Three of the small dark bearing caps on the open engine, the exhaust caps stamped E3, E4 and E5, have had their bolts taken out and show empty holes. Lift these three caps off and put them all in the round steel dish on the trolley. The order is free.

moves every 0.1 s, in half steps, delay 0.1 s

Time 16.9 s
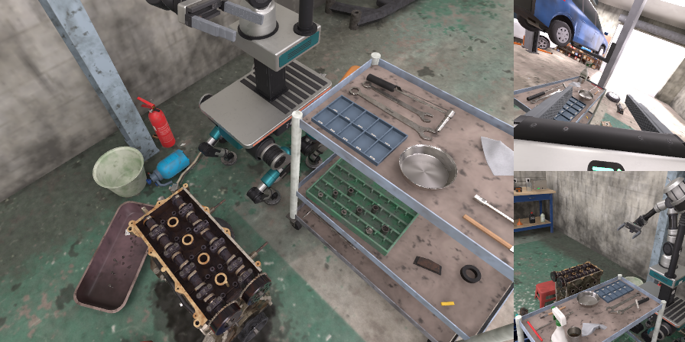C556 R488624442586510449452475416128e472558526

hold
R500504500
R500518500e500518500
R500536500e500536500
R500554500e499552499
R500566500e493558496
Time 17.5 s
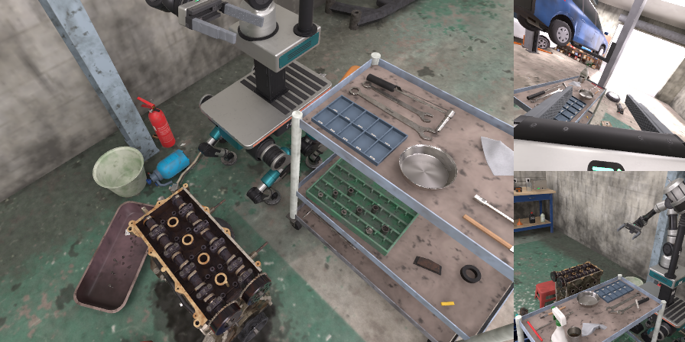C556 R488626442586510449453475416128e471561526

R500566500e493558496
R500560500e497556497
R500554500e500554500
R500550500e503554503
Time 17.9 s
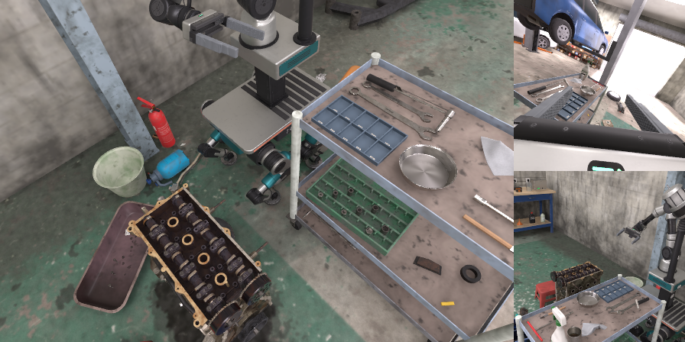C556 R488637442586509449453475416128e470570526

R500540500e510550507
hold
hold
hold
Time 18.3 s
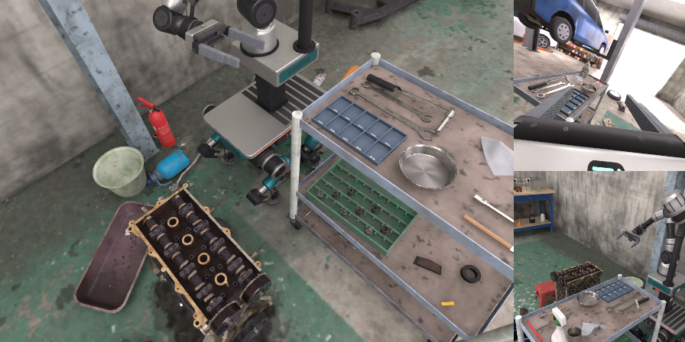C556 R488643442586510449452475416128e471578526

hold
R494514492499502507460
R485528484497504516460
R473546470493506529460
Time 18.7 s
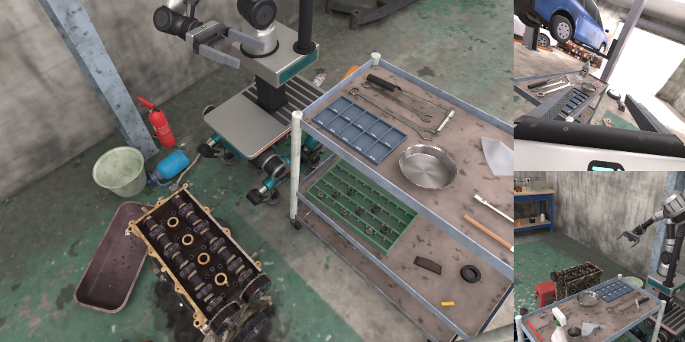C556 R488644441585511449453474416114e472578526

R462564458491508540460
R450584445489508554460
R439600434488508564468
R431608427488506570500
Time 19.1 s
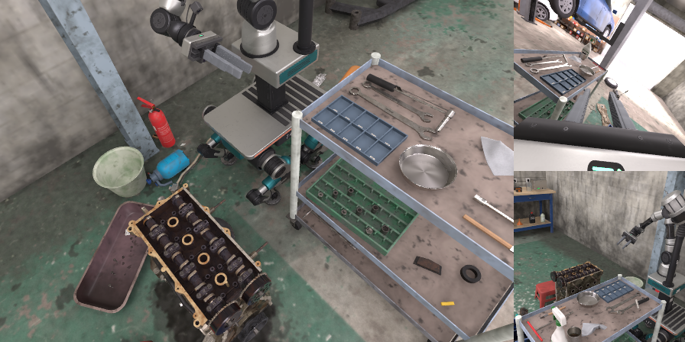C556 R482655434579527445457459419035e470579525

R428610424490504574500
R427610423491500576500
R424608423494498575500
R421606423497494575500
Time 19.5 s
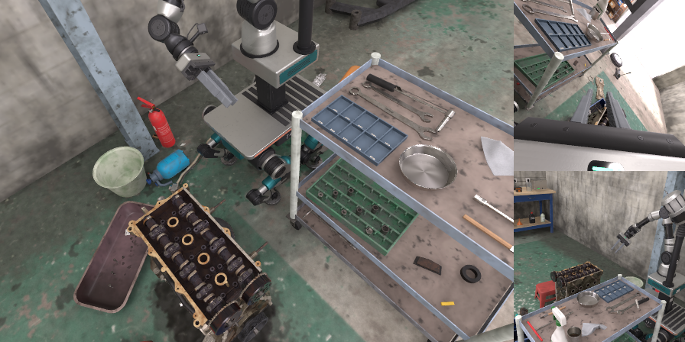C556 R470673422562552441477441423032e467581520

R421604423498492577500
R421602423501490576500
R420602425504488576500
R418600424508486575500
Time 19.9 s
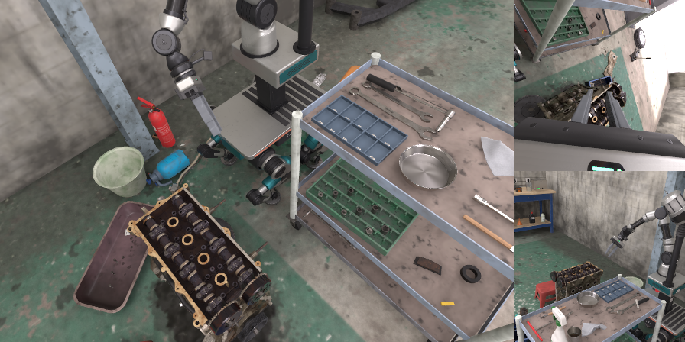C556 R458690410539573444507437423032e463584513

R418600426512484573500
R421600426515482573500
R421600429519482571500
R423602430522480571500
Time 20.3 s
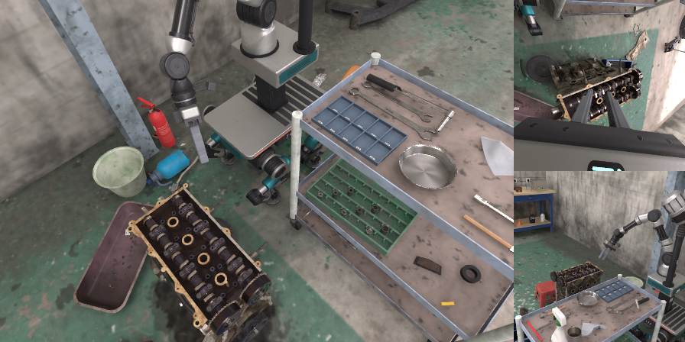C556 R444707398511587452538452421032e463590499

R424604435526478569500
R432608441530478568500
R438608449530478565500
R454598461524484548500
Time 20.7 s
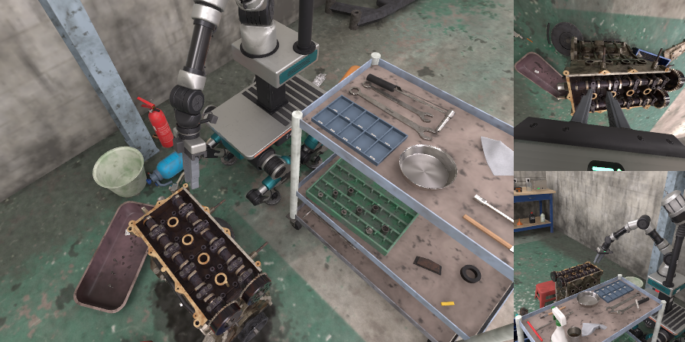C556 R432724388483592465560482422032e473602478

R467584473514490532500
R481564485
R493548493
hold
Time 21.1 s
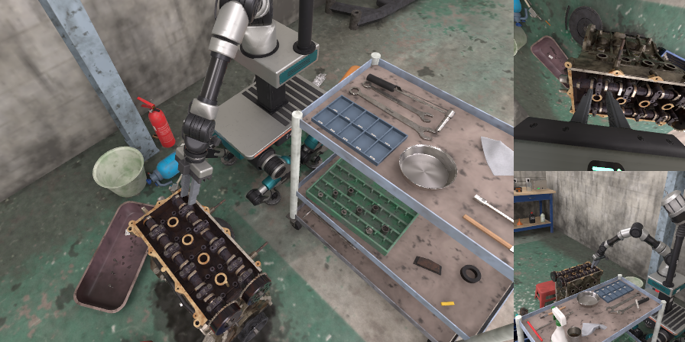C556 R427737383469591472567500426032e483617464

hold
R500504500
hold
hold
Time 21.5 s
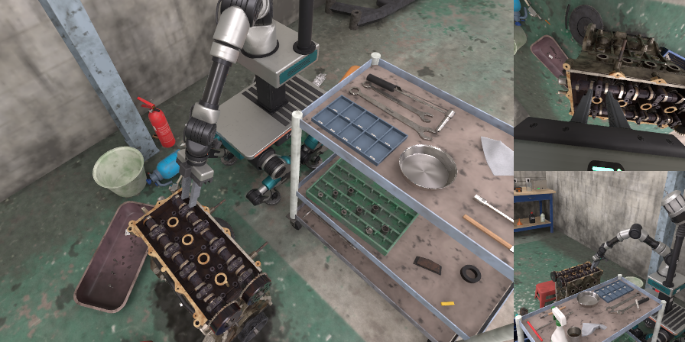C556 R427739383468591472567500426032e483619462

hold
R497514500
R493528499
R493538499
R493538499
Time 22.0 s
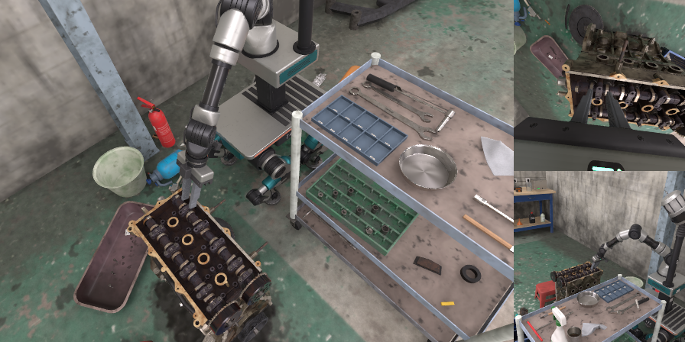C556 R427742383468591472567500425032e483620462

R496534499
R499528499
hold
hold
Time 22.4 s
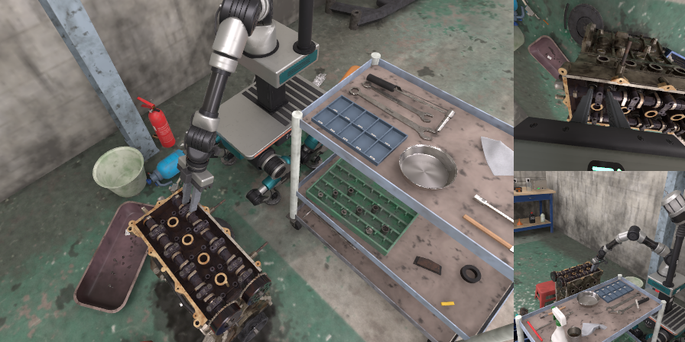C556 R426747383468591472567500425032e482624460

hold
hold
R500500500500498500468
hold
hold
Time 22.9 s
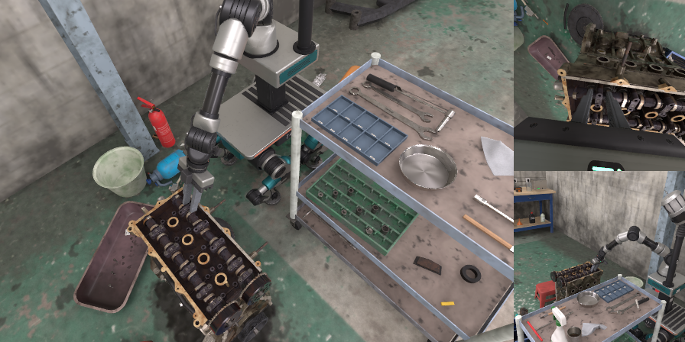C556 R426748383468591472567500426022e482624459

R499500501500500500500
R499500501497500497500
R497500503491500492500
R497500503485500487500
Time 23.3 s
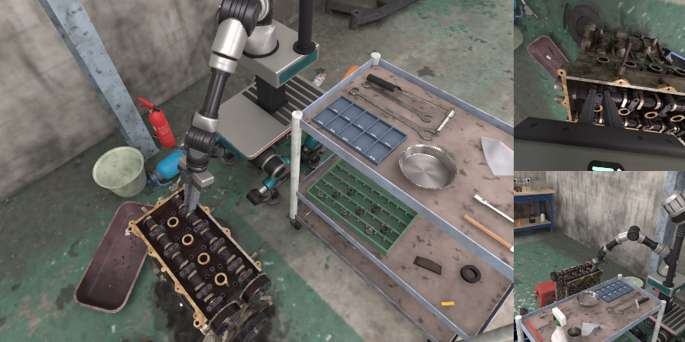C556 R426748383469591471567499426018e481624460

R496498504481500483500
R497498503484500482500
R499498501489500488500
R501498501498500496500
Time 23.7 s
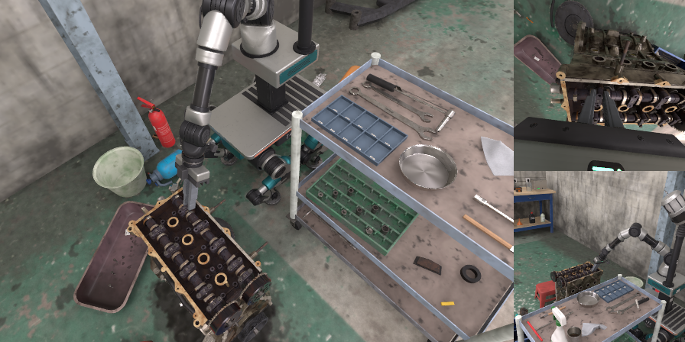C556 R426747383477590462567486427018e471620464

R504498498506500505500
R506498497513500512500
R507496495518500516500
R508496494519500517500
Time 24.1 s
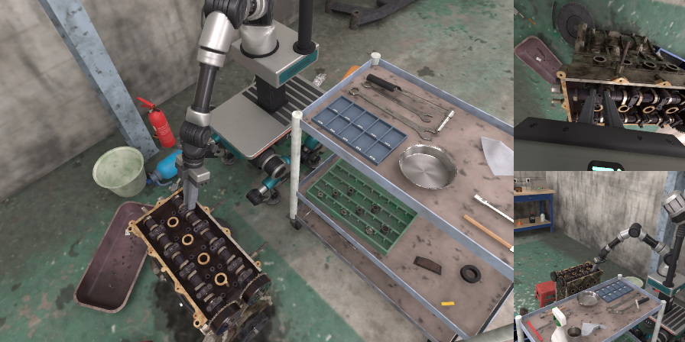C556 R426747383474590466566491426018e473620463

R508496494519500517500
R508496494519498517500
R508494494519498517500
R508494494516498515500
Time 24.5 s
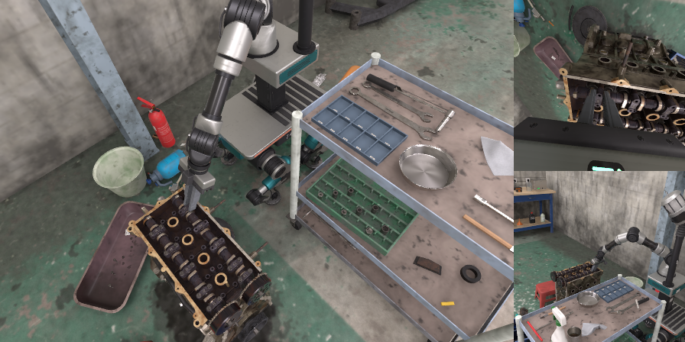C556 R426747383465591477566506425018e485626458

R506494497511498512500
R503494500504498504500
R500494503494500495500
R499494504487500488500
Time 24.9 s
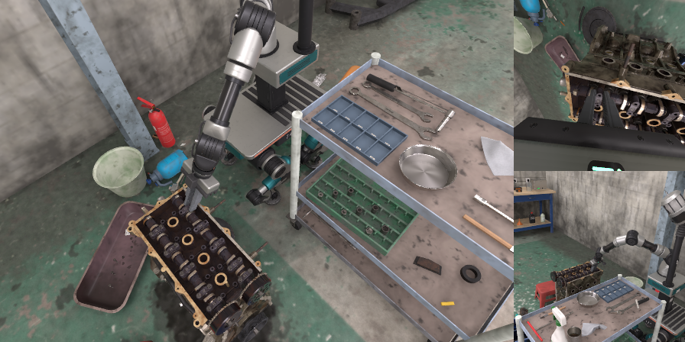C556 R426747383459590482566515427018e491630456

R496494507482500484500
R496494507481500483500
R495492509481500483500
R495492509482502484500
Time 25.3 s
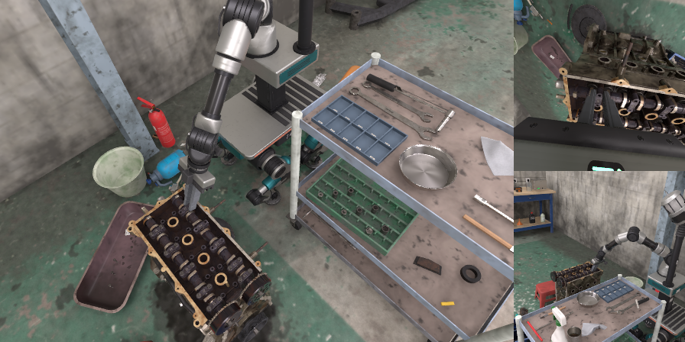C556 R426747383468591472567501426018e484625459

R495492506485502487500
R495492506
R503494497500500500500
R504496496509500508500
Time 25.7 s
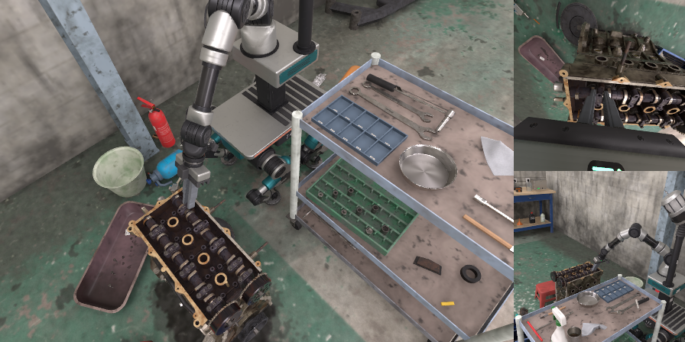C556 R425746384474590466567491426018e475620463

R505496494512500511500
R504496496510500509500
hold
hold
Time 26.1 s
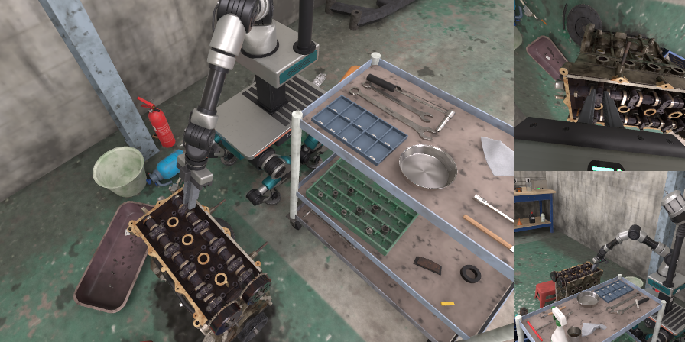C556 R426746383469591471567499426018e480622461

R500498500
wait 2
R500484500
R503468500
R506442500500498500500
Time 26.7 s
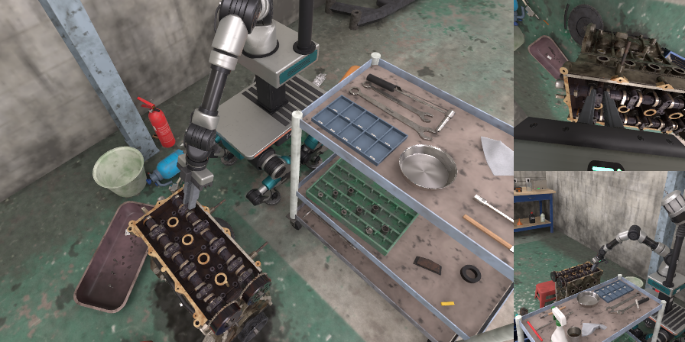C556 R426745383469591472567500426018e482622461

R510420498501494501500
R520396499503488500500
R535380500504482498500
R554374500506478497500
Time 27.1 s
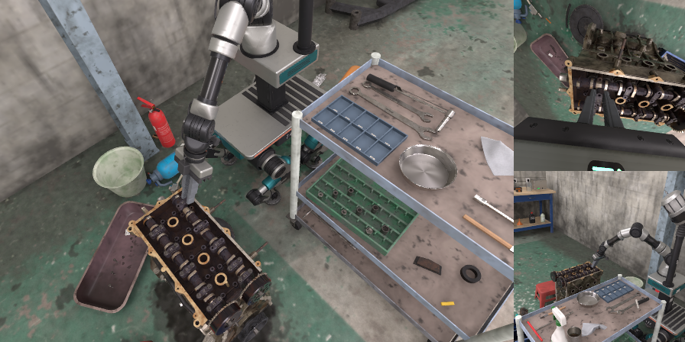C556 R428734383469591471569500428018e483615465

R571378499503476497500
R586386497503474497500e530438557
R599396498503474497500e535444553
R612408498504474498500e538452550
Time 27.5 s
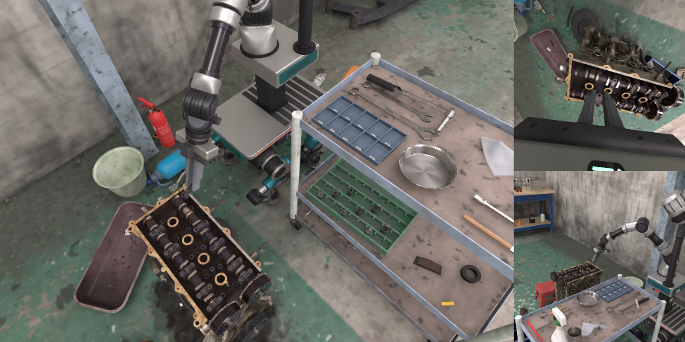C556 R438714383475592469578500437018e485603474

R620418498504476498500e536458546
R627430496503474497500e536464543
R632436497501474499500e535470539
R634444497501474499500e534474536
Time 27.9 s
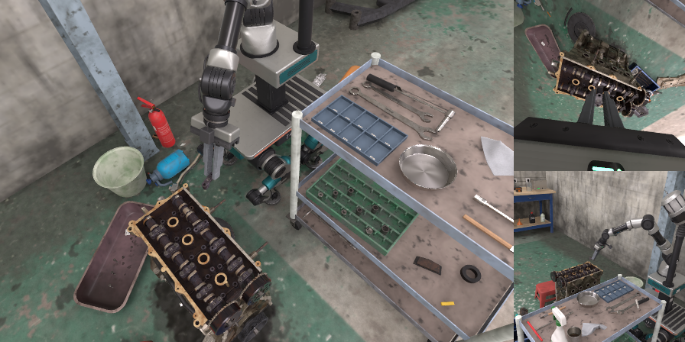C556 R457700382480592467586500449018e492596482

R639450498501474499500e534480531
R640458497500474497500
R641462496500474497500
R643466497500476497500
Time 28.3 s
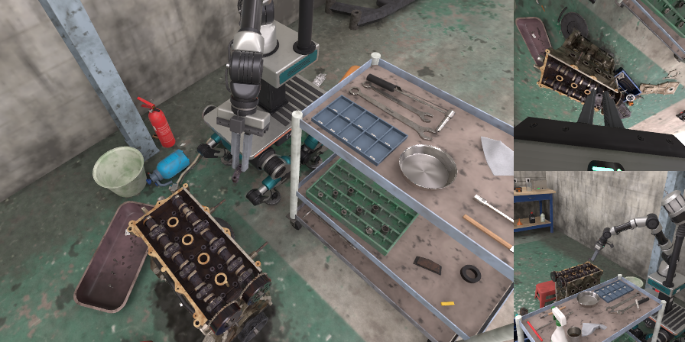C556 R479691382486593465593500462018e497592488

R646468497499476499500
R646472497499474499500
R646476497499474499500
R646480497499474499500
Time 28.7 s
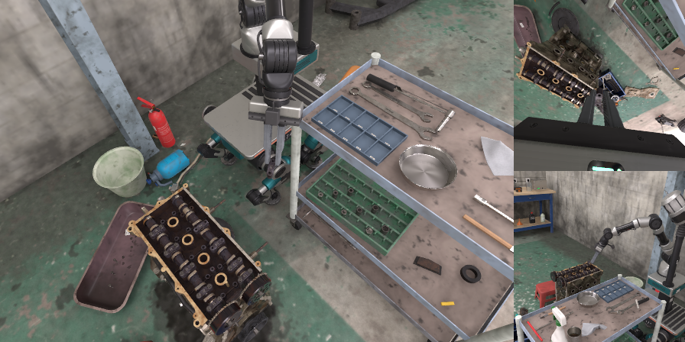C556 R502686381492593463597499475018e503591490

R647482498499474499500
R647484498499474499500
R646486497496474499500
R647490498496474499500
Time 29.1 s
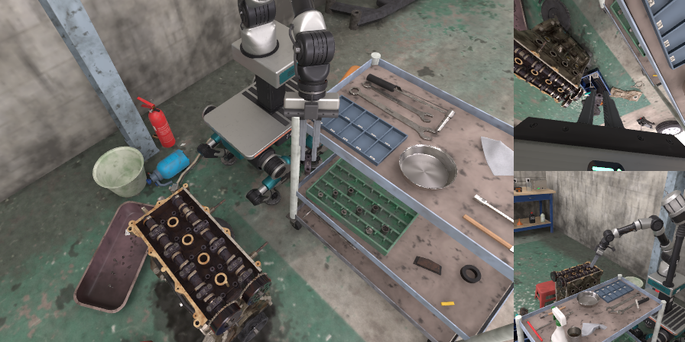C556 R526682381498592462599498490018e509592490

R647490498496474499500
R649492497496474499500
R647494498496474499500
R647498498496474499500
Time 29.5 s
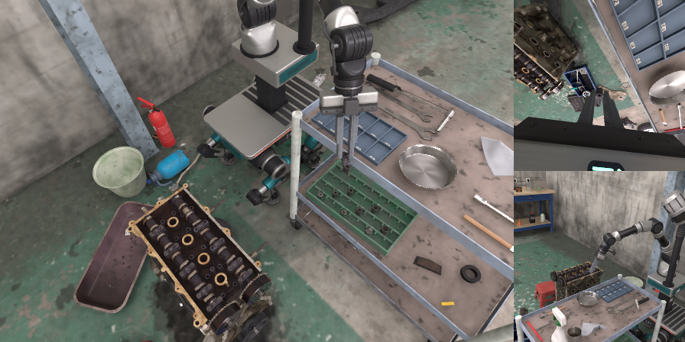C556 R549681380503592460600498504018e516596488

R649500497496474499500
R647502495494476500500
R649504497494476500500
R647508498493476499500
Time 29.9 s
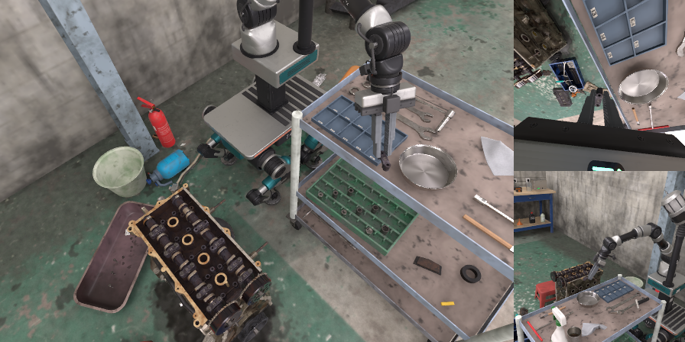C556 R574681379509591459598498519018e524603485

R643514497493474499500
R627518499493478499500
R605522497494482500500
R574524499
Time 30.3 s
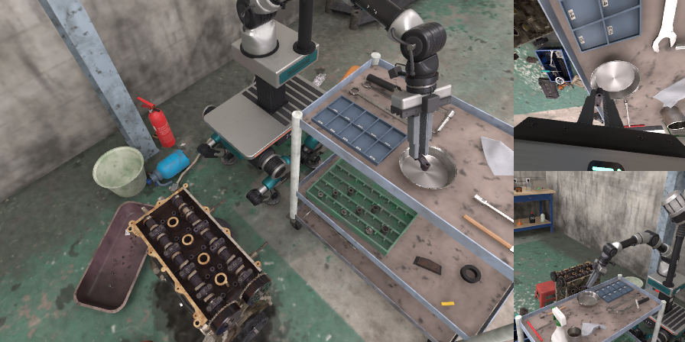C556 R597683379515589458595500532018e534614480

R547524499499494499500
R524516500
R511508499
hold
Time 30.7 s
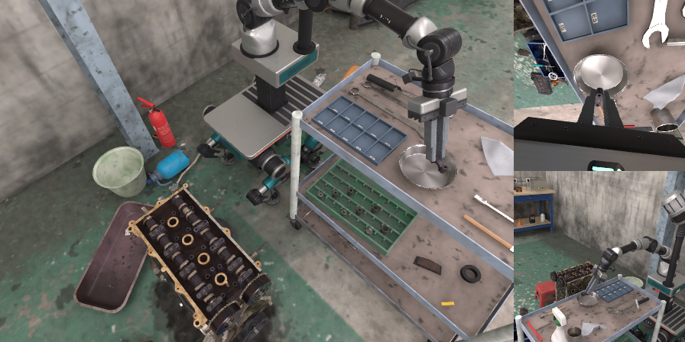C556 R606686379517589457593500536018e539622478

hold
hold
hold
R496518499
R494536497
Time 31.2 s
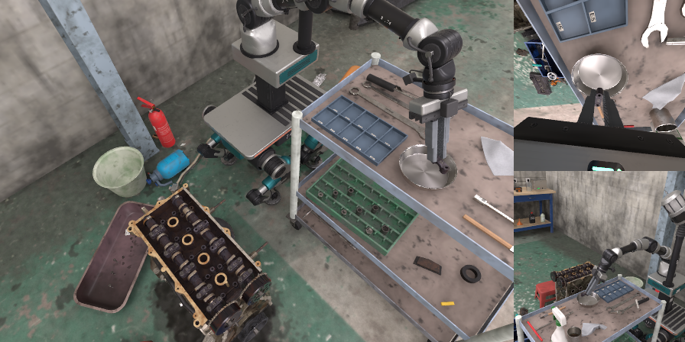C556 R607687379517589457593500536018e540622478

R493554496
R496560496
R497556497
R499544499
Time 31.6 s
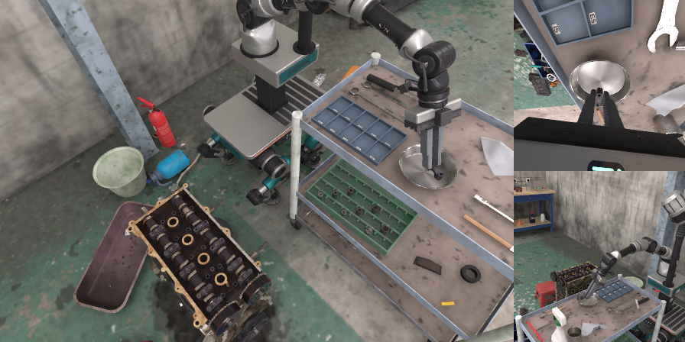C556 R606695378517589457593500536018e540623478

R500528500
R500516500500500500515
hold
hold
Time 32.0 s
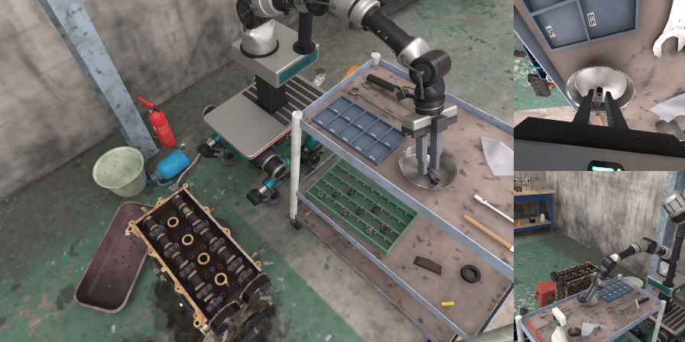C556 R606700378517589457593500536033e540624477

R500502500
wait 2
R500486500
R497468500
R487442499500502500500
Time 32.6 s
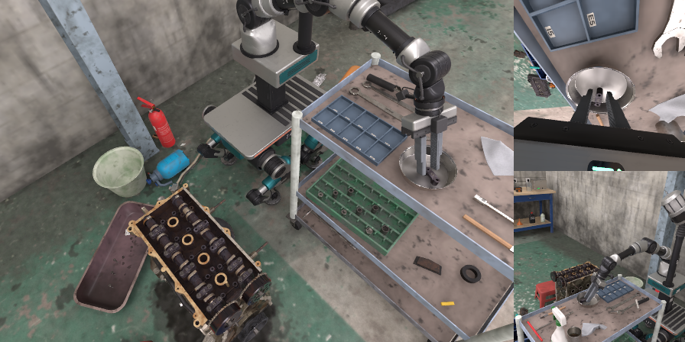C556 R606700378517589457593500536033e540624477

R474424498500504500500
R445412496503512500500
R413414495506518500500
R383428492506524500500
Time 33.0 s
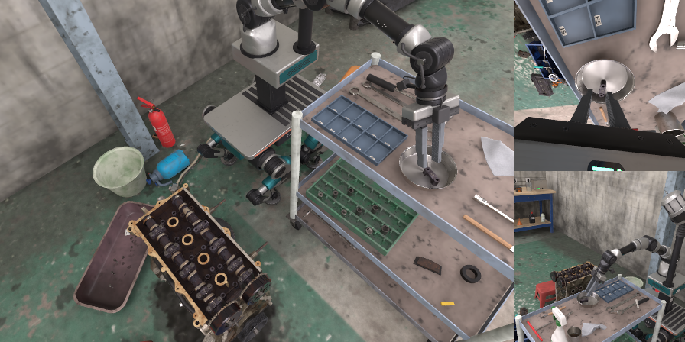C556 R602689378516589457594500534033e537619478

R366448490507526501500e447436520
R356468489507526501500e447442520
R351482489507528501500
R348492489506528500500
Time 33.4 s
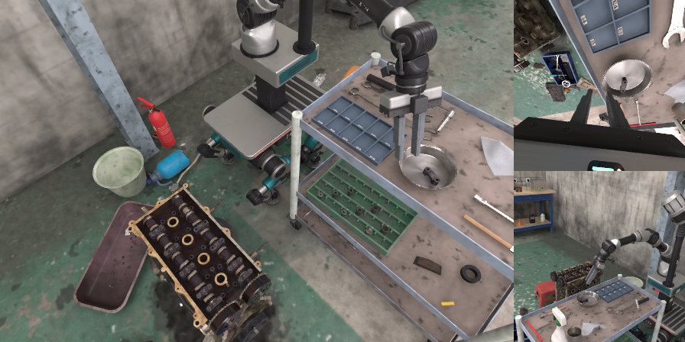C556 R583679377511590458598498521033e529609481

R349498491506528500500
R348504489504528501500
R351508489504528501500
R351510489504528501500
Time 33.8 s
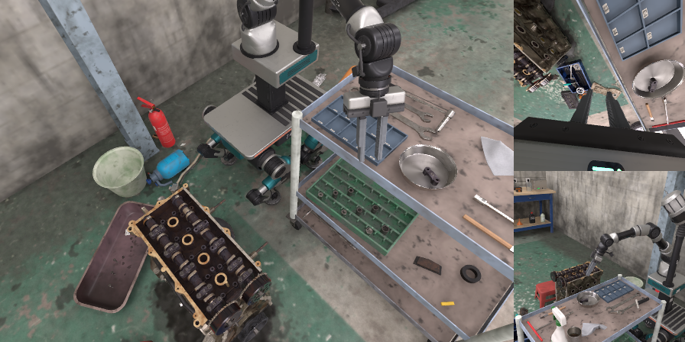C556 R558678375504591460600498506033e520602484

R349514491504528501500
R351518489504526501500
R351522489504528501500
R351524489501528501500
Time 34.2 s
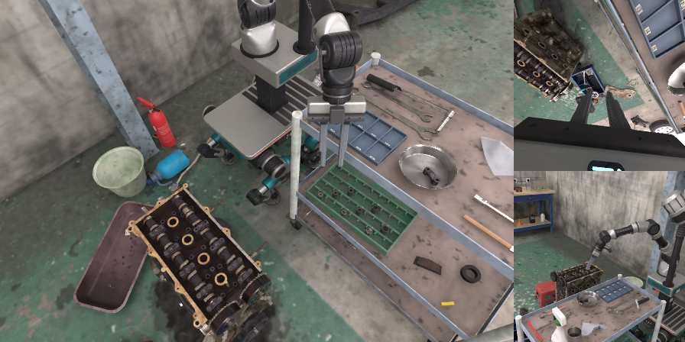C556 R534680373498592462600498490033e513598484

R351526489501528501500
R352530491501528501500
R352534491501528501500
R355540491501528501500
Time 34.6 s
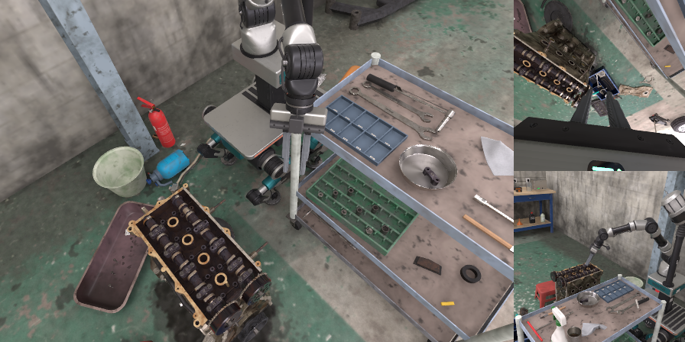C556 R510684371492593463597499475033e506598482

R356542489500528503500
R356548489500528503500
R358552490499526501500
R362560492499526501500
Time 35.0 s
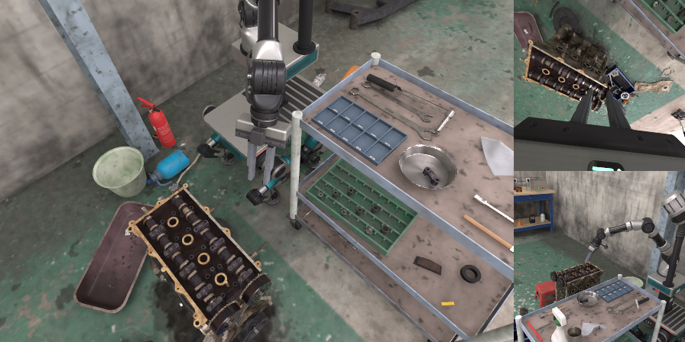C556 R486691370485593466592500460033e500600478

R365566491497528503500
R372576492497528503500
R378586492497528503500
R388598493497528503500
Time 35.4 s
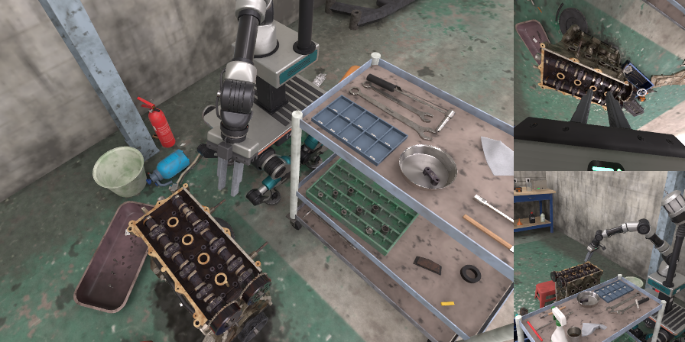C556 R464702368479592468584500446033e494605472

R401608494497528503500
R419620494497526503500
R433628496494526503500
R455628497494522503500
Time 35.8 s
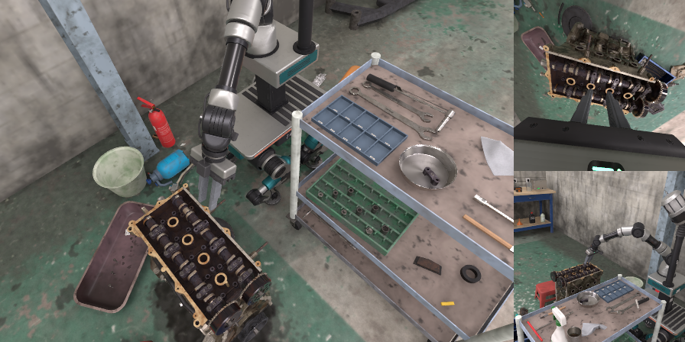C556 R447719367473592470575500434033e489616464

R472622499496518502500
R484606499
R492588500499504501500
R497564500
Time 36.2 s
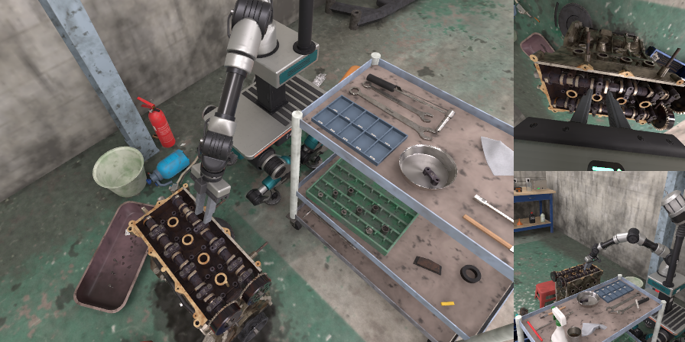C556 R441739367469591472567500426033e489628457

R500544500
R501524501
hold
hold
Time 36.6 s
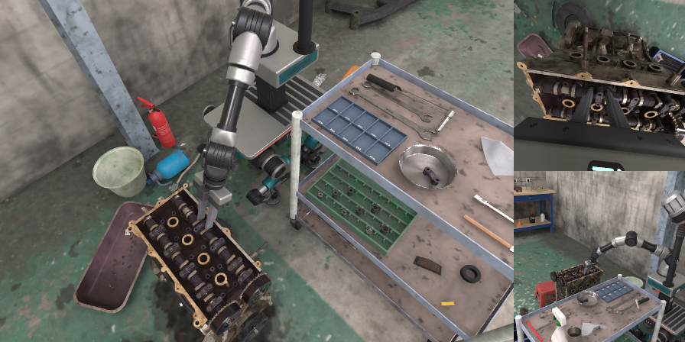C556 R441747367469591472567500426033e489633455

hold
hold
R500500500500500500468
hold
hold
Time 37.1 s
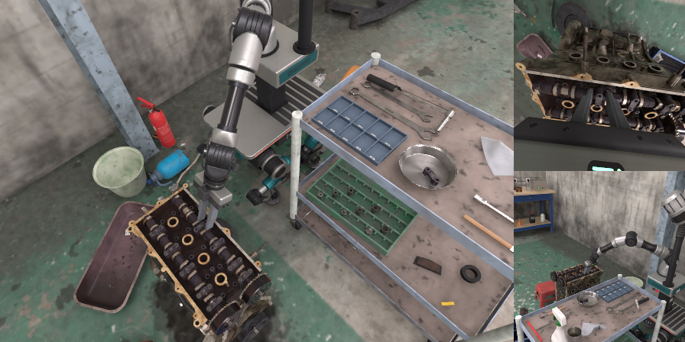C556 R441748367469591471567500426027e489633455

hold
hold
R500500500494500495500
R499500501487500488500
R497498503482500484500
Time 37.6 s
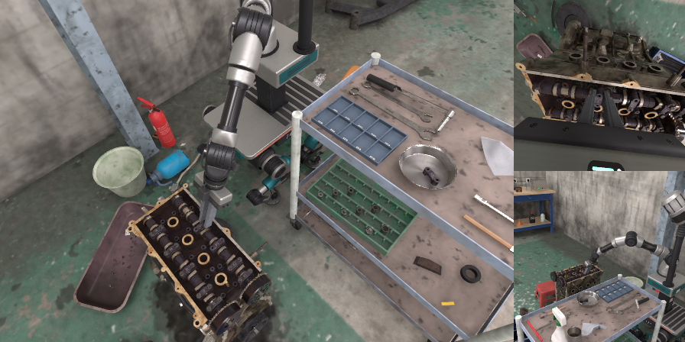C556 R441748367469591471567499426018e489633455

R496498504481500483500
R497498503487500488500
R499496501
R501498499503500500500
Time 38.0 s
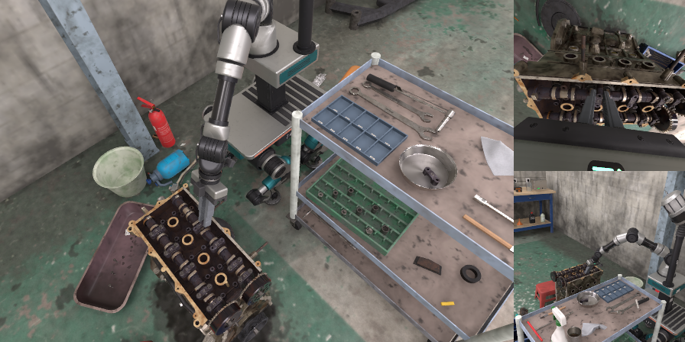C556 R440747367477589462567486427018e481628458

R504496498512500508500
R507496495516500515500
R508496494519500517500
R508494494518500519500e560540481
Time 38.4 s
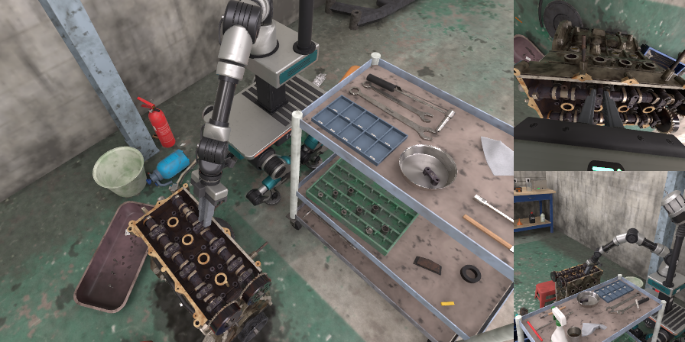C556 R440747367475590466567491426018e484629457

R508494494518500519500
R508494494518498519500
R508494494518498516500
R507494495515498513500
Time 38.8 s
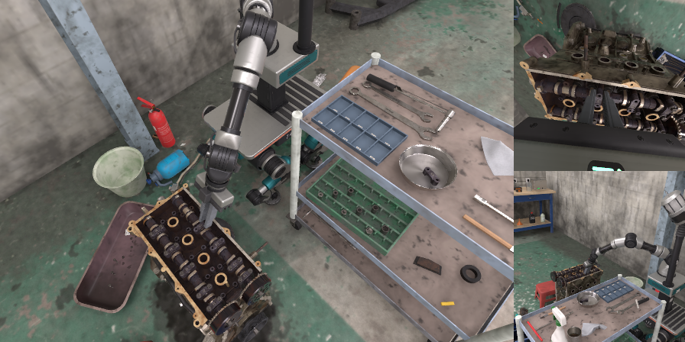C556 R441747367465590476566506426018e493637454

R504494498
R500494500499500499500
R499494504491500492500
R497494506484500485500
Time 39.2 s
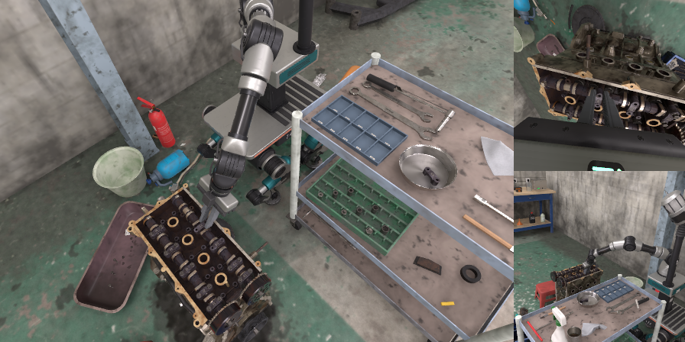C556 R441747367460590482566515427018e495641453

R496492507482500484500
R495492509481500483500
R493492507481500483500
R493492507484502485500
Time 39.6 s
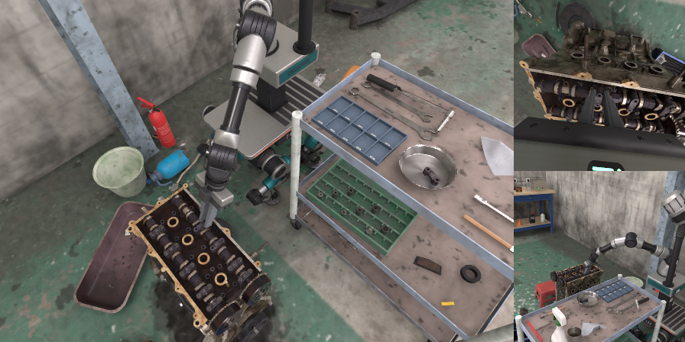C556 R441747367468591473567502426018e491634455

R497494503487500488500
R501498499496500496500
R504496496504500504500
R505498494510500509500
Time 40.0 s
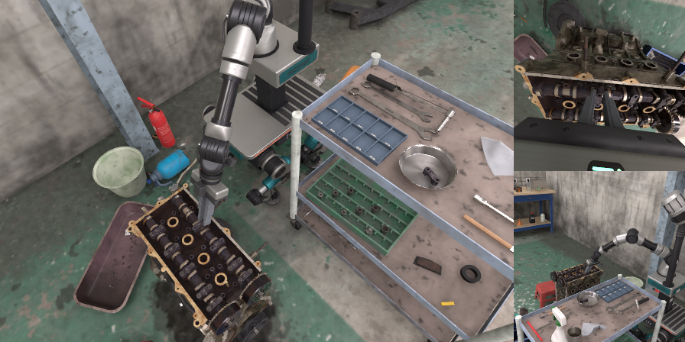C556 R440746368474590466567491426018e485629457

R504496496512500511500
R503498497509500508500
hold
hold
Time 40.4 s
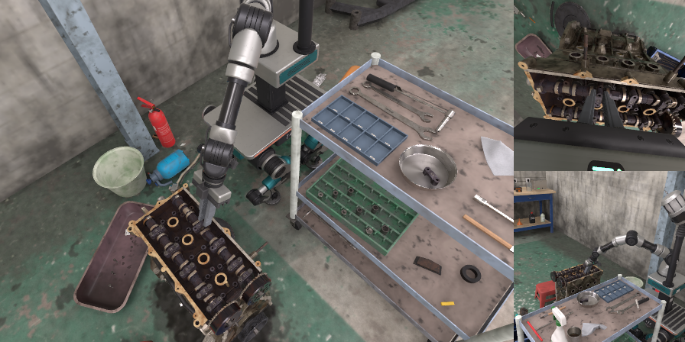C556 R441745367470591471567499426018e489632456

R500498500
hold
hold
R500484500
R501468501
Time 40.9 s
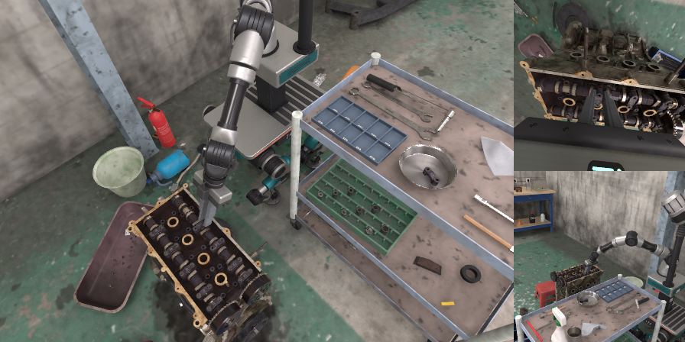C556 R441745367469591472567500426018e490632455

R504442501500498500500
R510420501500494500500
R521394500501488499500
R536378502504482498500
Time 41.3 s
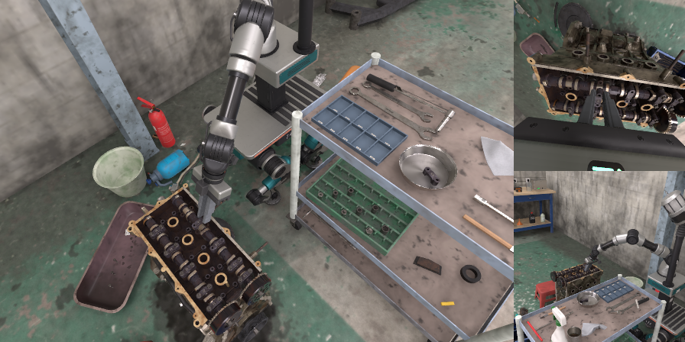C556 R441738367469591471568500427018e490627458

R551372506506476497500
R568374508506474497500
R584384511504474498500
R598394513504474498500
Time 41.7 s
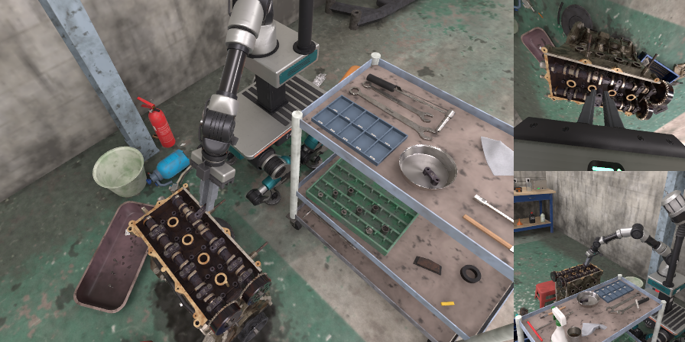C556 R449718368474592470576500435018e491614465

R611406514503472497500
R618416515503472497500
R627428515503472497500
R632436514501474499500
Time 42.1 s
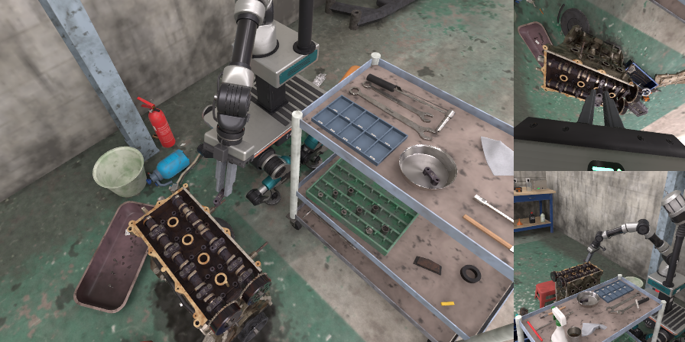C556 R466702370480592468585500447018e495604474

R635444517501474499500
R638450517501474499500
R641456517501472499500
R643462518501472499500
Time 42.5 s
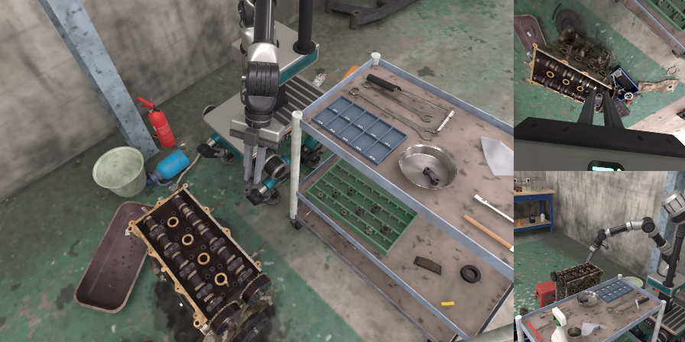C556 R487692372485593466592500461018e501598480

R643468518501472499500
R645472518500472497500
R645474518499472499500
R648478518499472499500e543500518
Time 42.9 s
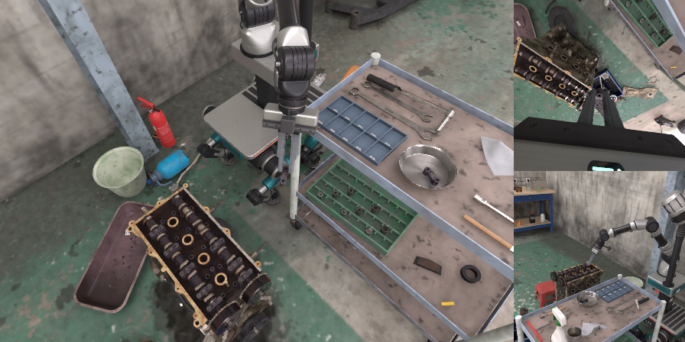C556 R510686375491593464597500475018e506596485

R648482518499474499500
R648486518499474499500
R645488518499474499500
R647490519497472497500
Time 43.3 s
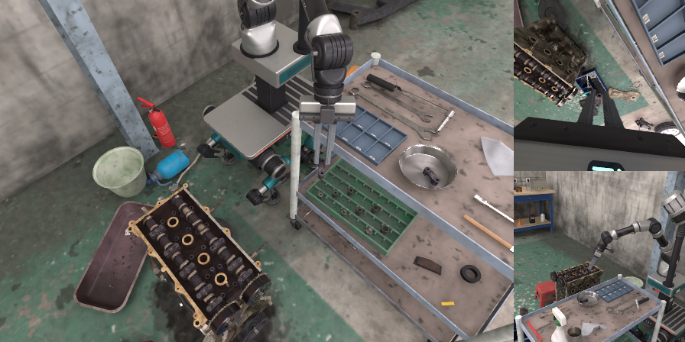C556 R534683378497593463600499490018e513596487

R648492518496472499500
R648494518496472499500
R648498518496472499500
R647500519496472499500
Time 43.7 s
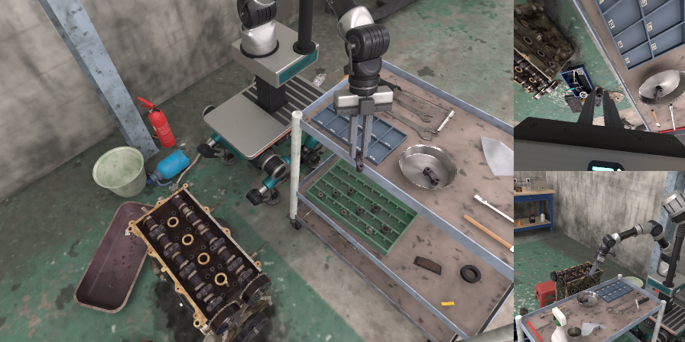C556 R558682381504592461600499506018e520599487

R647506519496474499500
R648508518494474500500
R648512518493474499500
R644518519493474499500
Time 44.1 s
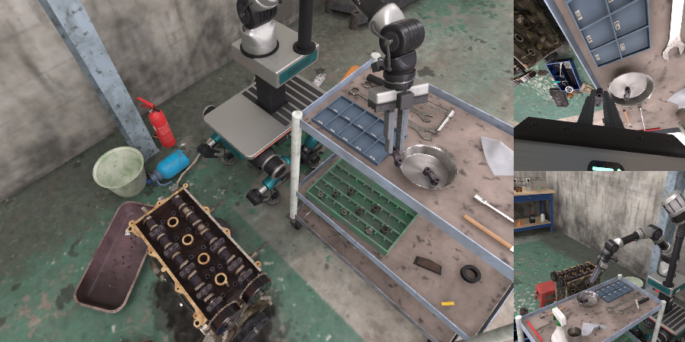C556 R582682384510591460598499521018e529605486

R625522516493476499500
R604526513496480499500
R573526509
R547526505
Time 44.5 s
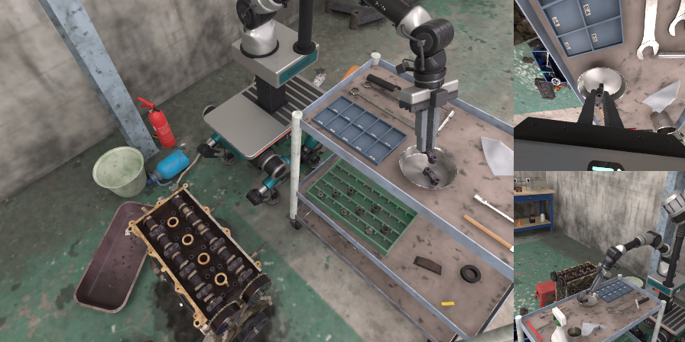C556 R603685386515590459594500534018e538613484

R524518503
hold
hold
hold
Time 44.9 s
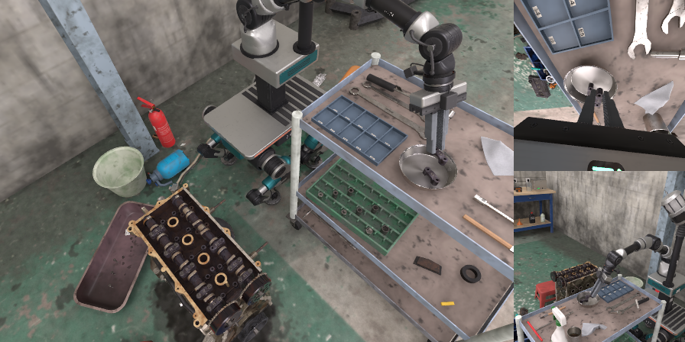C556 R609688387516590459593500536018e541617483

R499518499
R499534499
R499550499
R500552500
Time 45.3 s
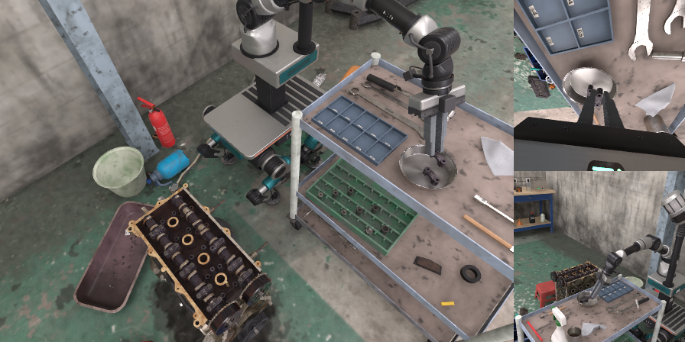C556 R609692387516590459593500536018e541618483

R500546500
R500538500
R499526501
R500516500500500500515
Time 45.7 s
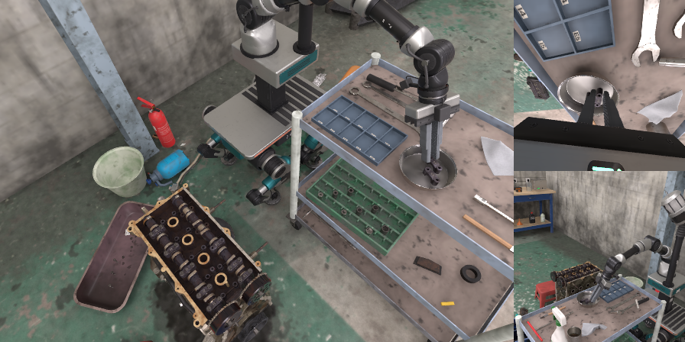C556 R609699387516590459593500536018e541619482

hold
hold
hold
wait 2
R499484501
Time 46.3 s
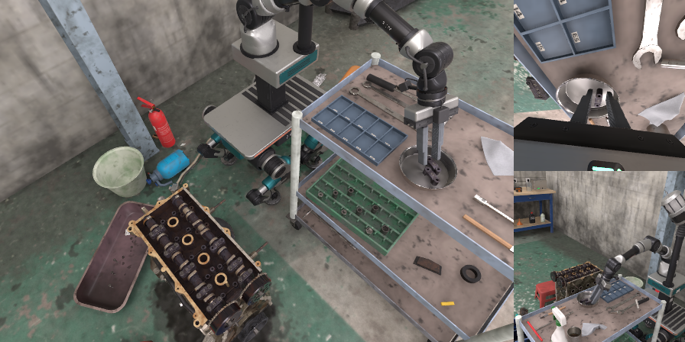C556 R609700387516590459593500536033e542620482

R497466500
R489440498500502500500
R474422493500504500500
R443412486501512501500
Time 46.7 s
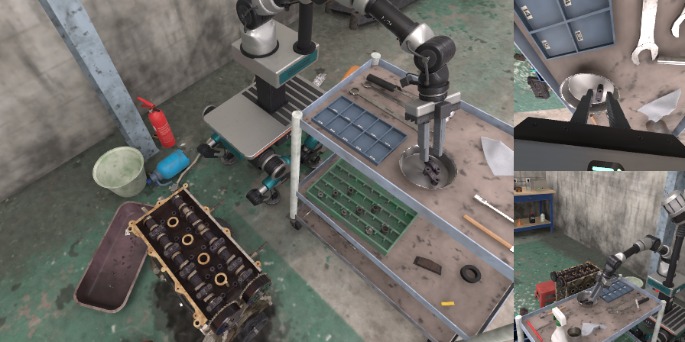C556 R608695387516590459593500536033e541618482

R414412479503520503500
R384428471504526501500
R365448467504528501500
R354470465504530501500
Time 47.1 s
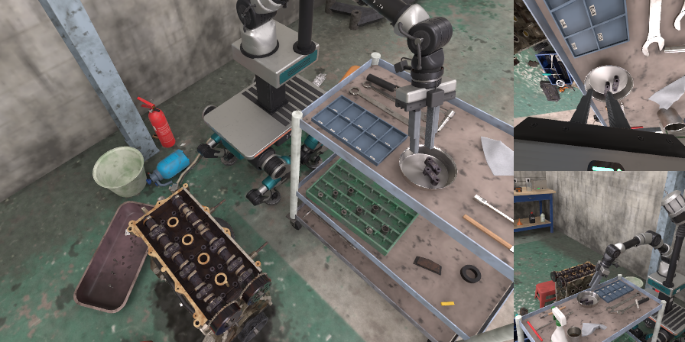C556 R595681383511590459597500526033e535612483

R351482465503530503500
R349494464503530503500
R349500464503530503500e459476501
R349506464501530501500
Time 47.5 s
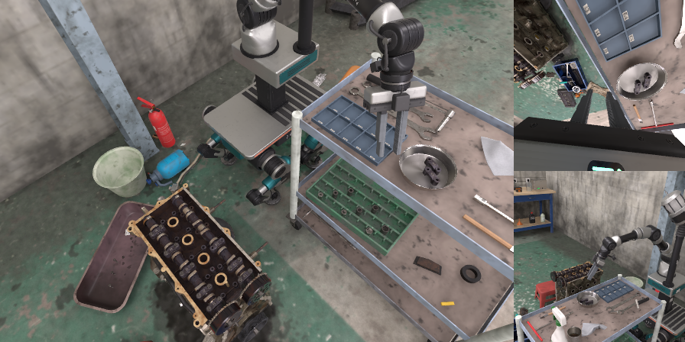C556 R570678378504591459600500509033e527605484

R349510464501530501500
R348514465500530503500
R348520465500530503500
R351522465500530503500
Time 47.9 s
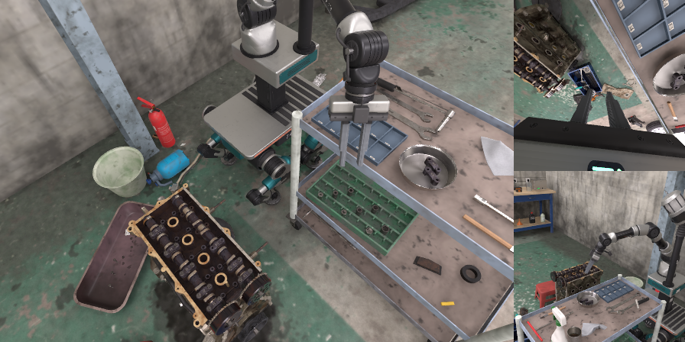C556 R546680372496591460600501493033e520602483

R351526465500530503500
R352530464499530501500
R352534464497528503500
R352538464497530503500
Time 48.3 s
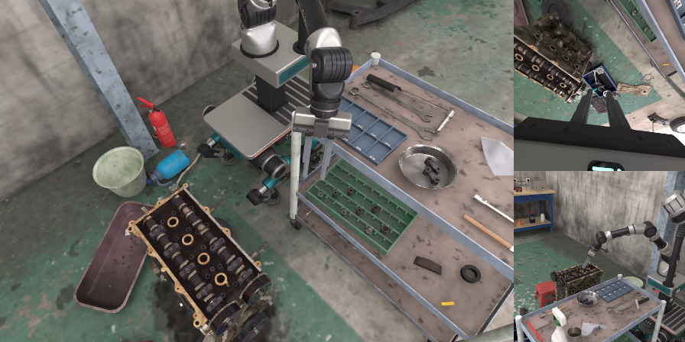C556 R522684366489591461597502476033e514603479

R354542465497530503500
R357548468496530502500
R358552466496528502500
R362560467494528503500
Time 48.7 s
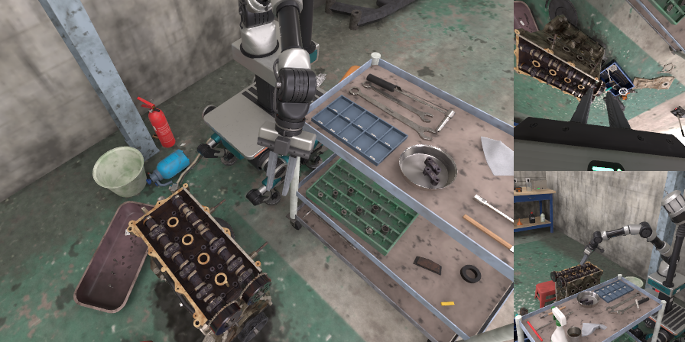C556 R498691360481590462592502460033e508606474

R365568467494528503500
R371578470494530503500
R378588471494530503500
R390600476493528502500
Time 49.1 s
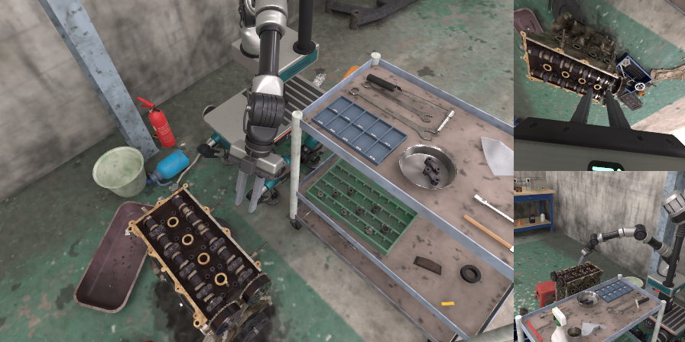C556 R477703355474589463584502446033e503614467

R401612478492528503500
R417624482492528503500
R435632485492528503500
R456632490492524503500
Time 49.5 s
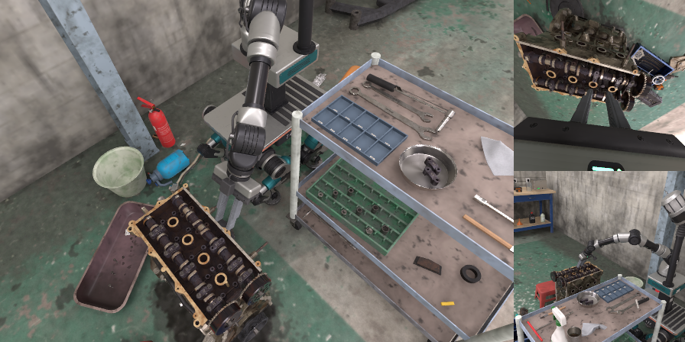C556 R461721352467587465574501433033e499626459

R470624494494518503500
R484608497496510502500
R493588499
R497566500
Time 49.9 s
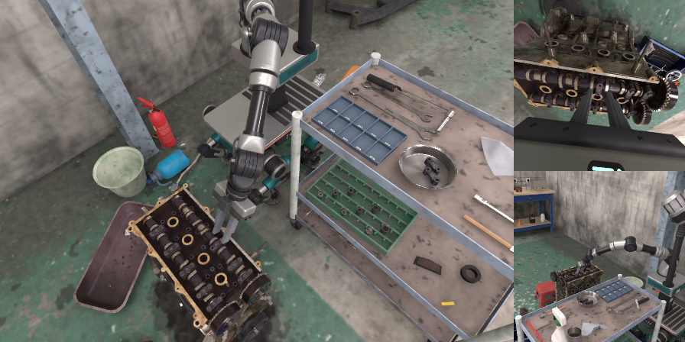C556 R456741351462586466567500426033e499640453

R500546500
R500526500
hold
hold
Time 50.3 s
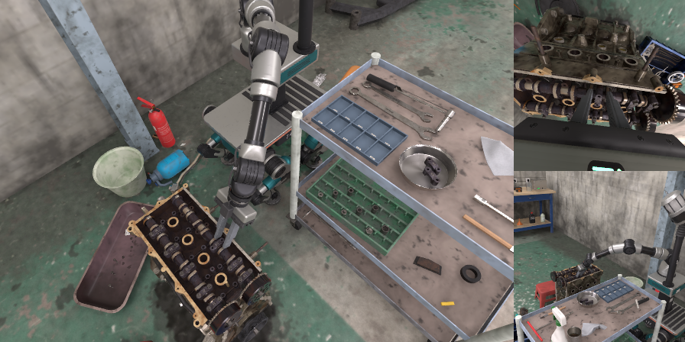C556 R456748351462586466567500426033e499646452

hold
R500500500500500500468
hold
hold
hold
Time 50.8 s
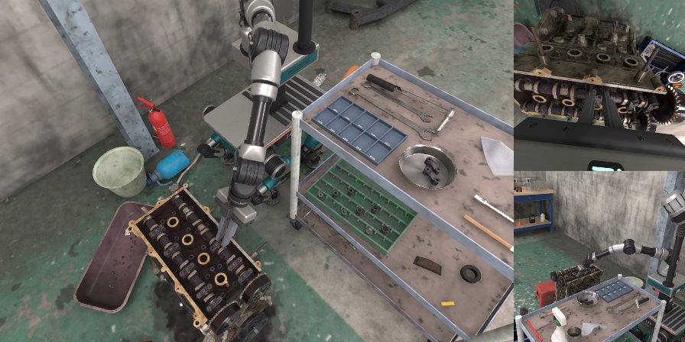C556 R456748351462586465567500426018e499646452

R500498500497500497500
R499498501491500492500
R497498503485500487500
R497496503481500483500
R499496504482500484500
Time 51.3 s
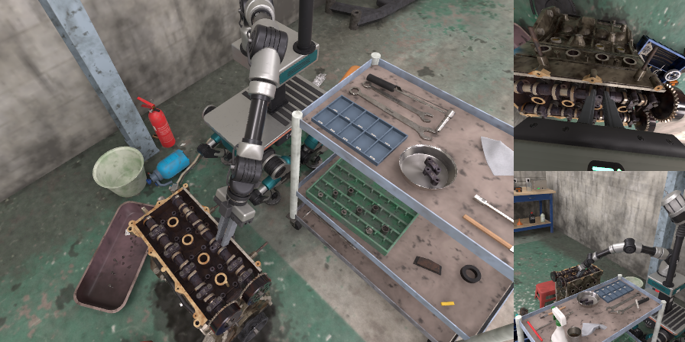C556 R456748351465586462567495426018e498644452

R500496503
R501496501497500497500
R504496498507500507500
R506496497513500512500
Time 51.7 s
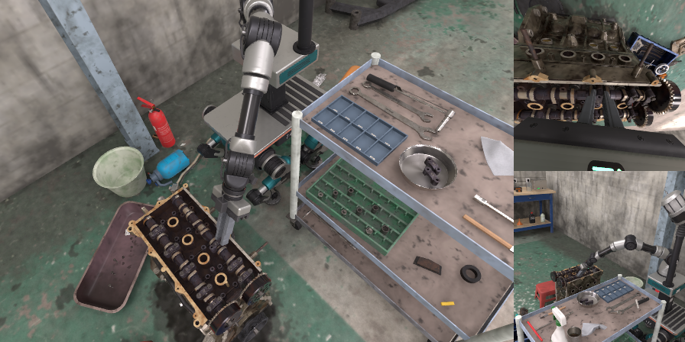C556 R455748351471585455566484427018e495639453

R507494495518500516500
R507494495519500517500
R508494494518500519500
R508494494518498519500
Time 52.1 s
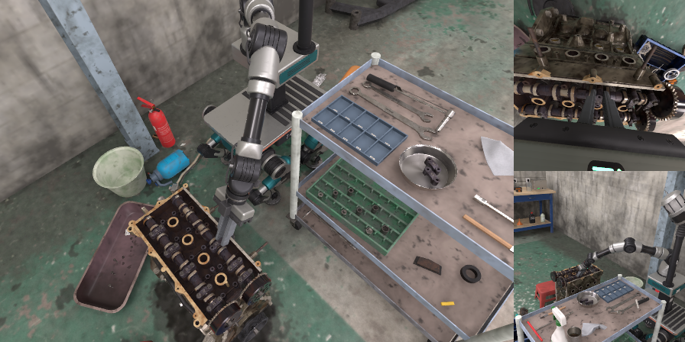C556 R455748351464586464567497425018e499644452

R508494494518498519500
R507494495516498515500
R506494497512498511500
R503494497504498504500
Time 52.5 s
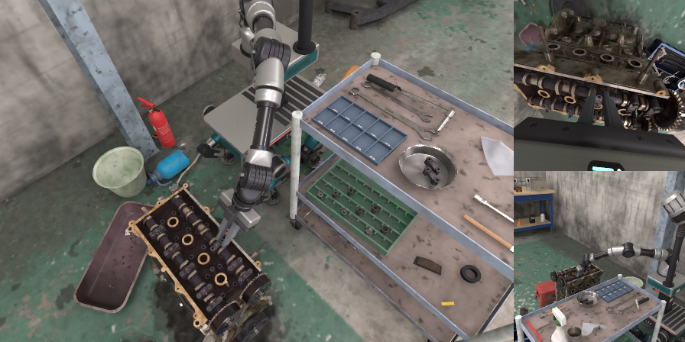C556 R456748351455585474566512426018e500654450

R500494500496498496500
R497494503488500489500
R496492504482500484500
R496492507479500484500
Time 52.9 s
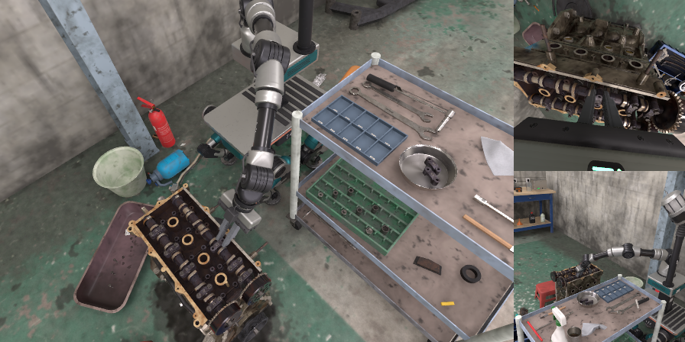C556 R456747351456586473567511426018e500654450

R495490509479500484500
R495490509481502485500
R496492507485502487500
R495494506
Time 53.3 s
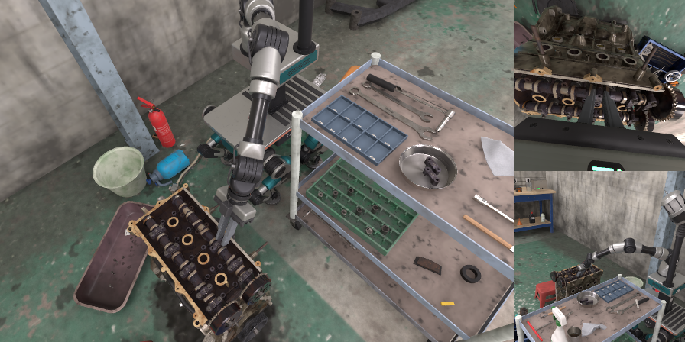C556 R456747351464586462568496427018e499643452

R497496503501502501500
R499500501510502507500
R500502500515502511500
R500502500510502509500
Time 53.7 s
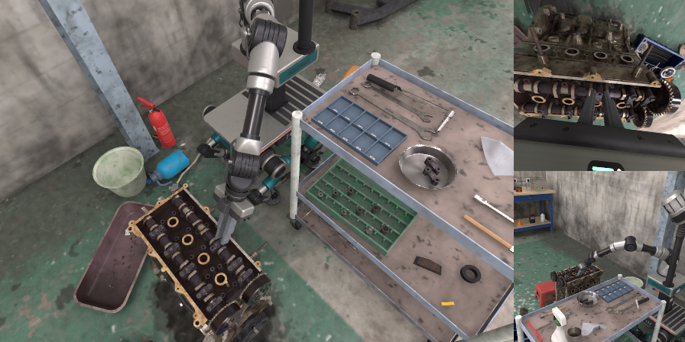C556 R456745351465585461567493426017e499641453

hold
R500502500503500503500
hold
hold
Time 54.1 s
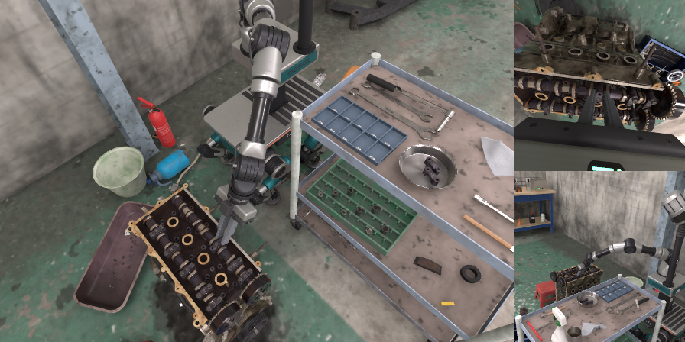C556 R456745351462586465567499426017e500644452

hold
R500502500500500500515
R500500500
hold
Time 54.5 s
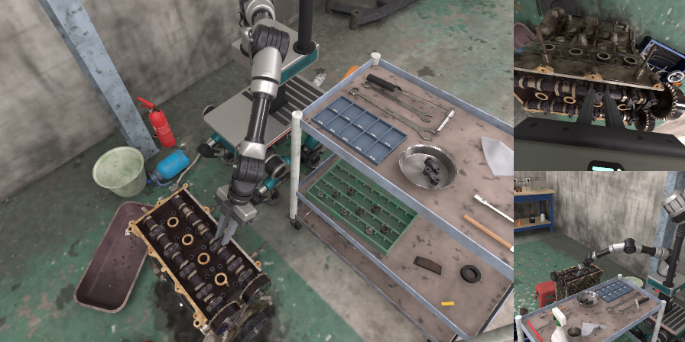C556 R456746351462586466567500426031e500645452

hold
R500500500
R500508500
R499516499
R499516499
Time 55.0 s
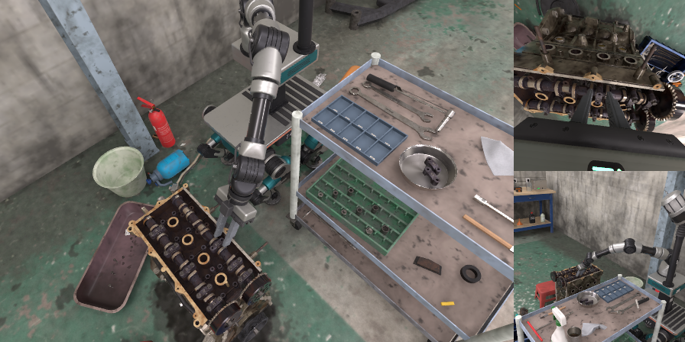C556 R456746351462586466567500426032e500645452

R499512499
hold
hold
hold
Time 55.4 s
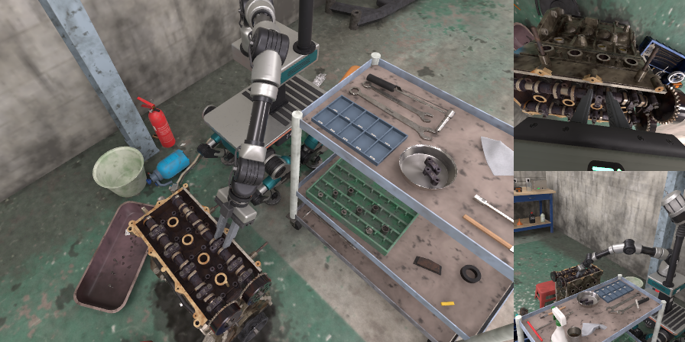C556 R456748351462586466567500426032e499646452

R500500500500500500468
hold
hold
hold
R500500500497500497500
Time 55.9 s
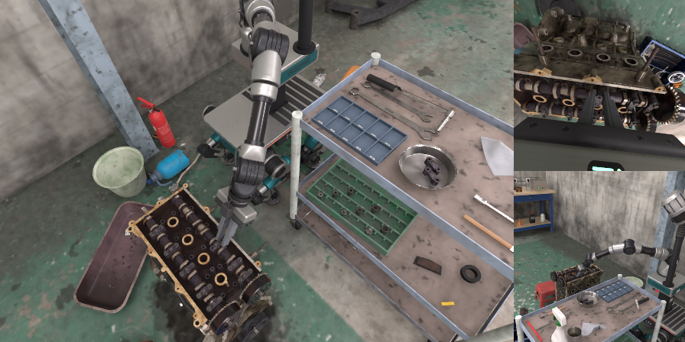C556 R456748351462586466567500426018e499646452

R499498501491500492500
R497498503484500485500
R496496504479500481500
R496494507481502483500
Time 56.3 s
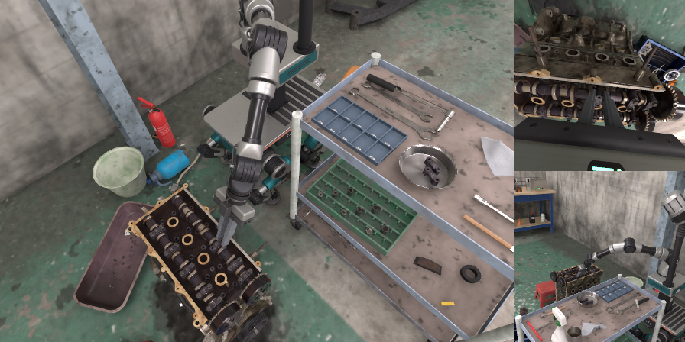C556 R455748351466586461567493426018e499644452

R499494504485500487500
R501494501
R501494499500500500500
R504494496506500505500
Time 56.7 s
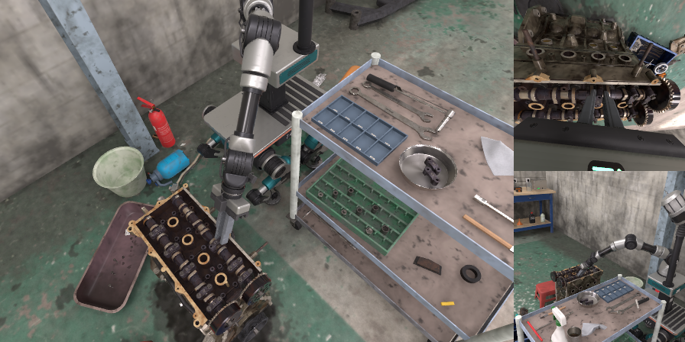C556 R455747352472584455566483427018e495637454

R505496494512500511500
R505498494516500515500
R508498494519500517500
R505498494519500520500
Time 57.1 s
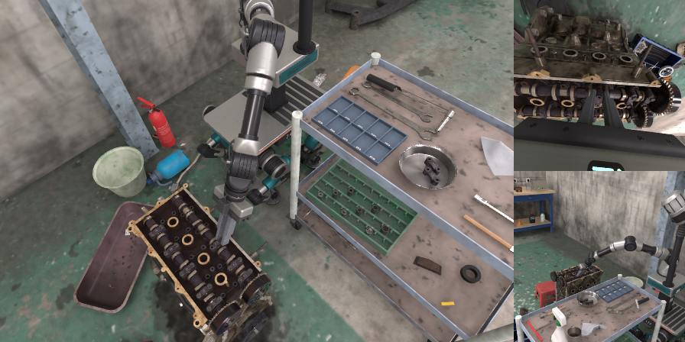C556 R456747351467586460567492426018e497640453

R505498494518500519500
R503498497515500516500
R500498500512500511500
R499498501504500504500
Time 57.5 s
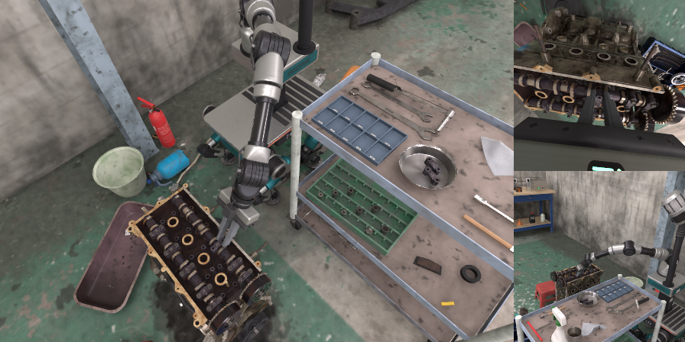C556 R457746350458585469567506426018e500649451

R496496504496500496500
R495496506491500492500
R497496506491500492500
hold
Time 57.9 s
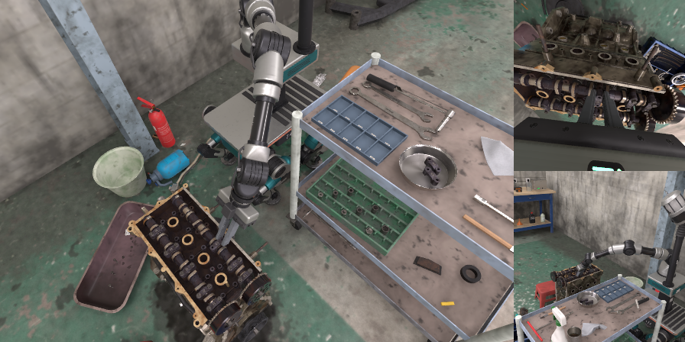C556 R456746351460586468567504426018e501648451

R500500500
hold
hold
R500486500
R500468500
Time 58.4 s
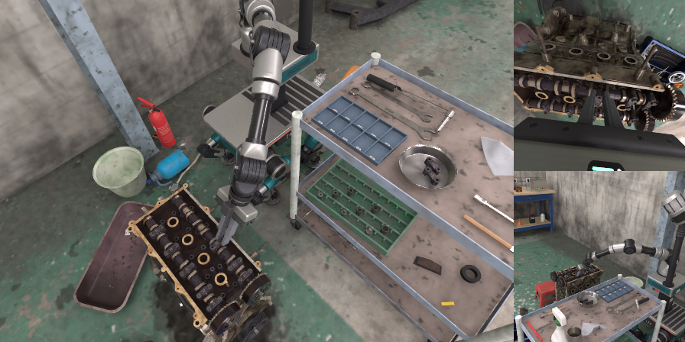C556 R456746351461586466567501426018e500646452

R504440501501498499500
R509418502503494500500e505448515
R519394503504486498500
R532378507507478498500
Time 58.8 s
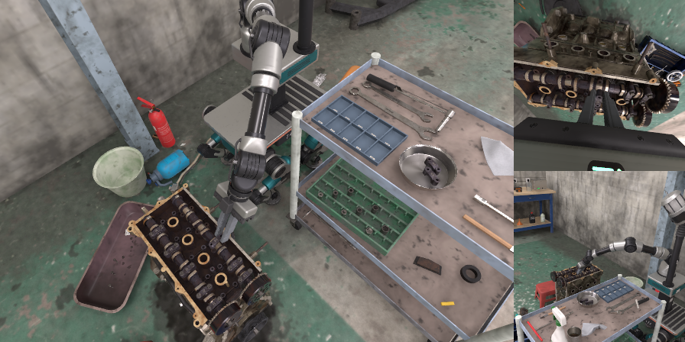C556 R456738351461586466568501427018e500640453

R546368509507474495500
R560370514507470495500
R577378516506470497500
R592388521506470497500
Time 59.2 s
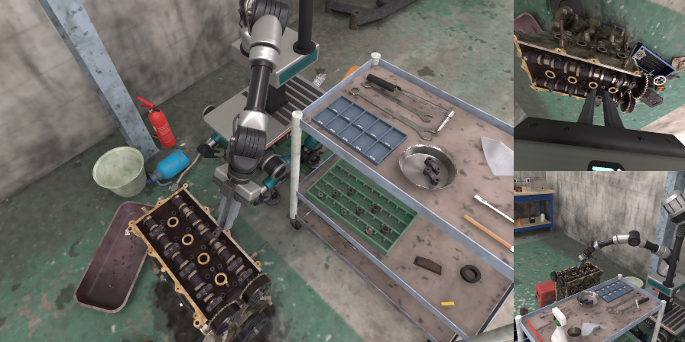C556 R463718352468588464577502436018e500626459

R605400524506470497500
R613410527506468497500
R623422528506468497500
R629432530504468498500
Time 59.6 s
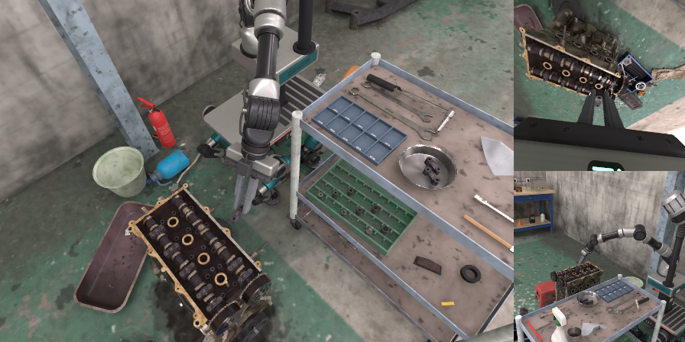C556 R479701355475589462587503451018e503613467

R636440531503470497500
R638448533503470497500
R640456532503470497500
R643462532503468497500
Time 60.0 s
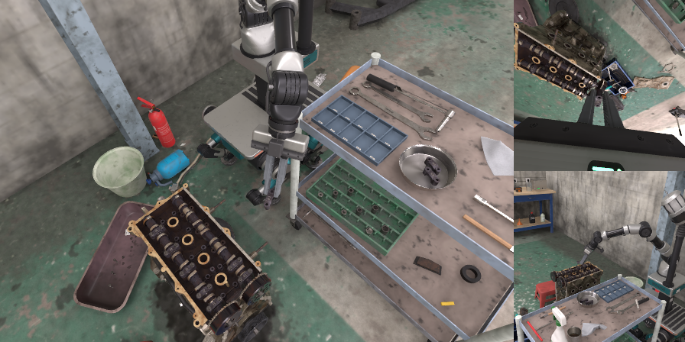C556 R500690360483590460594502467018e507606475

R643468532500468497500
R645472534500468497500
R645478534499470499500
R646482535499468499500
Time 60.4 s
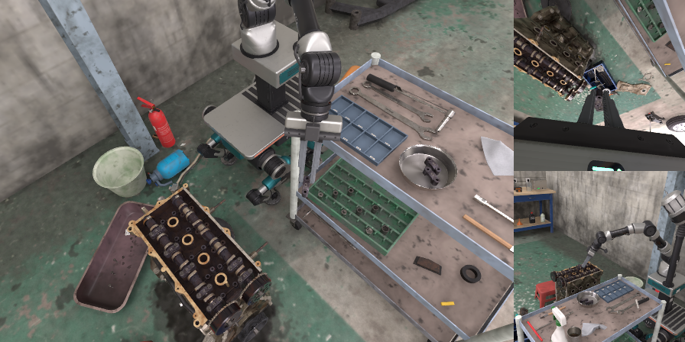C556 R523685366492590458599501484018e512602480

R645486534497468497500
R648488533497468497500
R648492533497470497500
R649496535497470497500
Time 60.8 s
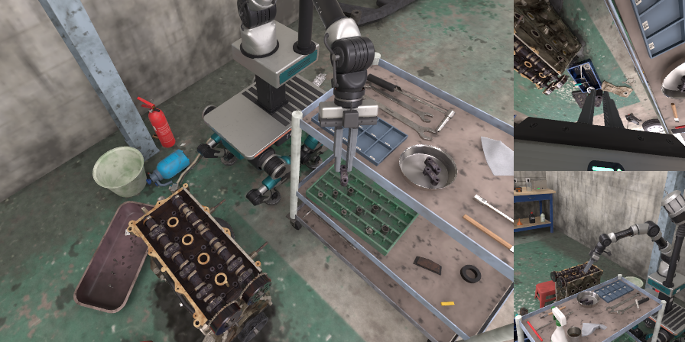C556 R547682371500590456600500501018e517601483

R646502535496468499500
R646506535494468497500
R646512535494468497500e550520507
R642518534494470497500
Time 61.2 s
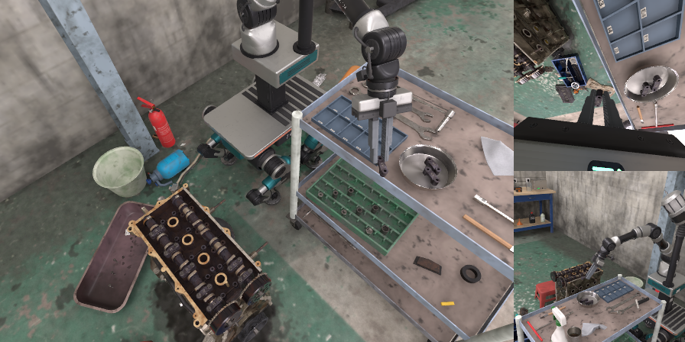C556 R571682376509589455598500519018e524603485

R626524530494474497500
R602528524494480497500
R572530516496486499500
R544528510
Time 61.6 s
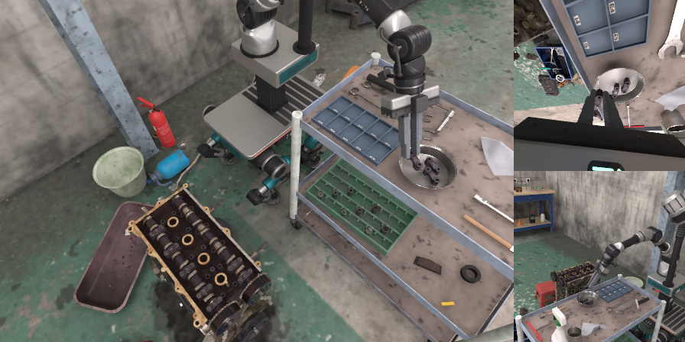C556 R592685381516587454594500533018e531607485

R523520504
R509510502
hold
hold
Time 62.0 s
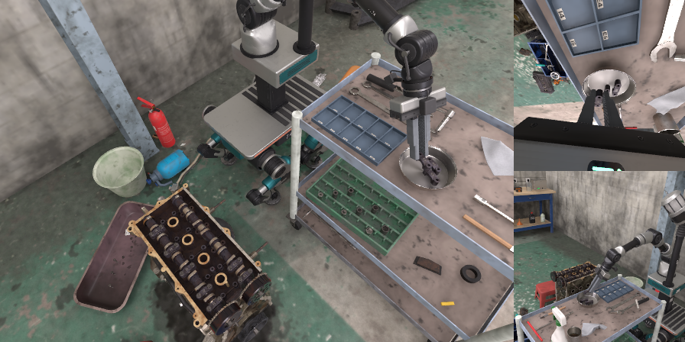C556 R598689383518587454593500537018e534609485

R500516500
R500532500
R499550501
R499554501
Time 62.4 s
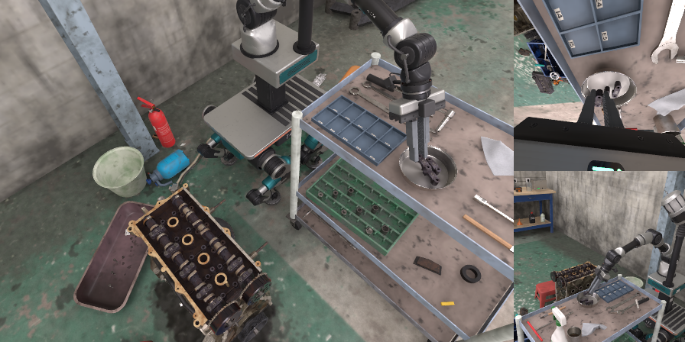C556 R598692383518587454593500537018e534609485

R500550500
R500540500
R500526500
R500514500500500500515
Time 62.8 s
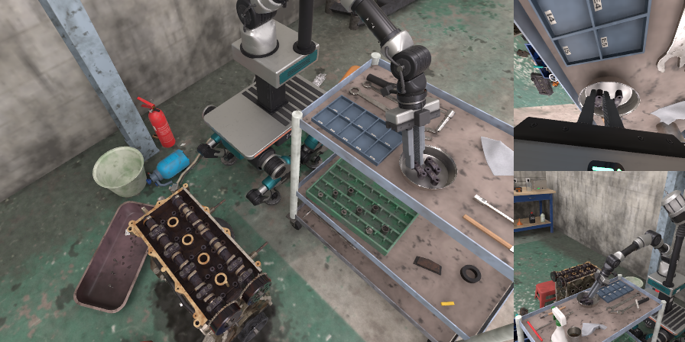C556 R598700383518587454593500537018e535611484

hold
hold
hold
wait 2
R500486500
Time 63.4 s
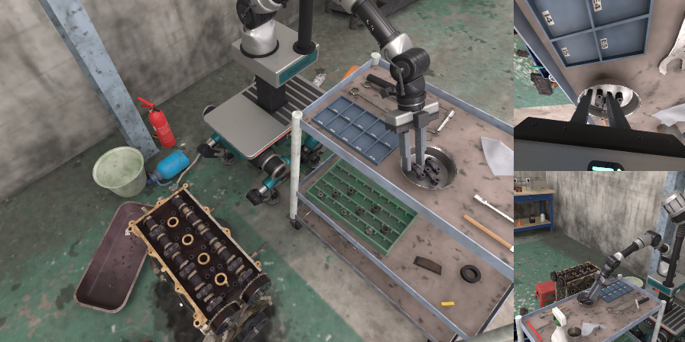C556 R598701383518587454593500537033e536612483

R499472501
R496446502
R490428502
R480406504
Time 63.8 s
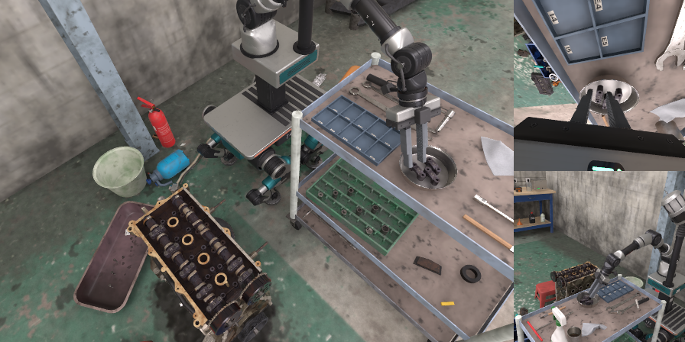C556 R597696383518587454593500537033e535611484

R468392506
R452384508
R442388510
R441404512
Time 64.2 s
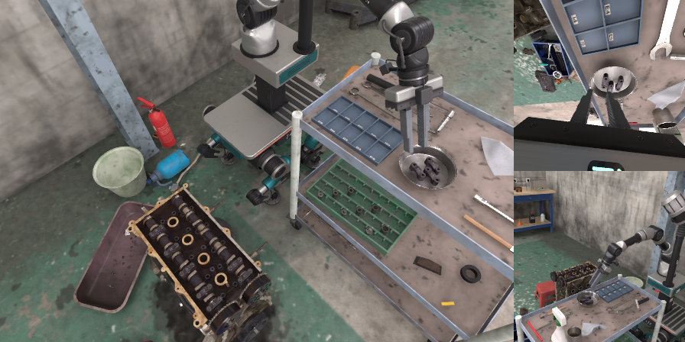C556 R592679384518587454593500536033e530604487

R445424513
R454446509
R466464507
R480482504
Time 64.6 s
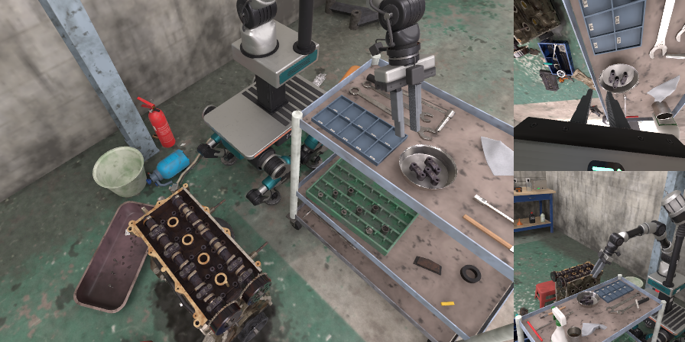C556 R583666386518587454593500537033e523597492

R490492502
hold
hold
hold
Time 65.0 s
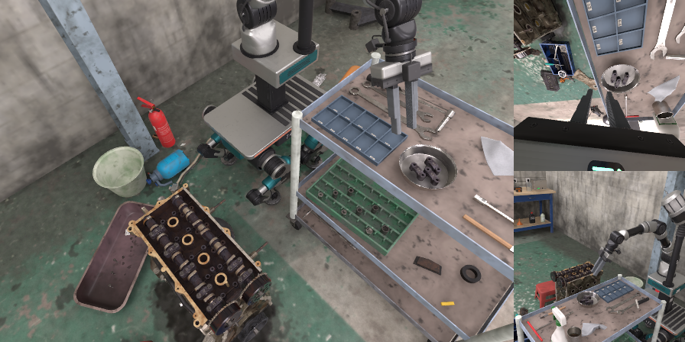C556 R582665386518587454593500537033e521595493

hold
hold
hold
hold
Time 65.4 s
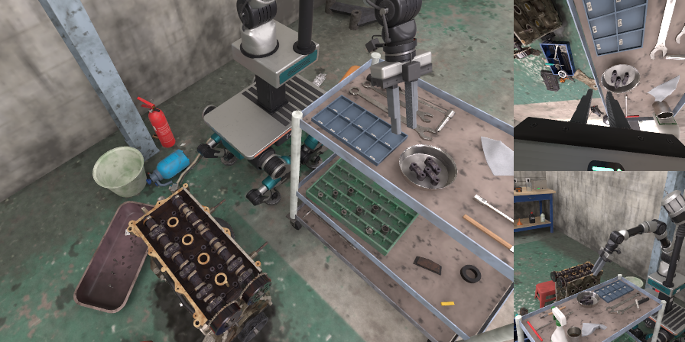C556 R582665386518587454593500537033e521595493

hold
hold
hold
hold
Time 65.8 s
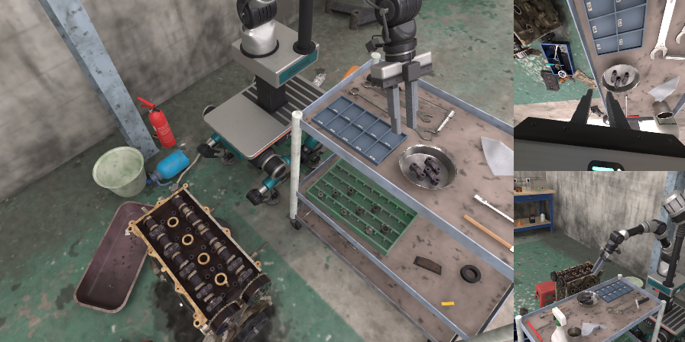C556 R582665386518587454593500537033e521595493

done
